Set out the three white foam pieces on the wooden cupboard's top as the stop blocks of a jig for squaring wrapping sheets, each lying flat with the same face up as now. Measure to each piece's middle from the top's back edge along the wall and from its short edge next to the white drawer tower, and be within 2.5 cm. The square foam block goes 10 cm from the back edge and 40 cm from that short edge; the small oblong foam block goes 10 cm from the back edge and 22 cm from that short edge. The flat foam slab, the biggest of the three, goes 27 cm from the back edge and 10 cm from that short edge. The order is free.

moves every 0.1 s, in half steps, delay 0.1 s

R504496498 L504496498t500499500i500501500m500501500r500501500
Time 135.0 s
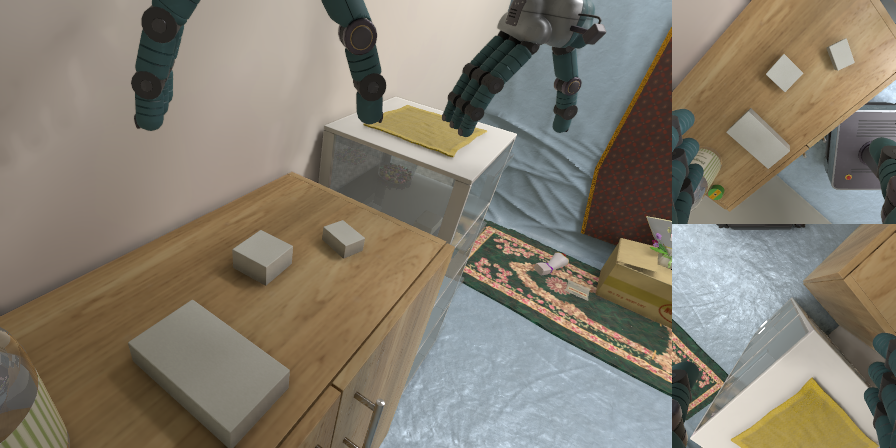C535 R594560442500600500402500481202t500381732i537616735m500616735r463616735e662410378 L485536361501600500598499520201t500620732i537383734m500383734r463383734e544376300

L505496502500504500500t500494500i500506500m500506500r500506500
L508496507500508500500t500488500i500512500m500512500r500512500
L516496514500516500500t500489500i500512500m500512500r500512500
L523494522500524500500t500490500i500511500m500511500r500511500
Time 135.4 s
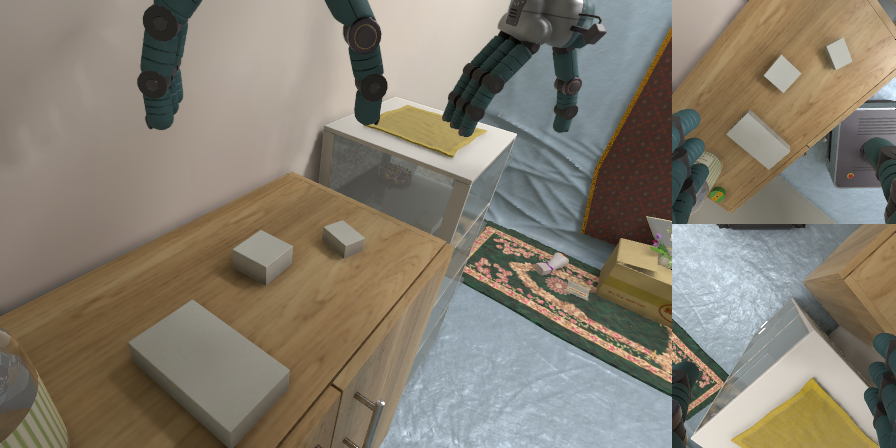C535 R594560442500600499402500481202t500381732i537616735m500616735r463616735e662410378 L486536362501600500599499516190t500611732i537392735m500392735r463393735e544376300

L530496527501532502500t500493500i500511500m500511500r500511500
L533496533501536502500t500494500i500511500m500511500r500511500
L535496534500538500500t500494500i500511500m500511500r500511500
L536496535500538500500t500493500i500511500m500511500r500511500
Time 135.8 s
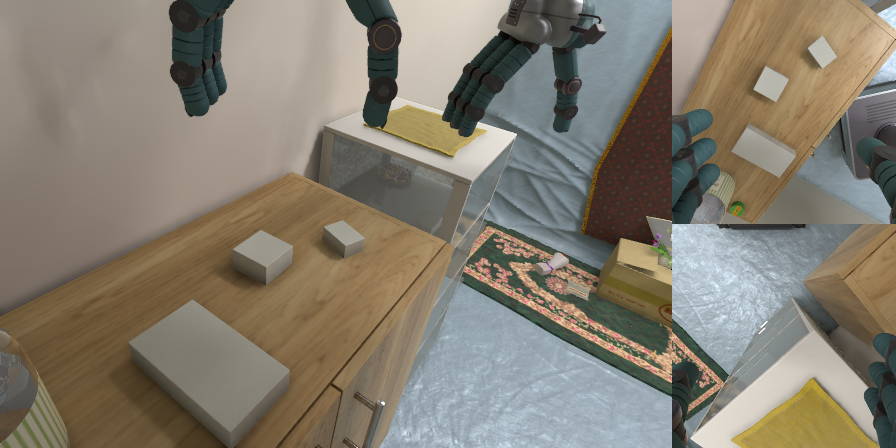C535 R594560442500600499402500480202t500381732i537616735m500616735r463616735e662410378 L491536368500600500600500493167t500602733i537406735m500406735r463406735e545376301

L534496536500538500500t500492500i500511500m500511500r500511500
L536496535500538500500t500491499i500511500m500511500r500511500
L536496535500538500500t500491499i500511500m500511500r500511500
L535498534500538500500t500491499i500512500m500512500r500512500
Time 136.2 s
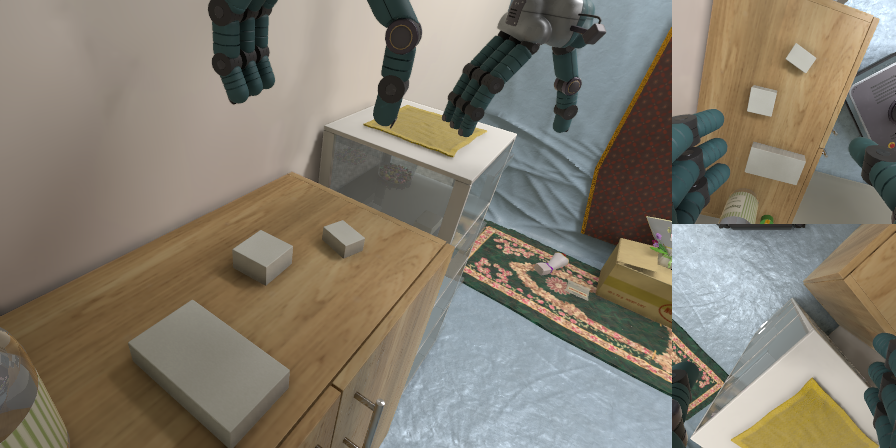C535 R594560442500600500402500480202t500381732i537616735m500616735r463616735e662410378 L498536376500600499594500465145t500593732i537419735m500419735r463419735e545377304

L533500535500538500500t500490500i500512500m500512500r500512500
L533504535500538500500t500490500i500512500m500512500r500512500
L533508535502538499500t500489500i500512500m500512500r500512500
L533512533502538499500t500489500i500512500m500512500r500512500
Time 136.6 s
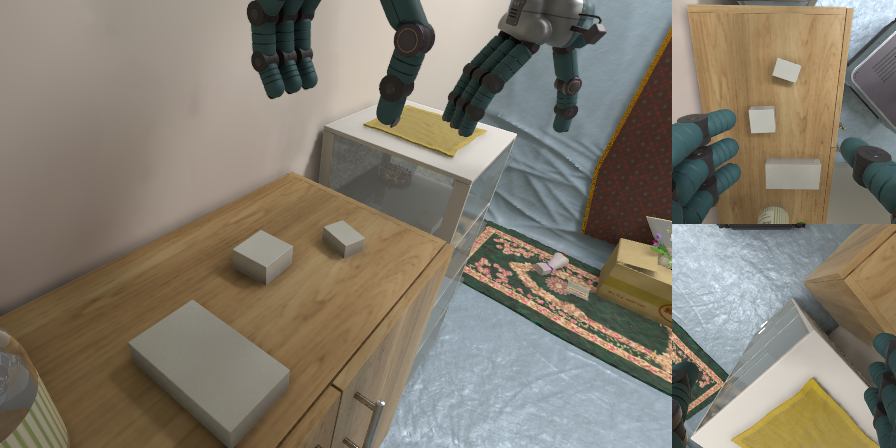C535 R594560442500600500402500480202t500381732i537616735m500616735r463616735e662410378 L504537384500600499580499441120t500582732i537434735m500434735r463434735e545379307

L532514531502538499500t500489500i500512500m500512500r500512500
L531520529500538500500t500489500i500512500m500512500r500512500
L529526526501538502500t500488500i500505500m500505500r500505500
L526530525503538501500t500488500i500505500m500505500r500505500
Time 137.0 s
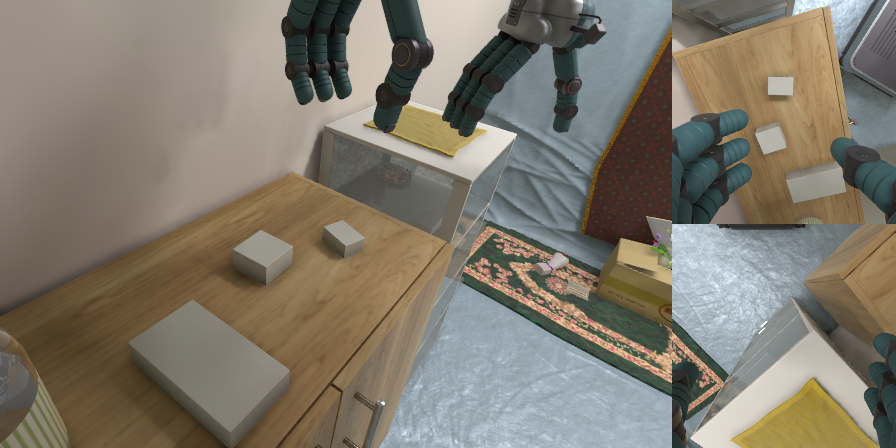C535 R594560442500600500402500480202t500381732i537616735m500616735r463616735e662410378 L510541390500600499561499421093t500570732i537448735m500448735r463448735e544382312

L524534521502538499500t500488500i500504500m500504500r500504500
L518536518502538499500t500488500
L516540514503538501500t500499500i500501500m500501500r500501500
L513540511503538501500t500493499i500505499m500505499r500505499
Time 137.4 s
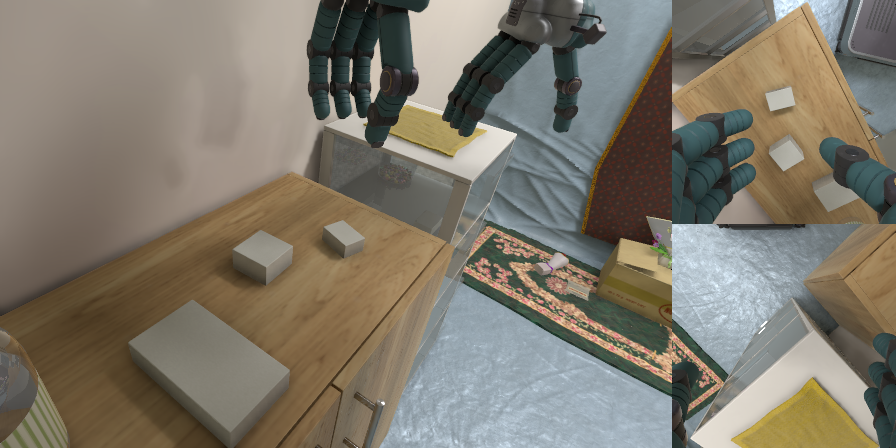C535 R594560442500600500402500480202t500381732i537616735m500616735r463616735e662410378 L514551395500600499533499406076t500556732i537452735m500452735r463452735e541388317

L512542505501538502500t500497500i500501500m500501500r500501500
L509542504501536502500t500495500
L505544502503538501500t500499500i500499500m500499500r500499500
L503544501503538501500t500492498i500504499m500504499r500504499e471540513
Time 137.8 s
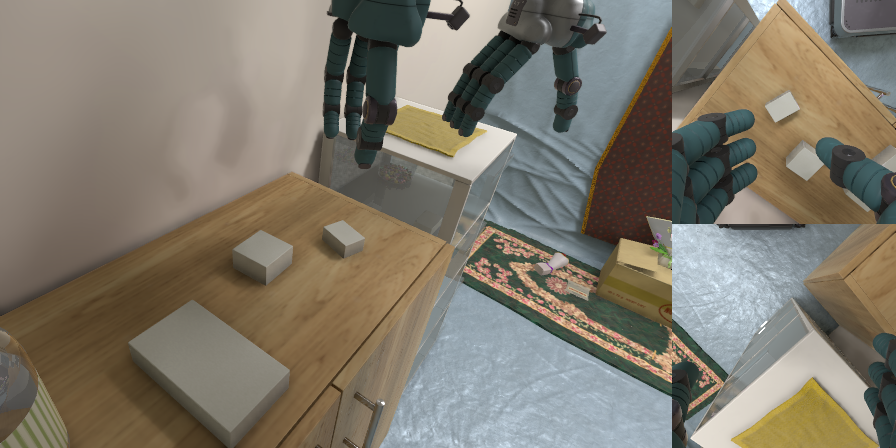C535 R594560442500600500402500480202t500381732i537616735m500616735r463616735e662409378 L516559397500600499509499400071t500553732i537453735m500453735r463453735e539392320

L504544498502538499500t500497500i500499500m500499500r500499500
L503544496500538500500i500499500m500499500r500499500
L504544498501538502500t500501501
L504544500503538501500
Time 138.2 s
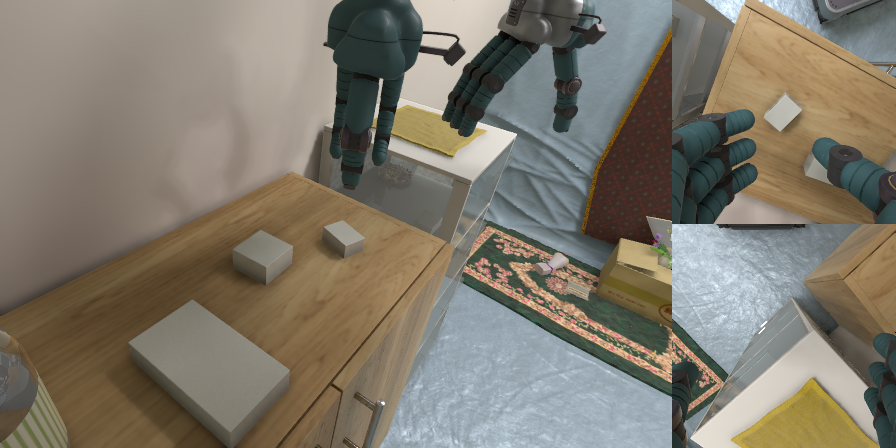C535 R594560442500600500402500480202t500381732i537616735m500616735r463616735e662409378 L516569397500600499481499402067t500550731i537454734m500454734r463454734e533399322

L504544498503538501500
L500544496503538501500
L503544496503538501500
L502542499501538502500
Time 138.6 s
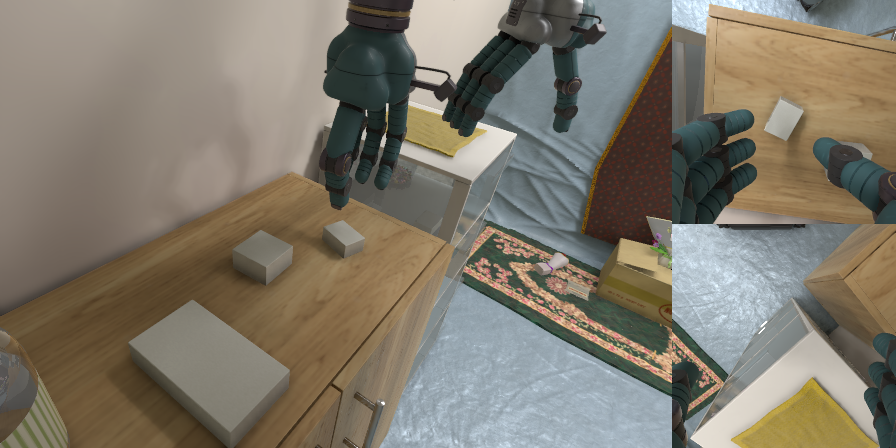C535 R594560442500600500402500480202t500381732i537616735m500616735r463616735e662409378 L516580397500600500451500413068t500550732i537453734m500453734r463453734e528408325

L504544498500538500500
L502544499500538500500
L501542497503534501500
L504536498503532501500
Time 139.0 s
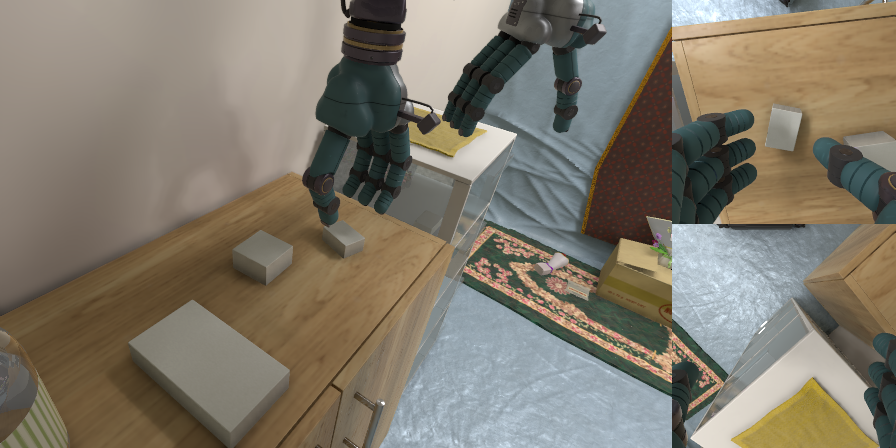C535 R594560442500600500402500480202t500381732i537616735m500616735r463616735e662409378 L515589397500600499432500427068t500550732i537453734m500453734r463453734e525415327

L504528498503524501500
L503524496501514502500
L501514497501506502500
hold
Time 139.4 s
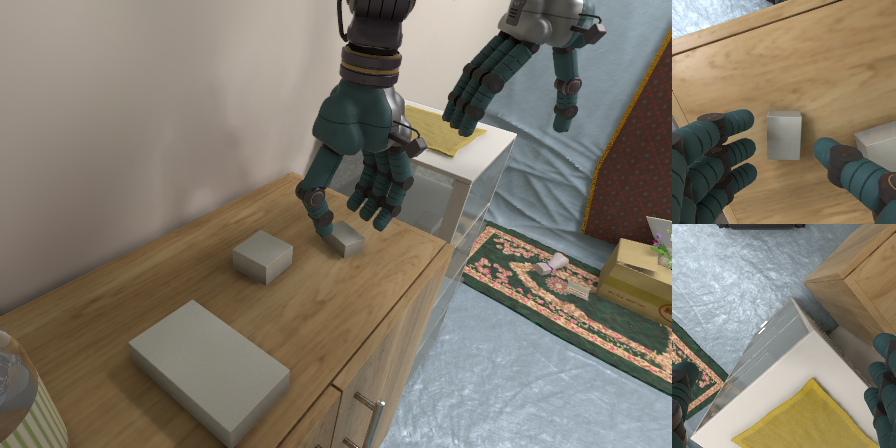C535 R594560442500600500402500480202t500381732i537616735m500616735r463616735e662409378 L516596397500600499421500438068t500550732i537453734m500453734r463453734e523420328

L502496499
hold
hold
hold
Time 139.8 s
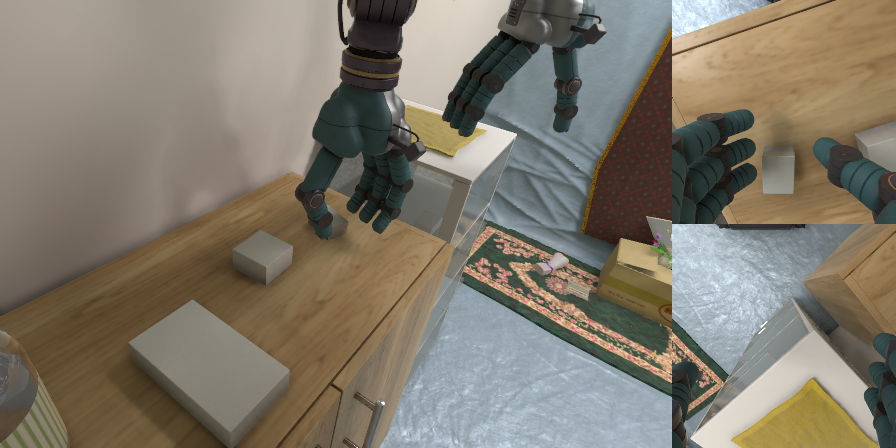C535 R594560442500600499402500480202t500381732i537616735m500616735r463616735e662409378 L516596397500600500421500439068t500550732i537453734m500453734r463453734e523421328

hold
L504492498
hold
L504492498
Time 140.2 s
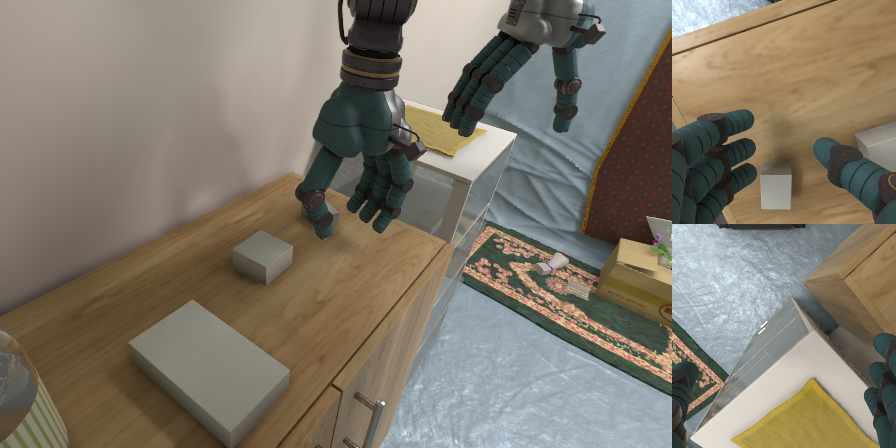C535 R594560442500600499402500480202t500381732i537616735m500616735r463616735e662409378 L516596397500600500421500439068t500550732i537453734m500453734r463453734e523420328

hold
hold
L495496512
L485496528t500497500i500502500m500502500r500502500
L469496554i500501500m500501500r500501500
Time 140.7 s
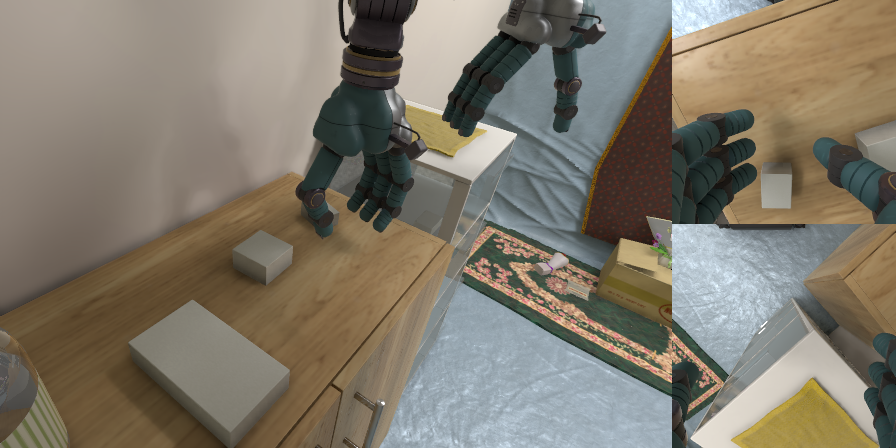C535 R594560442500600499402500480202t500381732i537616735m500616735r463616735e662409378 L515596398500600500421500439068t500550732i537453734m500453734r463453734e523421328

L458500571t500492498i500504499m500504499r500504499
L456506577t500498500i500501500m500501500r500501500
L464516566t500494499i500504500m500504500r500504500
L479528542504502503500t500502501i500500501m500500501r500500501
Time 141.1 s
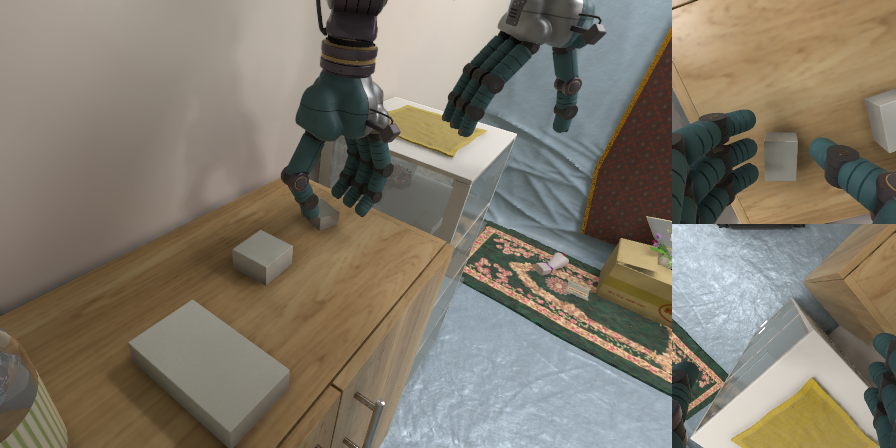C535 R594560442500600500402500480202t500381732i537616735m500616735r463616735e662409378 L508596411501600499421500439061t500545731i537456734m500456734r463456734e522430333

L493536517e495552516
L500536500e496538509
L503526496
L504510498
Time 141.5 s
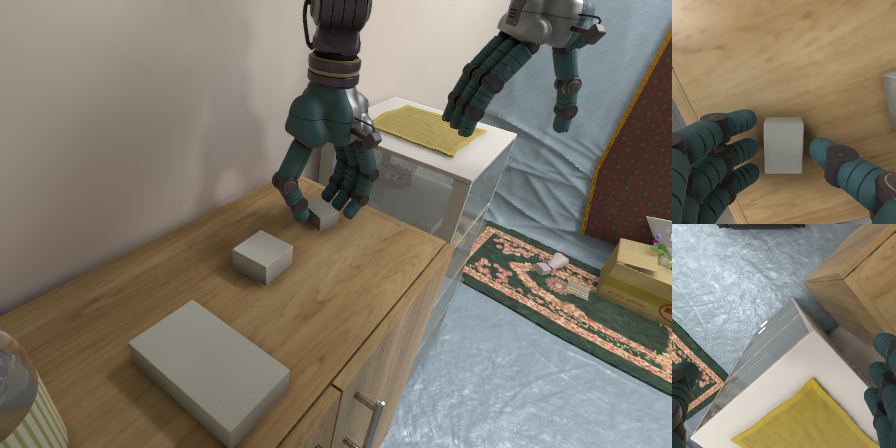C535 R594560442500600500402500480202t500381732i537616735m500616735r463616735e663409377 L504605416501600499421500439062t500546732i537456735m500456735r463456735e521441337

L504500498
hold
hold
Lt500495500i500506500m500506500r500506500
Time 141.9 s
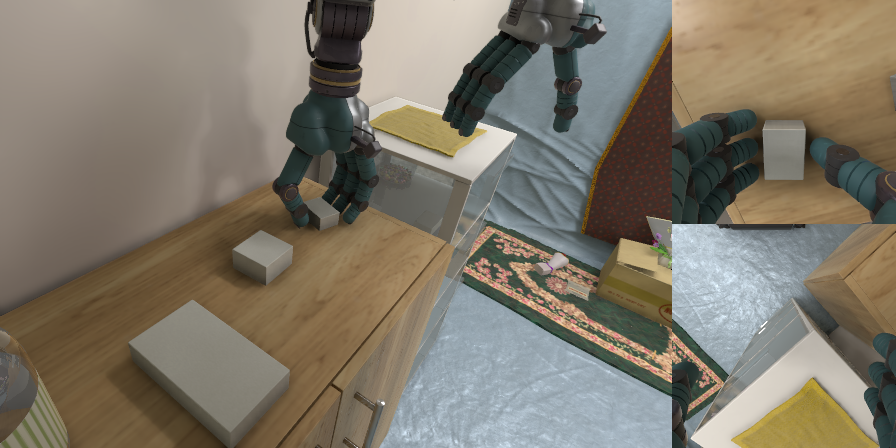C535 R594560442500600499402500480202t500381732i537616735m500616735r463616735e662410378 L504605416500600500421500439062t500546732i537456735m500456735r463456735e521441337

Lt500489500i500512500m500512500r500512500
Lt500488500i500512500m500513500r500513500
Lt500499500i500501500m500501500r500501500
Lt500497499i500501499m500501499r500501499
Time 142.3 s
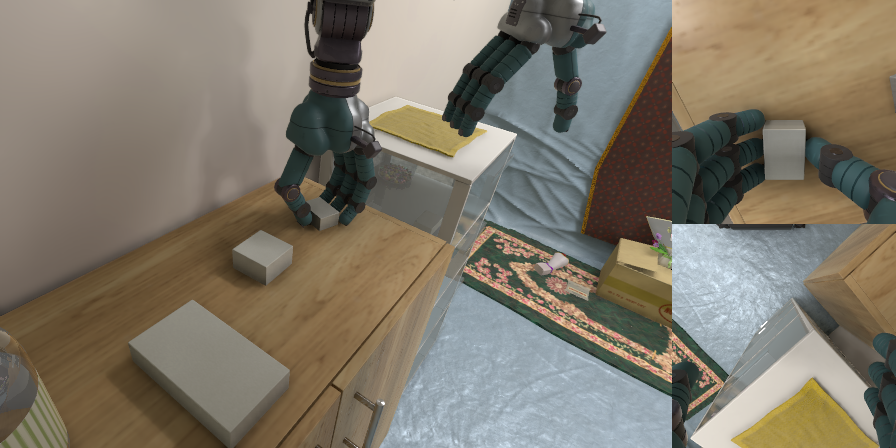C535 R594560442500600499402500480202t500381732i537616735m500616735r463616735e662410378 L504605416500600500421500439044t500538732i537466735m500466735r463466735e521441337

Lt500494498i500501499m500502499r500502499
L502490499t500492498i500504499m500505499r500505499
L502476499
L487460493500496500500
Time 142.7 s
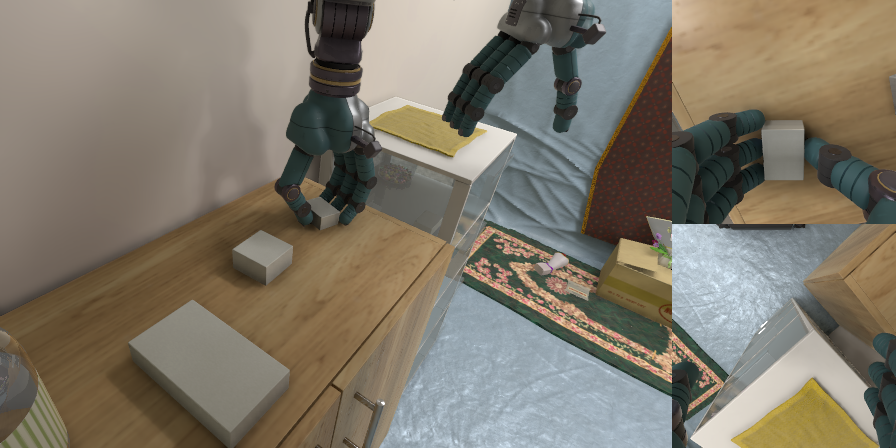C535 R594560442500600499402500480202t500381732i537616735m500616735r463616735e662410378 L504605416500600500421500439043t500537731i537466734m500465735r463466734e521441337

L462448483500488500500i500503500
L433454469499478498500
R501496497 L408470462499470498500
L398490455499468498500t500494499m500506499
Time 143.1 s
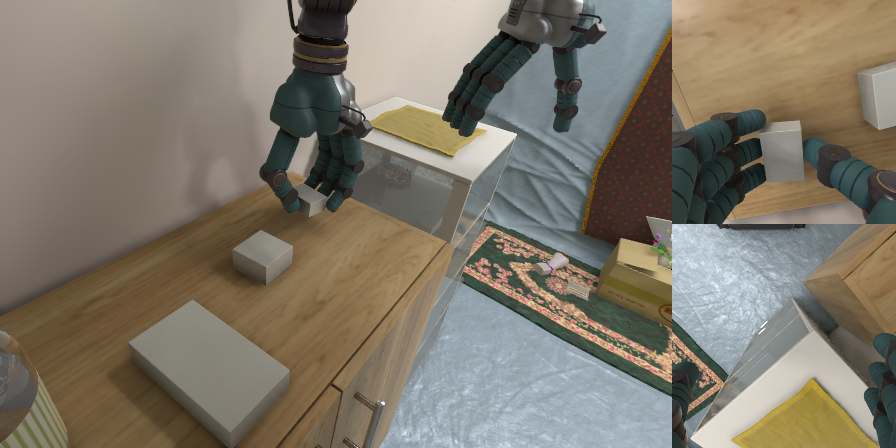C535 R594559442500600499402500480202t500381732i537616735m500616735r463616735e662410378 L495596413500600500427500431043t500536731i537467734m500465735r463468734e520435332

L403500460500470500500
L426508466500478500500
L458512479501488502500
R506496499 L483512489501494502500i500502499m500507498
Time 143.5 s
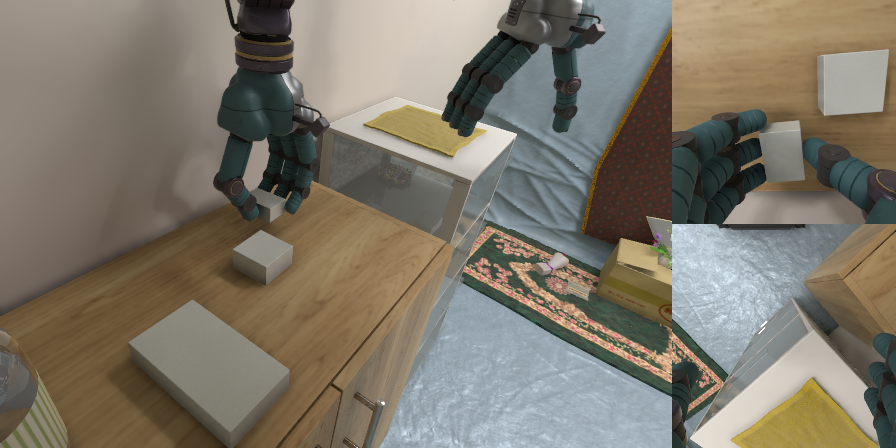C535 R594560442500600500402500481202t500381732i537616735m500616735r463616735e662410378 L477598406502600500441501419042t500536731i537468734m500465735r463468734e515439326

hold
hold
R501496497
hold
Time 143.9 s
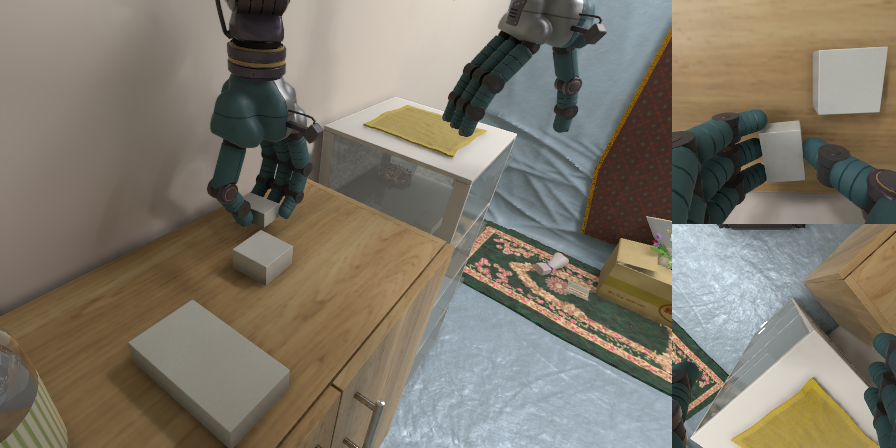C535 R594559442500600499402500480202t500381732i537616735m500616735r463616735e663410378 L476599405501600500443501418042t500536732i537468734m500465735r463468734e514441326

L504500498501502502500
L503504496501506502500
L504512495498512501500
L502516495498516501500
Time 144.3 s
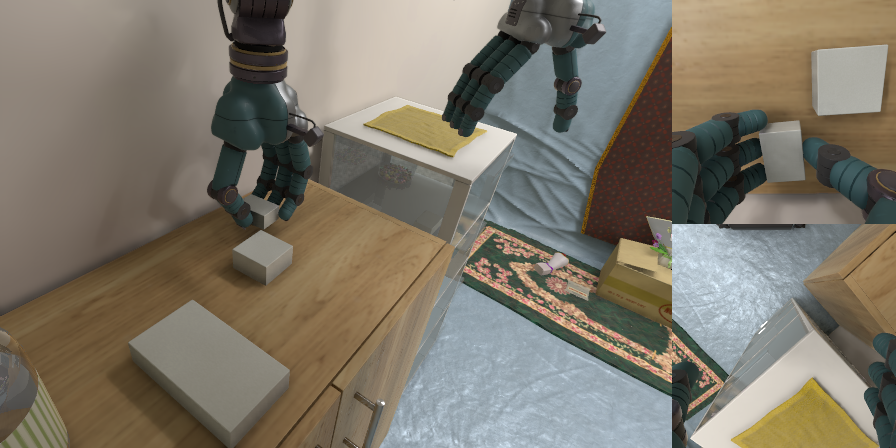C535 R594559442500600499402500481202t500381732i537616735m500616735r463616735e662410378 L476601404500600500439500421042t500536732i537469734m500465735r463468734e514442326

L503520496500514500500
L503518496501510502500
L504510498t500497499i500501500m500504499r500501500
L504502498t500499500i500500501m500501500r500499500
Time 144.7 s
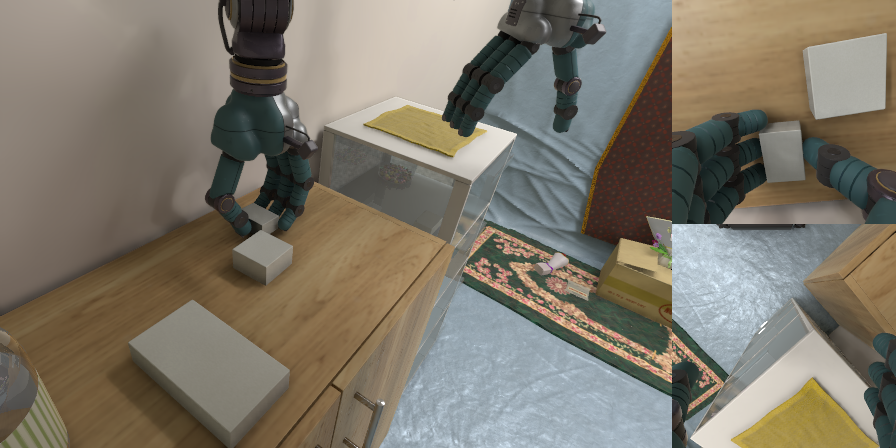C535 R594560442500600499402500480202t500381732i537616735m500616735r463616735e663410378 L476605404500600500433500425042t500536732i537468734m500465735r463468734e513445327

L501498497t500501500i500499500m500499500
Lt500502500i500498500m500498500r500498500
Lt500503500i500497500m500498500r500497500
Lt500503500i500496500m500497500r500497500
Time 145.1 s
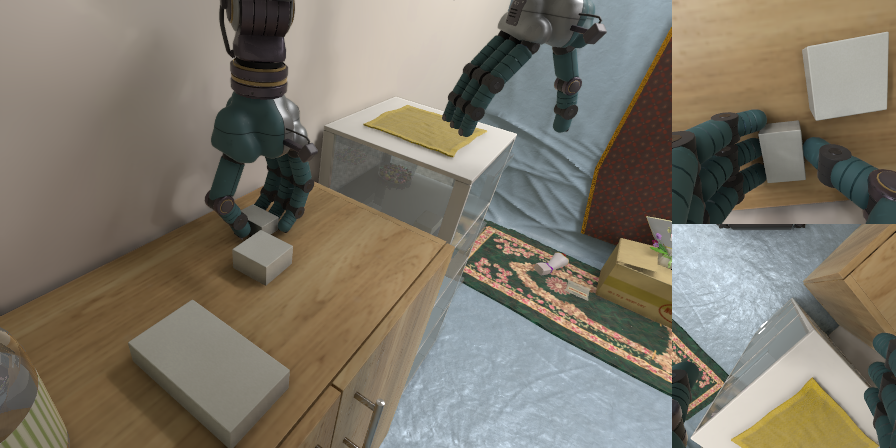C535 R594559442500600499402500480202t500381732i537616735m500616735r463616735e662410378 L476605404500600500433500425046t500538732i537467734m500463735r463466734e513445327

Lt500508500i500491500m500491500r500491500
Li500491500m500490500r500491500
Lt500506500m500491499
Lm500494499
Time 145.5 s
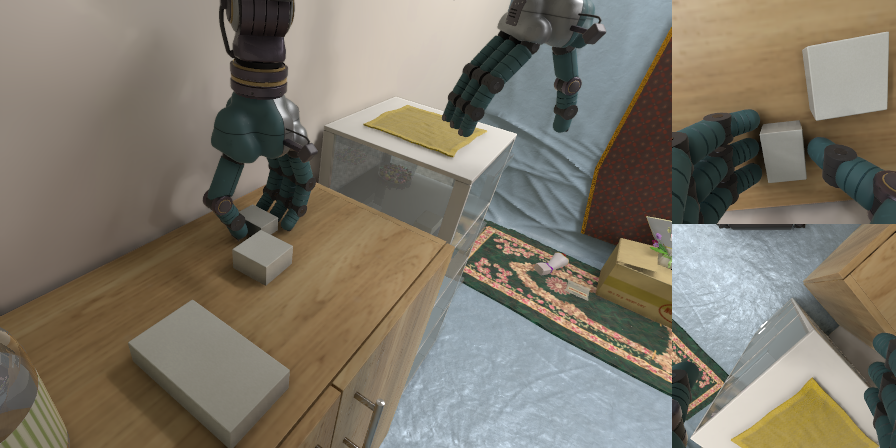C535 R594560442500600499402500480202t500381732i537616735m500616735r463616735e662410378 L476605404500600500433500425060t500545732i537458734m500456735r463458734e513445327

Lm500499500
L504490498t500506500i500494500m500497500r500495500
L504480498t500511500i500489500m500493500r500489500
L503462496t500516500i500484500m500488500r500484500
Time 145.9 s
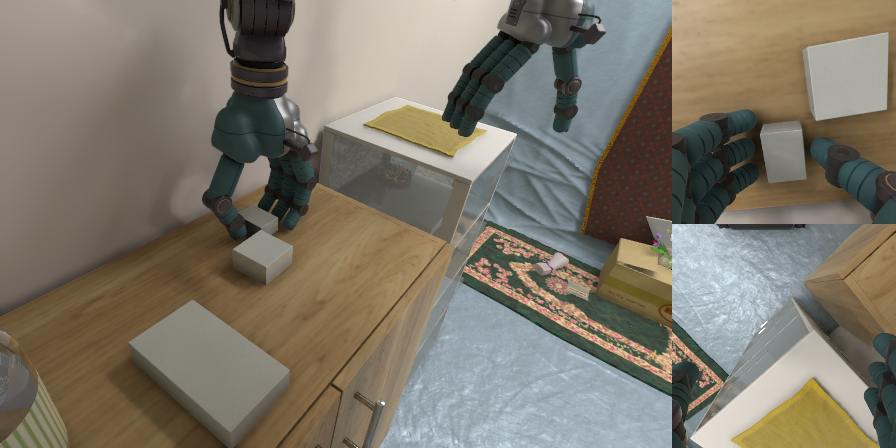C535 R594560442500600499402500480202t500381732i537616735m500616735r463616735e663410378 L476604404500600500433500425072t500550732i537452734m500450734r463452734e513444327

L504442494t500514500i500486500m500488500r500486500e499472485
L508432476503500501500
L516432447504498503500
L522448421504496503500
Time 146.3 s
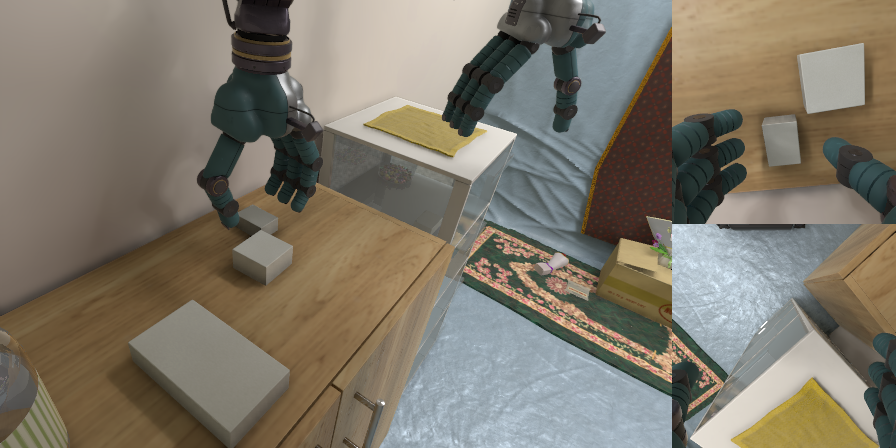C535 R594560442500600499402500480202t500381732i537616735m500616735r463616735e662409378 L477594401498600501434500425095t500563732i537439734m500439734r463439734e513436323

R503496496 L526470406504496503500
L526492406501496502500
L522502417501498502500
L519506441
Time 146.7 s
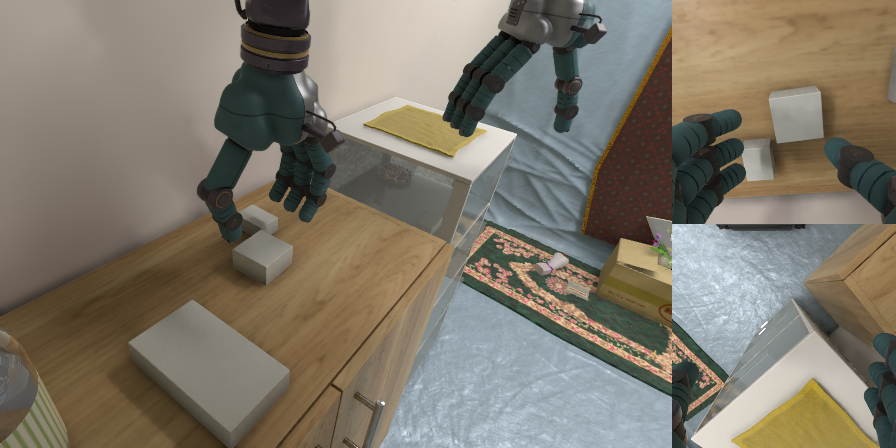C535 R594559441500600499402500481202t500381732i537616735m500616735r463616735e662410378 L482590383495600505436500423097t500564732i537439734m500439734r463439734e515419313

L511510461
L507510483
L501504493497498499500
R504496500
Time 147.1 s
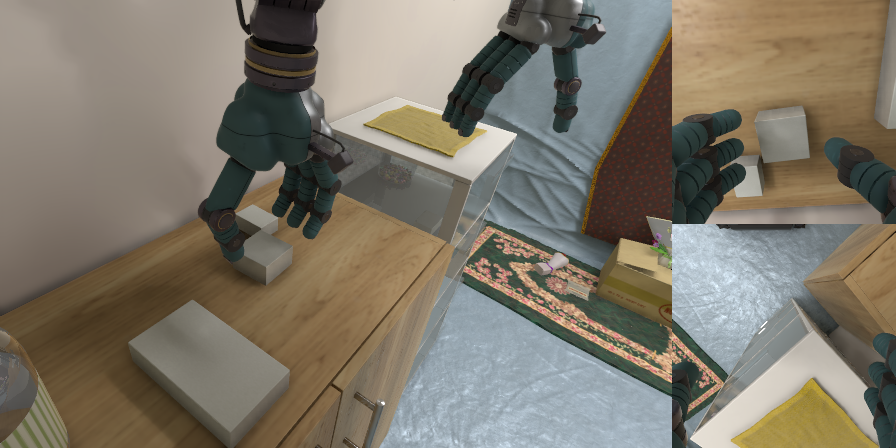C535 R594560441500600499402500480202t500381732i537616735m500616735r463616735e662410378 L483592377495600505436500423097t500564732i537438734m500439734r463439734e515416310

L504496498500500500500
R504496498
hold
L502500499
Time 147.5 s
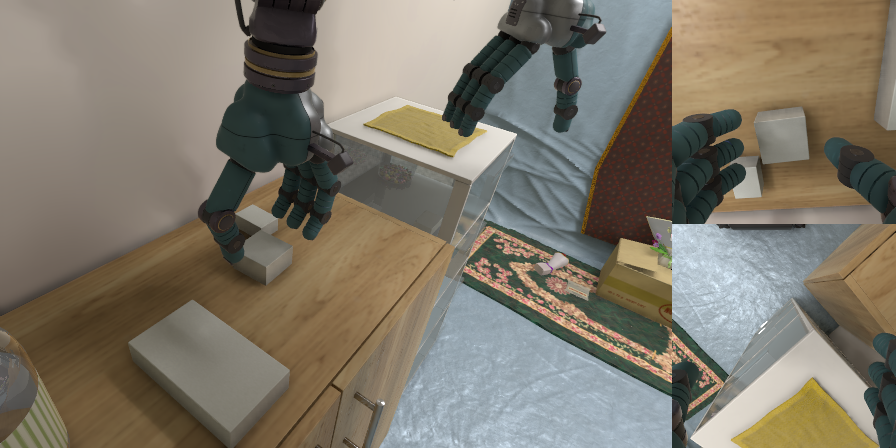C535 R594560442500600499402500480202t500381732i537616735m500616735r463616735e662410378 L483592377495600505436500423097t500564732i537438734m500439734r463439734e515416310

L502510499
L502524499t500499500i500501500m500501500r500501500
L502536499t500496500i500502500m500502500r500502500
L502540499t500499500i500501500m500501500r500501500
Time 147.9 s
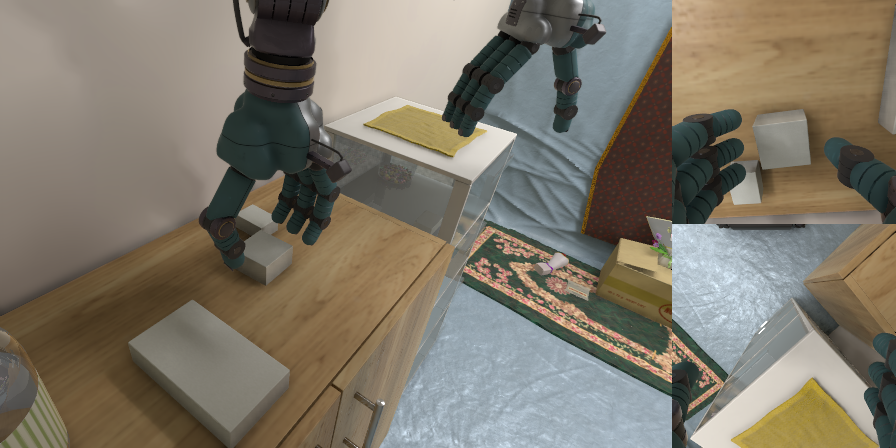C535 R594560442500600500402500480202t500381732i537616735m500616735r463616735e662410378 L483596377495600504436500423096t500564732i537439734m500439734r463439734e514419311

L504534498t500496500i500502500m500502500r500502500
L504524498t500499500
L504516498t500497500
L504512498t500501500
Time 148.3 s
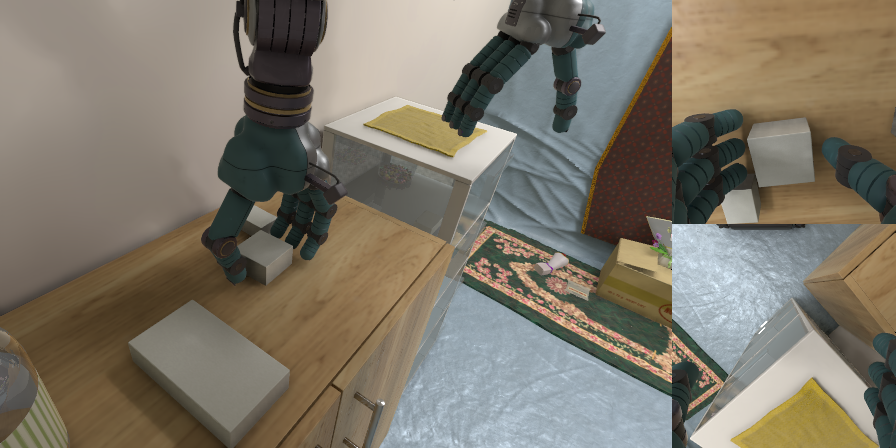C535 R594560442500600500402500480202t500381732i537616735m500616735r463616735e662410378 L483604377495600504436500423092t500561732i537440734m500440734r463440734e513424314

hold
Lt500501500
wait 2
Lt500494500i500505500m500505500r500506500
Lt500489500i500511500m500511500r500511500
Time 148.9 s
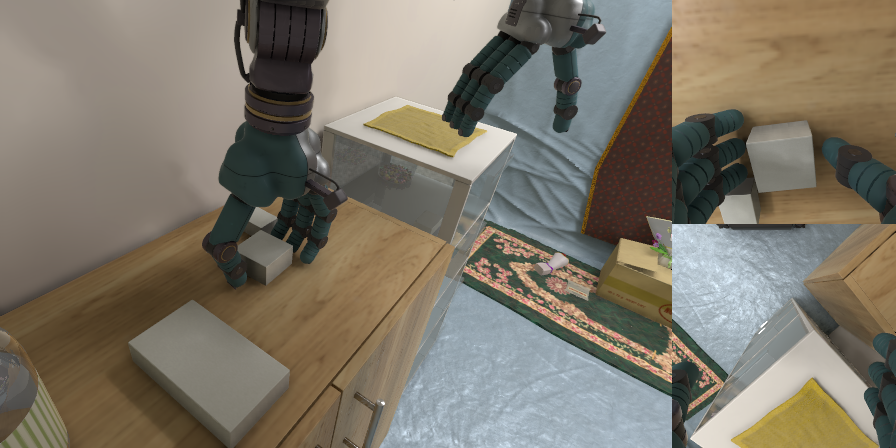C535 R594560442500600499402500480202t500381732i537616735m500616735r463616735e662410378 L483605377495600505436500423092t500561732i537441734m500441734r463441734e513426314

Lt500488500i500512500m500512500r500512500
Lt500488500i500512500m500512500r500512500
Lt500499500i500500501m500501500r500501500
Lt500496499i500501500m500501500r500502500
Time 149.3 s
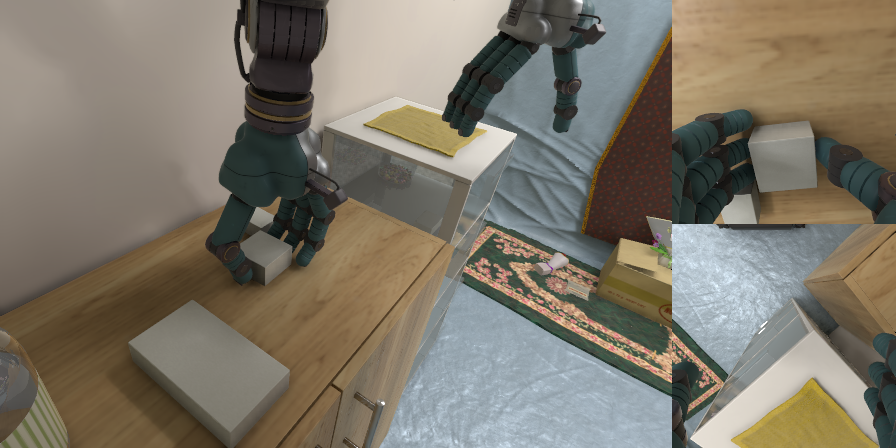C535 R594560442500600499402500480202t500381732i537616735m500616735r463616735e662410378 L483605377495600505436500423068t500549732i537453734m500453735r463454735e513426314

Lt500494499i500501500m500503500r500501500
Lt500492498i500503499m500505499r500504499
L502492499i500504499
L502482499t500494499i500504500m500506499r500503500
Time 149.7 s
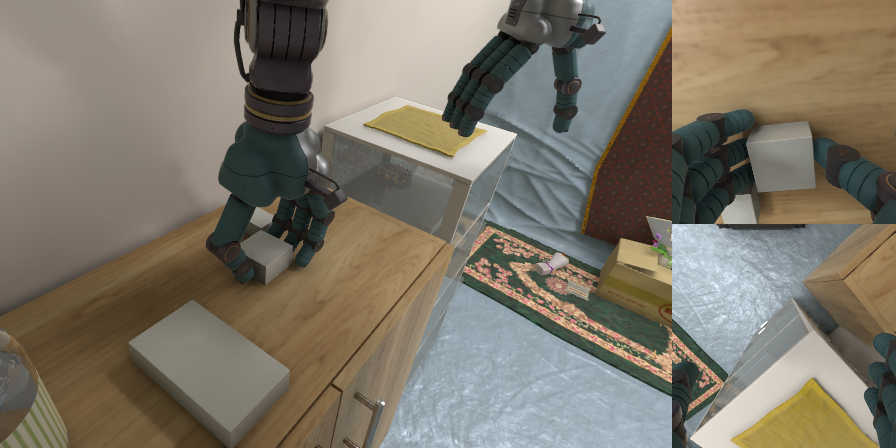C535 R594560442500600499402500480202t500381732i537616735m500616735r463616735e662410378 L483605377495600505436500423066t500547731i537454734m500452735r463455734e513426314

L494466496m500507499
L478452491r500503500
L452452482t500494499i500501500
L425466473500498500500i500501500m500508499e471516452
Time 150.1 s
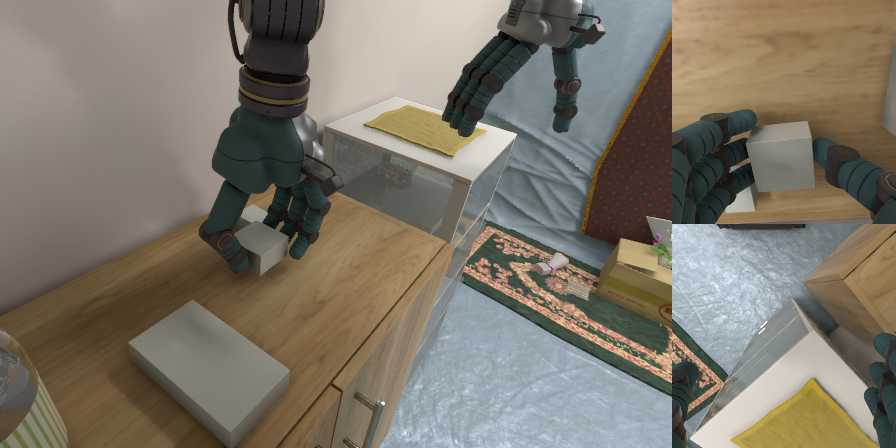C535 R594560442500600499402500480202t500381732i537616735m500616735r463616735e662410378 L480599376494600505436500423066t500546731i537457734m500452735r463456735e513422312

L408480471
L402492467
L410500470
L423504472
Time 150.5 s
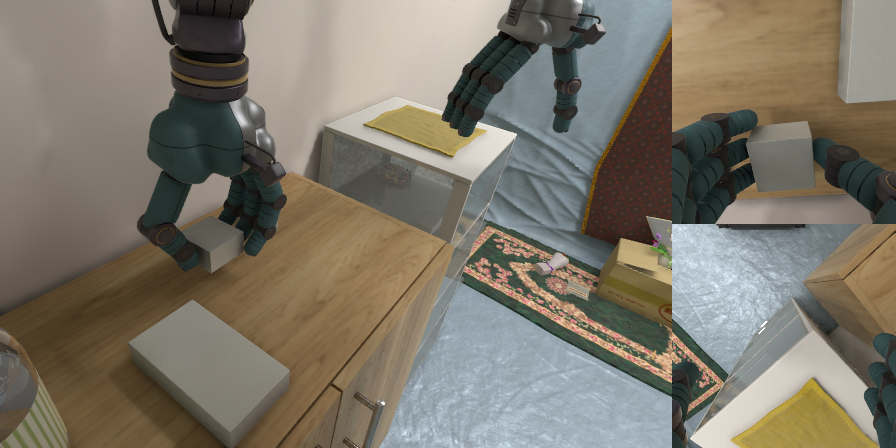C535 R594560442500600500402500481202t500381732i537616735m500616735r463616735e662410378 L462595370495600504436500423065t500546731i537457734m500452735r463456735e508425303

L444508479501498502500
L469510489
L490512494
L499504498
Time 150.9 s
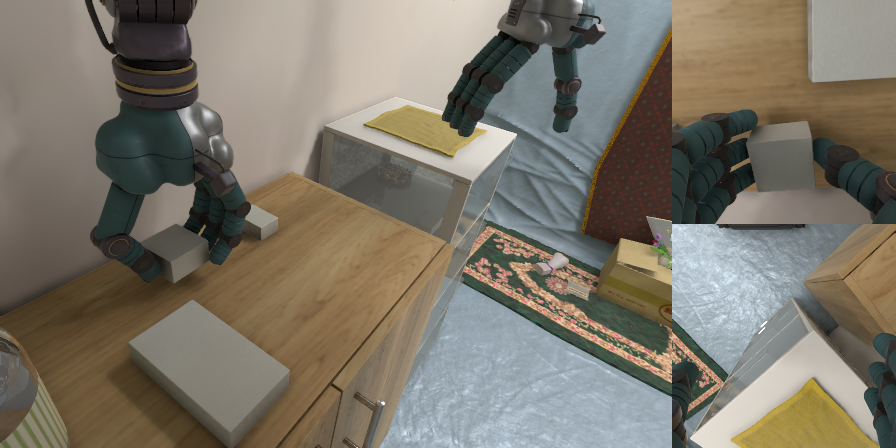C535 R594560442500600500402500480202t500381732i537616735m500616735r463616735e662409378 L452598367496600504437501422065t500546731i537457734m500452735r463456734e504432298

R504496498
R504496498
L502494499
hold
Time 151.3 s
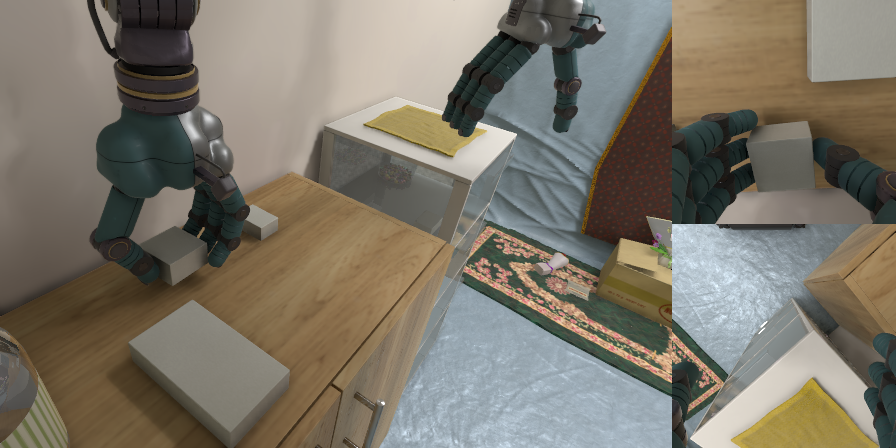C535 R594560442500600499402500480202t500381732i537616735m500616735r463616735e662410378 L451599367495600504437500422065t500546731i537457734m500452735r463456734e504433299

hold
hold
L502494499
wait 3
L503504496500504500500
L503512496500506500500
L502518495500508500500
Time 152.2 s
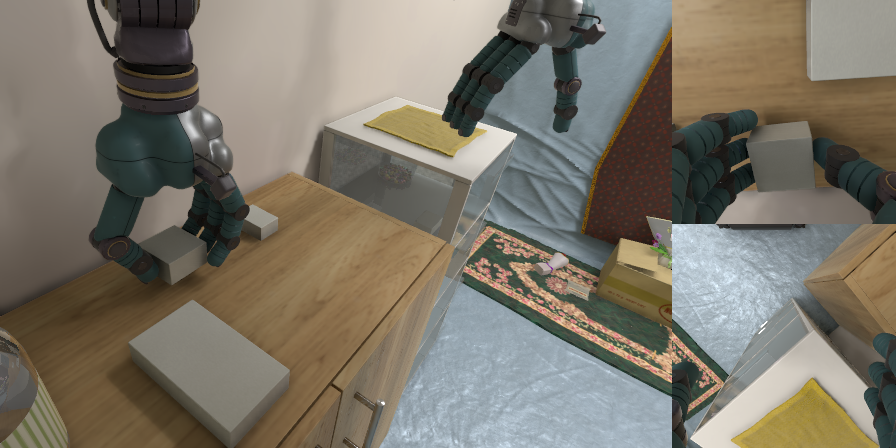C535 R594560442500600499402500480202t500381732i537616735m500616735r463616735e662410378 L451599367495600504436500423065t500546731i537457734m500452735r463456734e504433299

L503518496501508502500
L504516495
L504512495500502500500t500495499m500506499
L503504496t500498500m500502500r500501500
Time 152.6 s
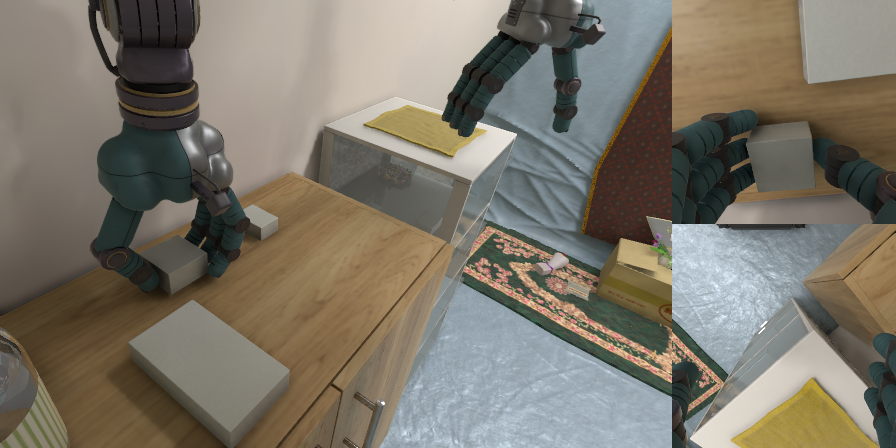C535 R594560442500600499402500480202t500381732i537616735m500616735r463616735e662410378 L451604366495600505432500426065t500546731i537457734m500452735r463456734e503437299

L501500497t500501500i500499500m500499500r500499500
Lt500501500i500498500m500499500r500498500
Lt500502500i500497500m500498500r500498500
Lt500503500i500497500m500498500r500497500
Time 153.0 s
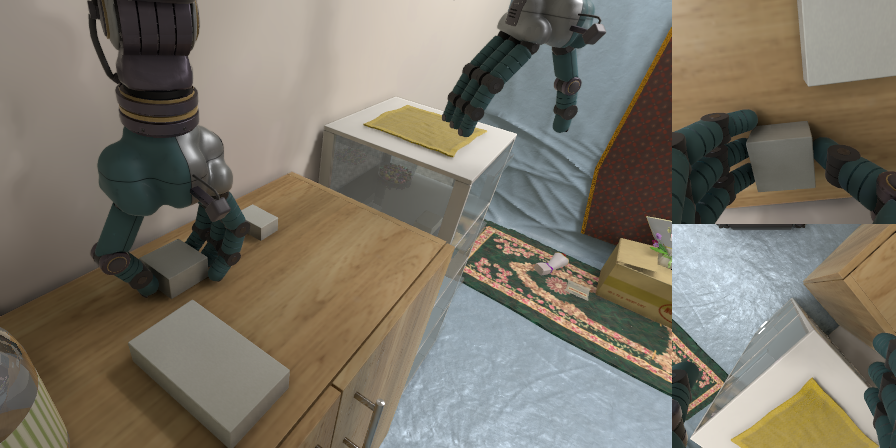C535 R594560442500600499402500480202t500381732i537616735m500616735r463616735e662410378 L451605366495600504432500427069t500548732i537456734m500451735r463455735e502438299

Lt500506500i500493500m500494500r500494500
Lt500509500i500490500m500492500r500491500
Lt500508500m500495499r500492500
Lm500499499
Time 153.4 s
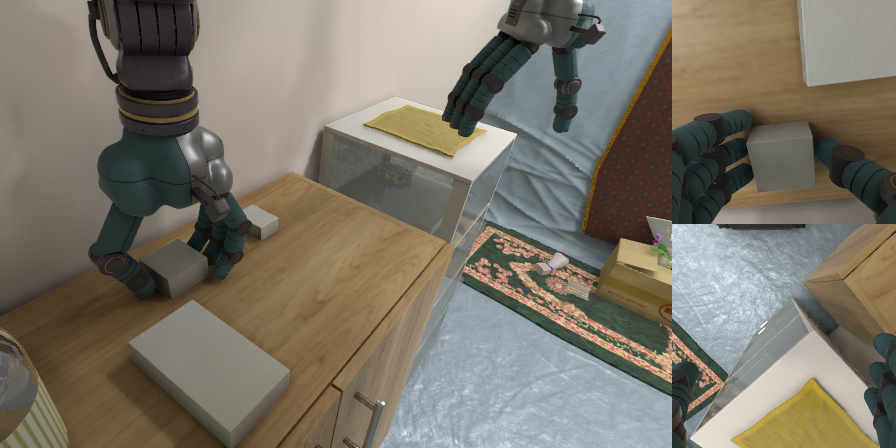C535 R594560442500600499402500480202t500381732i537616735m500616735r463616735e662410378 L451605366495600505432500426081t500554732i537448734m500444735r463448735e502438299

Lm500501500
L502494499t500503500i500497500m500499500r500497500
L502484499t500508500i500492500m500493500r500492500
L504468498t500514500i500487500m500487500r500487500
L508446489t500515500i500486500m500486500r500486500
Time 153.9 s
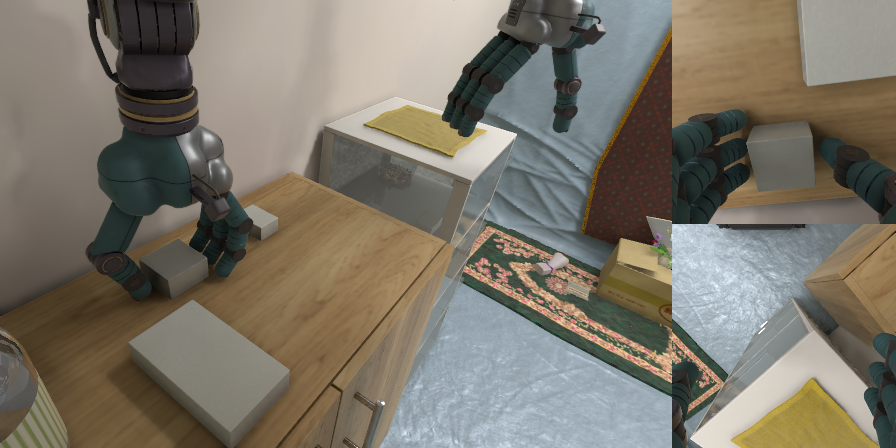C535 R594560442500600499402500480202t500381732i537616735m500616735r463616735e662410378 L451604366495600504432500426088t500559732i537443734m500443734r463443735e502437299

L515430477500498500500
L527432448499494498500
L541446423497492495500
L550468405496492493500
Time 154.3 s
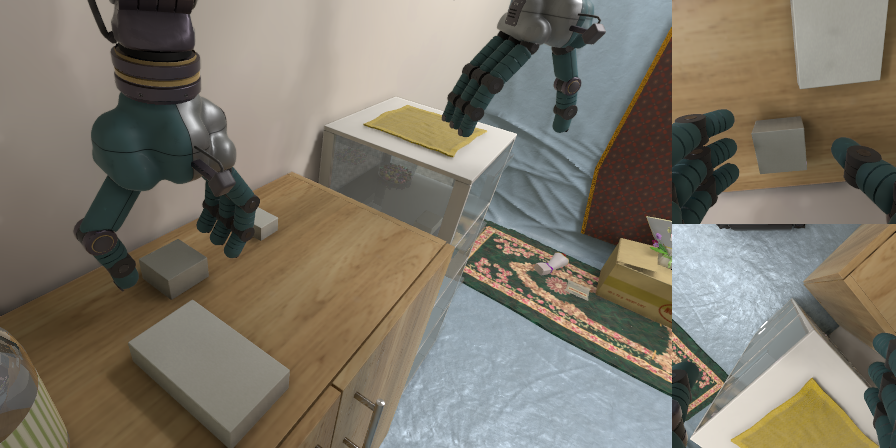C535 R594560442500600499402500480202t500381732i537616735m500616735r463616735e662410378 L455592359495600504434500425115t500573732i537430734m500429734r463429735e506421292

L553482401496492493500e508460453
L553494398495490494500e507470456
L553500401495492494500
L550506409495492494500
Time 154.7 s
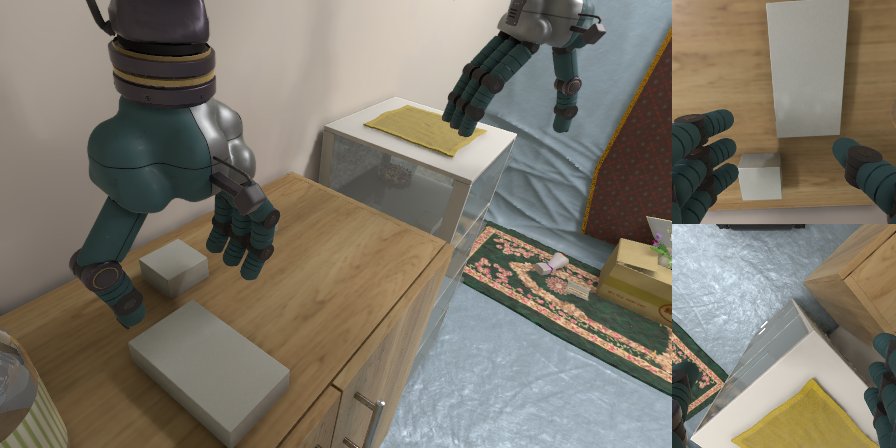C535 R594560442500600499402500481202t500381732i537616735m500616735r463616735e662410378 L464589342497600503438500421116t500574732i537429734m500429734r463429735e509413285

L541510423495494496500
L528516450
L516520474498498496500
L507512492498498496500
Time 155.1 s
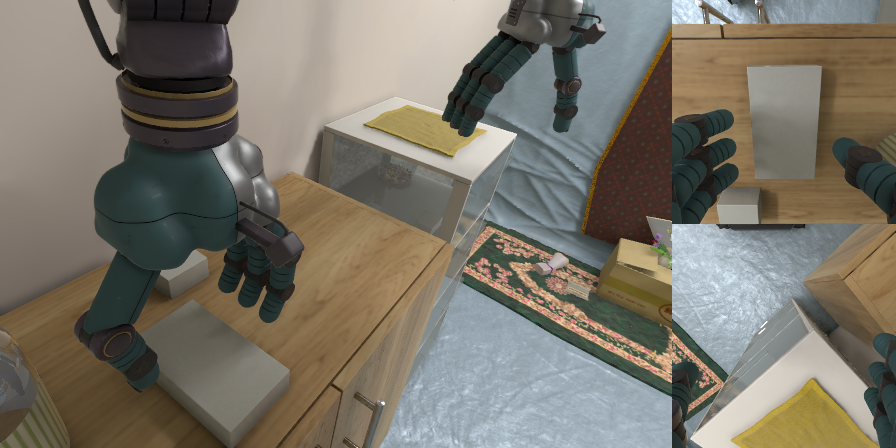C535 R594559442500600499402500481202t500381732i537616735m500616735r463616735e662410378 L472591326498600501442500419116t500574732i537429734m500429734r463429735e510409280

hold
hold
hold
L502512499
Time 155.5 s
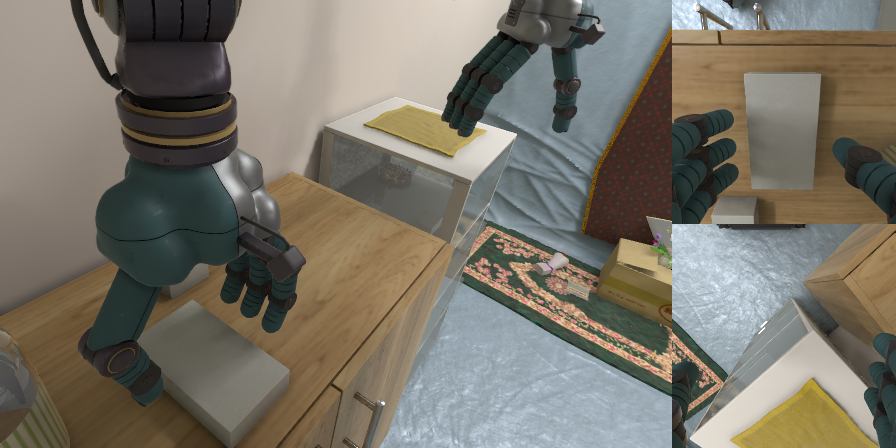C535 R594560442500600499402500480202t500381732i537616735m500616735r463616735e662410378 L473593325500600500443500418116t500574732i537429734m500429734r463429735e509410280

L502530499t500497500i500502500m500502500r500503500
L502544499r500501500
L502542499r500502500
L502534499t500497500i500502500
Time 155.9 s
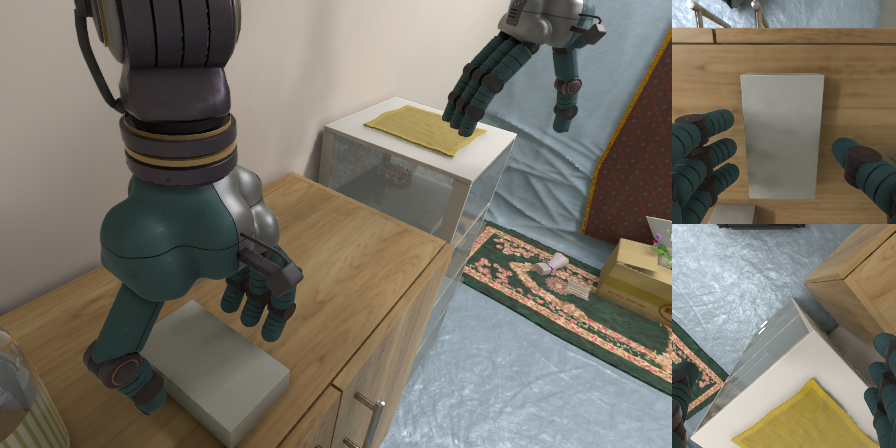C535 R594560442500600500402500480202t500381732i537616735m500616735r463616735e662410378 L473599326500600500442500418114t500572732i537430734m500430734r463430735e507415281

L504524498t500499500i500501500m500501500
L504510500r500501500
L504502498
hold
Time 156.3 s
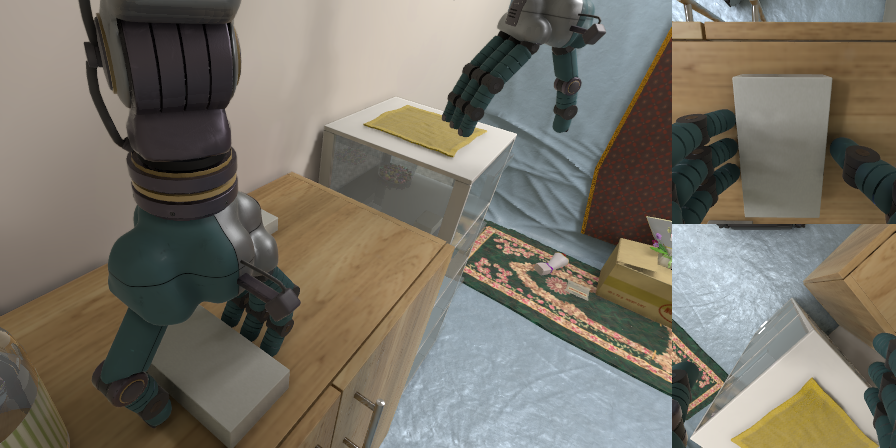C535 R594560442500600500402500480202t500381732i537616735m500616735r463616735e662410378 L473605326500600500442500418111t500571732i537431734m500431734r463431735e505420284

hold
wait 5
Lt500494500i500506500m500506500r500506500
Lt500489500i500512500m500511500r500511500
Lt500488500i500512500m500512500r500512500
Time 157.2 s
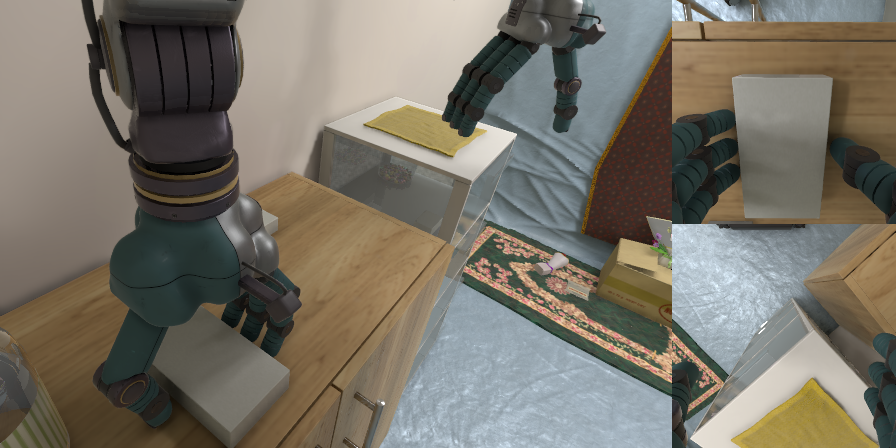C535 R594560442500600499402500480202t500381732i537616735m500616735r463616735e662410378 L473605326500600500442500418106t500569732i537434734m500434734r463434735e505419284

L504496498t500499500i500501500m500501500r500501500
Lt500496500i500501500m500501500r500501500
Lt500494500i500502500m500502500r500502500
L501488497t500492499i500504500r500504499
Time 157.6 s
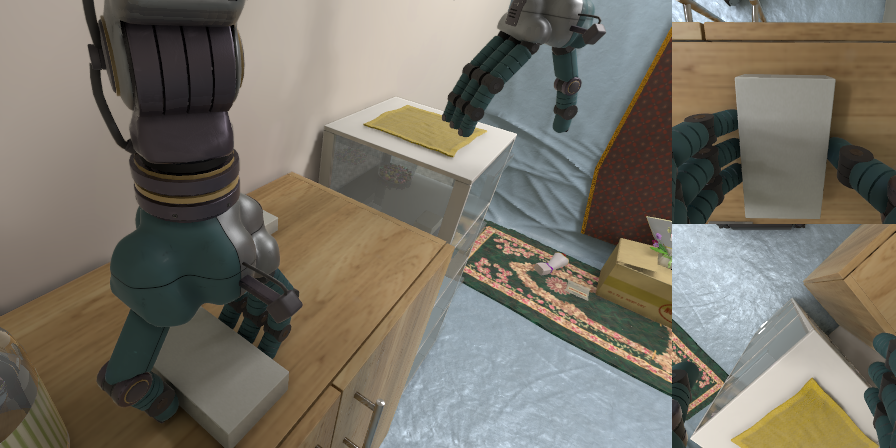C535 R594560442500600499402500480202t500381732i537616735m500616735r463616735e662410378 L473605326500600500442500418094t500562732i537440734m500440734r463440735e505419284

L501476497t500493499i500505500m500505500r500505500
L508456507t500493499
L520438521i500505500r500505500
L534434548
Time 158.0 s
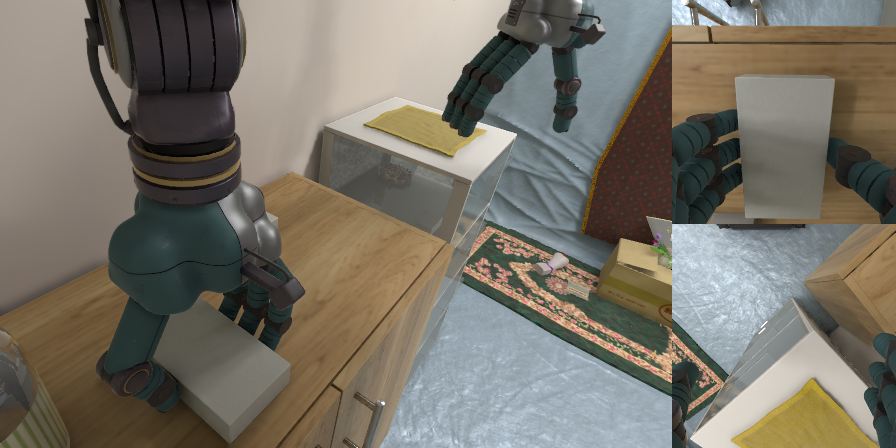C535 R594560442500600499402500481202t500381732i537616735m500616735r463616735e662410378 L474600326500600501442500418090t500560732i537442734m500441735r463441735e507416283

L553446572
L564466591
L569482595
L569492595e515508569
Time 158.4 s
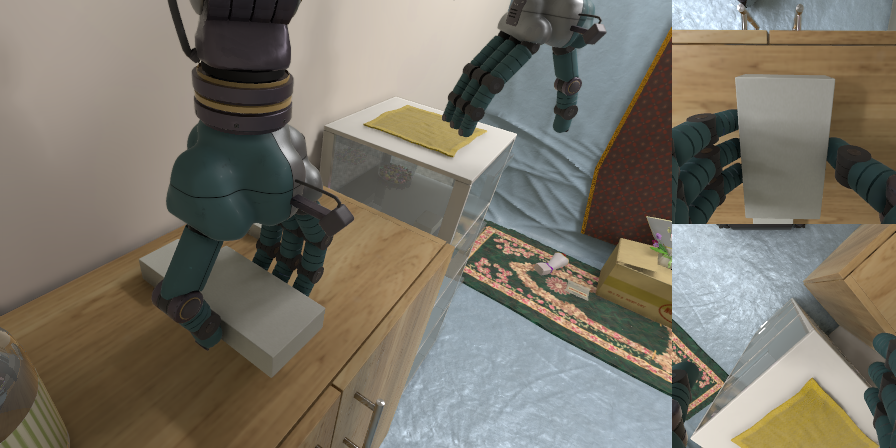C535 R594560442500600499402500480202t500381732i537616735m500616735r463616735e662410378 L484591341499600501443500418090t500560732i537442735m500442735r463441735e513408290

L569494595
L569494595
L572496596
L571498594
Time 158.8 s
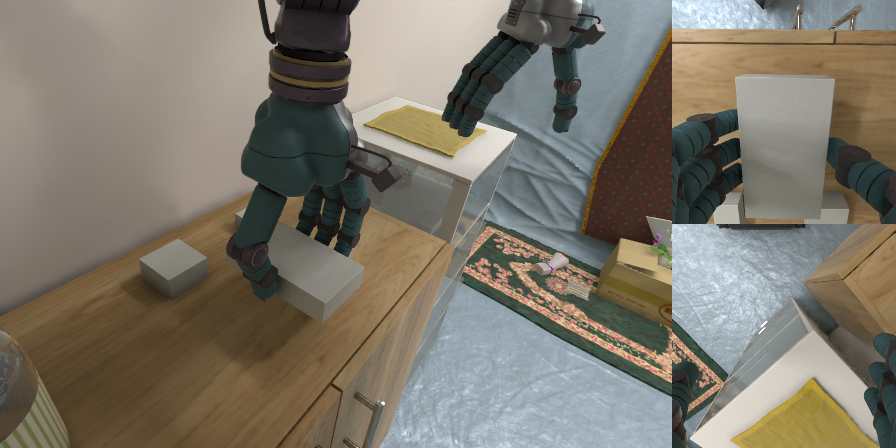C535 R594560441500600500402500480202t500381732i537616735m500616735r463616735e662410378 L497591361500600500443500418090t500560732i537442735m500442735r463441735e517408304

L569496595
L569496595
L569496595
L570498592
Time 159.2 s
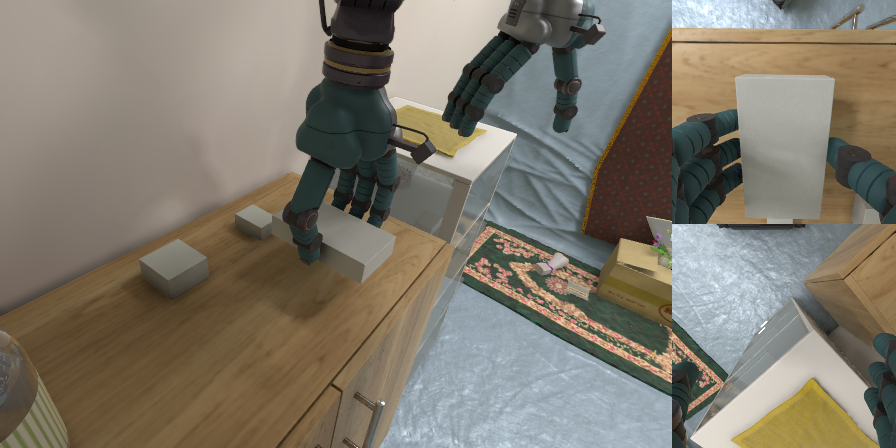C535 R594560442500600500402500481202t500381732i537616735m500616735r463616735e662410378 L511591381500600499443499418090t500560732i537442735m500442735r463441735e523410319

L570502592
L564512586
L555524577e519548558
L541532553
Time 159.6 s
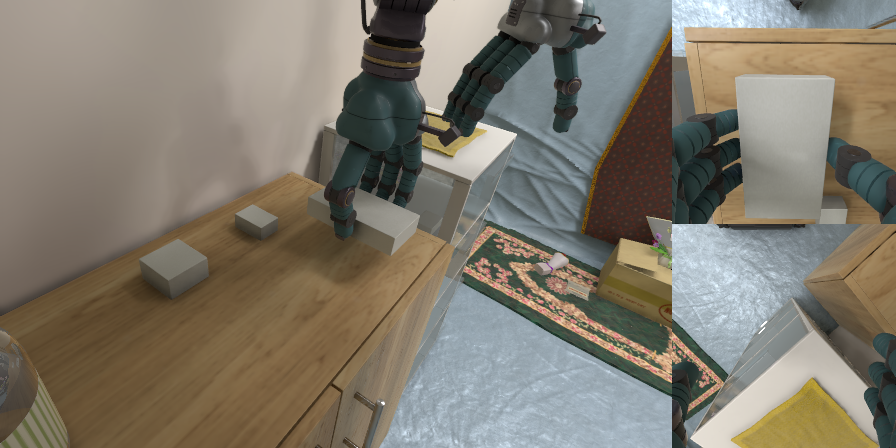C535 R594560442500600500402500480202t500381732i537616735m500616735r463616735e662410378 L525594401500600499443499418090t500560732i537442735m500442735r463441735e530417335

L522532525
L506522504
L501508497
hold
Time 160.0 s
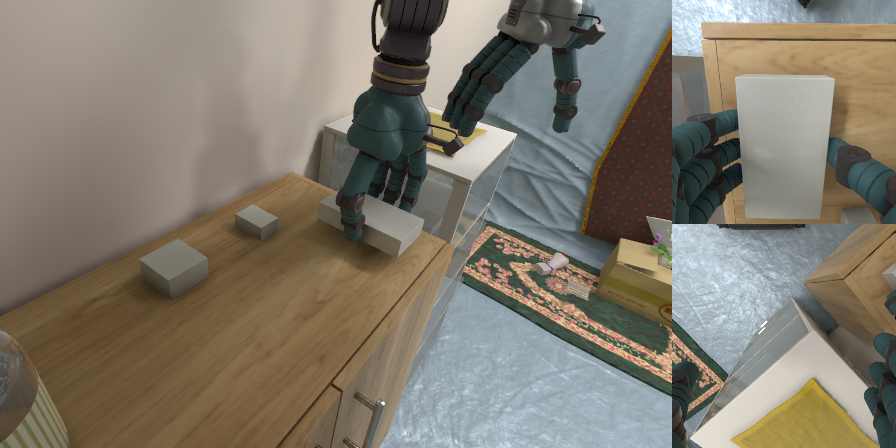C535 R594560442500600500402500481202t500381732i537616735m500616735r463616735e662410378 L528599405500600499443499418090t500560732i537442735m500442735r463441735e531422339

hold
hold
L501504497
L501512497
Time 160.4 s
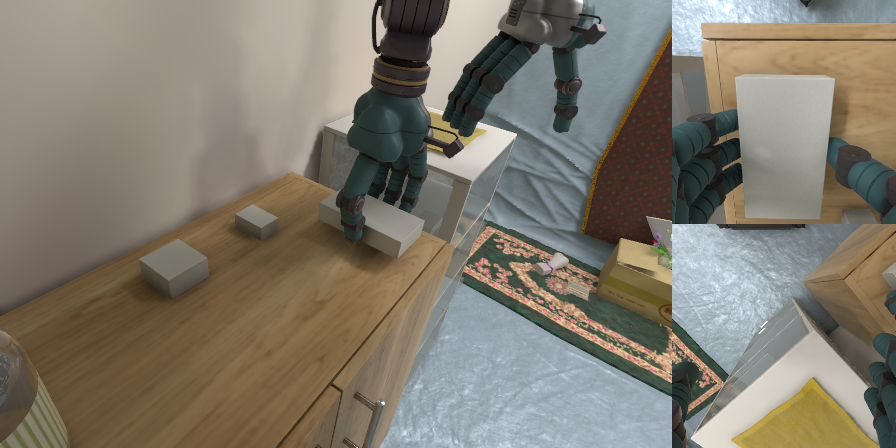C535 R594560442500600499402500481202t500381732i537616735m500616735r463616735e662410378 L528599405500600500442500418090t500560732i537442735m500442735r463441735e531422339

L503518496500498500500
L504518498
L504514498
L503512496t500495500i500503500m500503500r500503500
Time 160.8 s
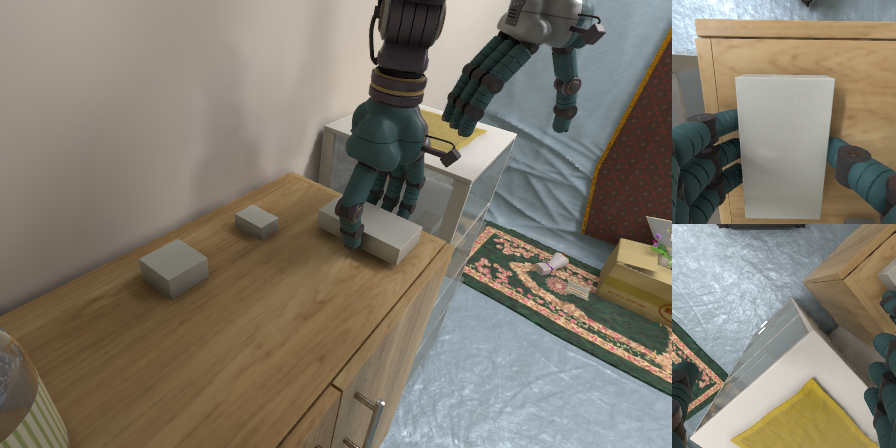C535 R594560442500600499402500480202t500381732i537616735m500616735r463616735e662410378 L528604405500600500443500418090t500560732i537442735m500442735r463441735e531425341

L503506496t500498500i500501500m500501500r500501500
Lt500501500i500499500m500499500r500499500
L502498499t500501500m500498500r500498500
Lt500502500i500498500m500498500r500498500
Lt500502500i500497500m500497500r500497500
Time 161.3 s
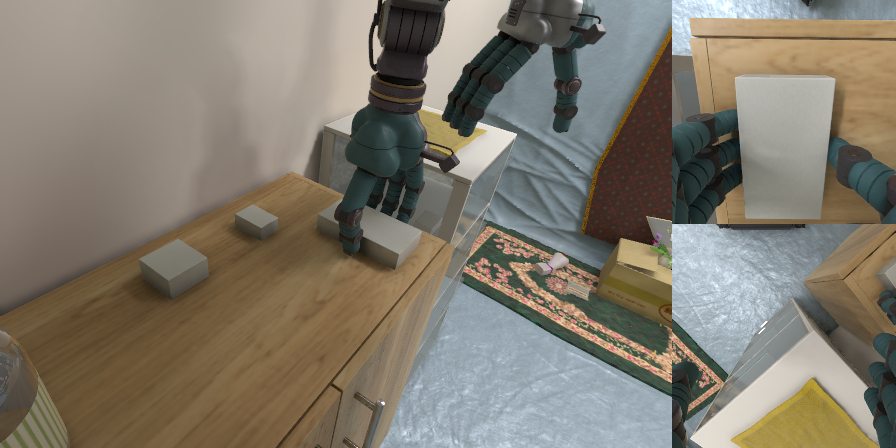C535 R594560442500600499402500480202t500381732i537616735m500616735r463616735e662410378 L528606404500600500443500418093t500562732i537441735m500440735r463440735e531426341

Lt500506500i500493500m500493500r500494500
Lt500509500i500489500m500489500r500490500
Lt500507500i500489500m500489500r500490500
Li500492500m500492500r500492500
Li500495500
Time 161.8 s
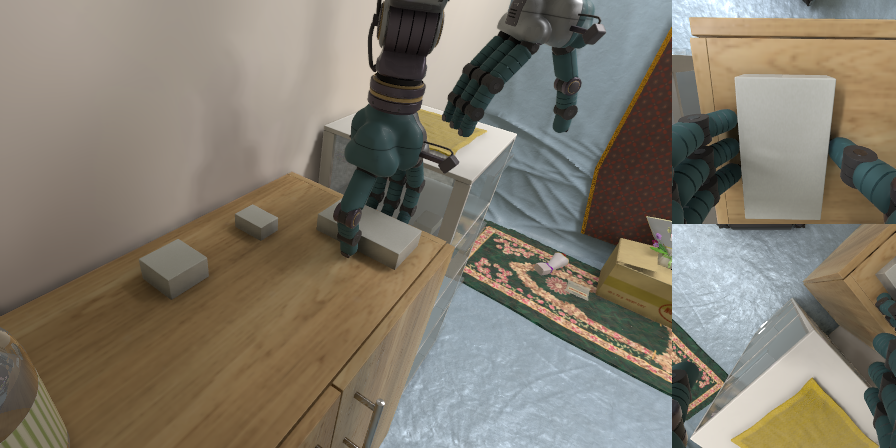C535 R594560442500600499402500480202t500381732i537616735m500616735r463616735e662410378 L528606404500600500443500418109t500569732i537432735m500431735r463432735e531426341

L502494499i500498500
L502484499m500499500
L504470498i500502500m500502500r500502500
L504448498i500504500m500504500r500504500
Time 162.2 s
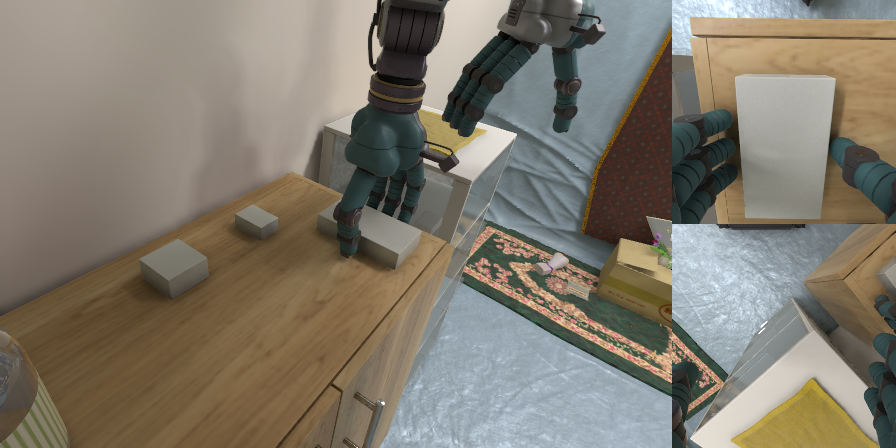C535 R594560442500600499402500480202t500381732i537616735m500616735r463616735e662410378 L528604405500600500443500418114t500570732i537428734m500428735r463428735e531424340

L504426498t500505500i500499500m500499500r500499500
L505404497t500511500i500492500m500492500r500492500
L512396492t500516500i500486500m500486500r500486500
L517402489t500517500i500484500m500484500r500484500
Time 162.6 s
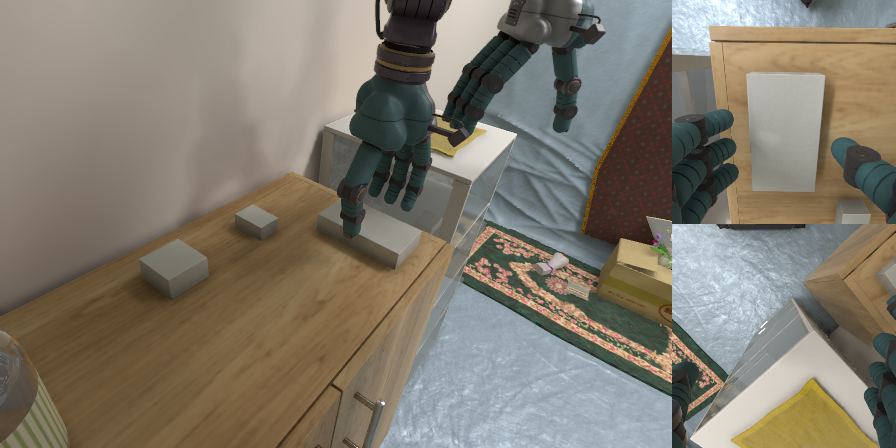C535 R594560442500600499402500480202t500381732i537616735m500616735r463616735e662410378 L528589404499600501443500418123t500576732i537425735m500425735r463425735e533411334

L519416488
L517440489
L511460490
L507480492
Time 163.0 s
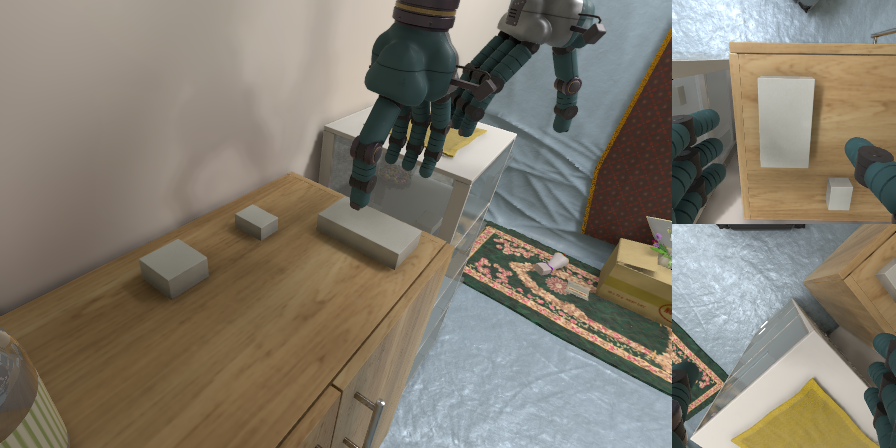C535 R594560441500600499402500480202t500381732i537616735m500616735r463616735e662410378 L531575402499600501443500418149t500590732i537412735m500412735r463412735e536403329

hold
hold
hold
hold
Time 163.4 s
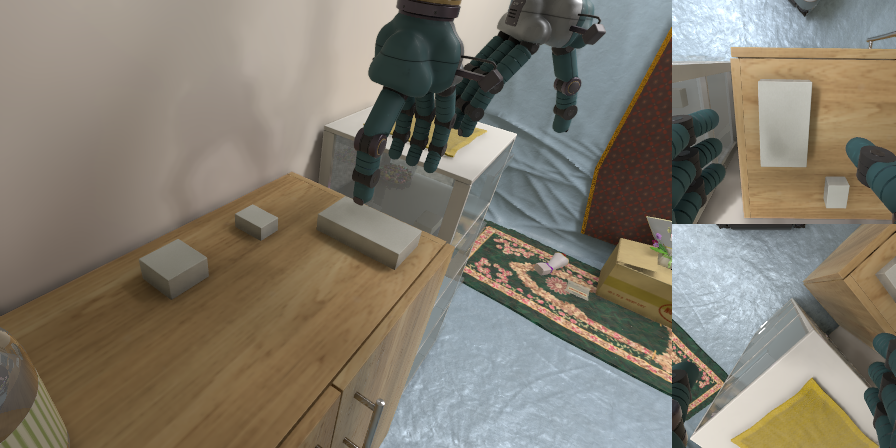C535 R594560442500600499402500480202t500381732i537616735m500616735r463616735e662410378 L532573402500600500443500418150t500590732i537412735m500412735r463412735e536402328

hold
hold
hold
hold
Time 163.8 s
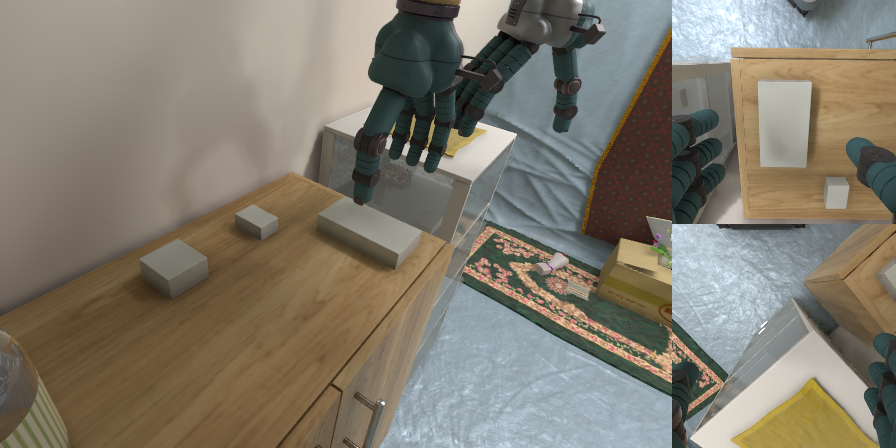C535 R594560442500600499402500480202t500381732i537616735m500616735r463616735e662410378 L532573402500600500443500418150t500590732i537412735m500412735r463412735e536402328

hold
hold
hold
hold
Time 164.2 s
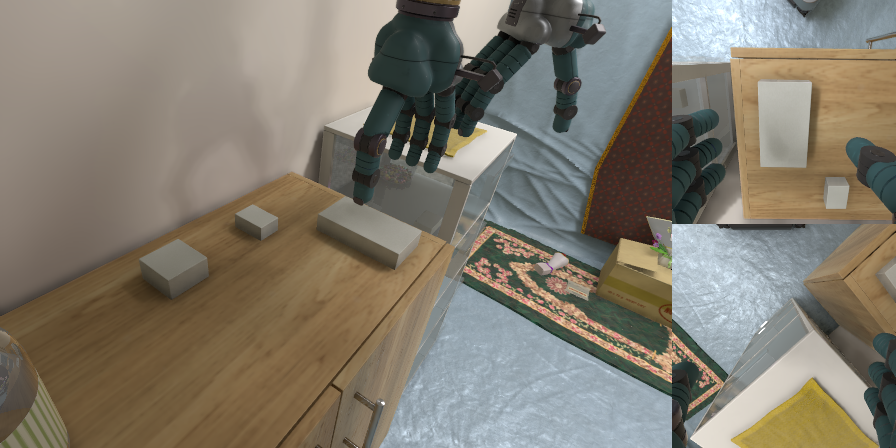C535 R594560442500600499402500480202t500381732i537616735m500616735r463616735e662410378 L532573402500600500443500418150t500590732i537412735m500412735r463412735e536402328

done
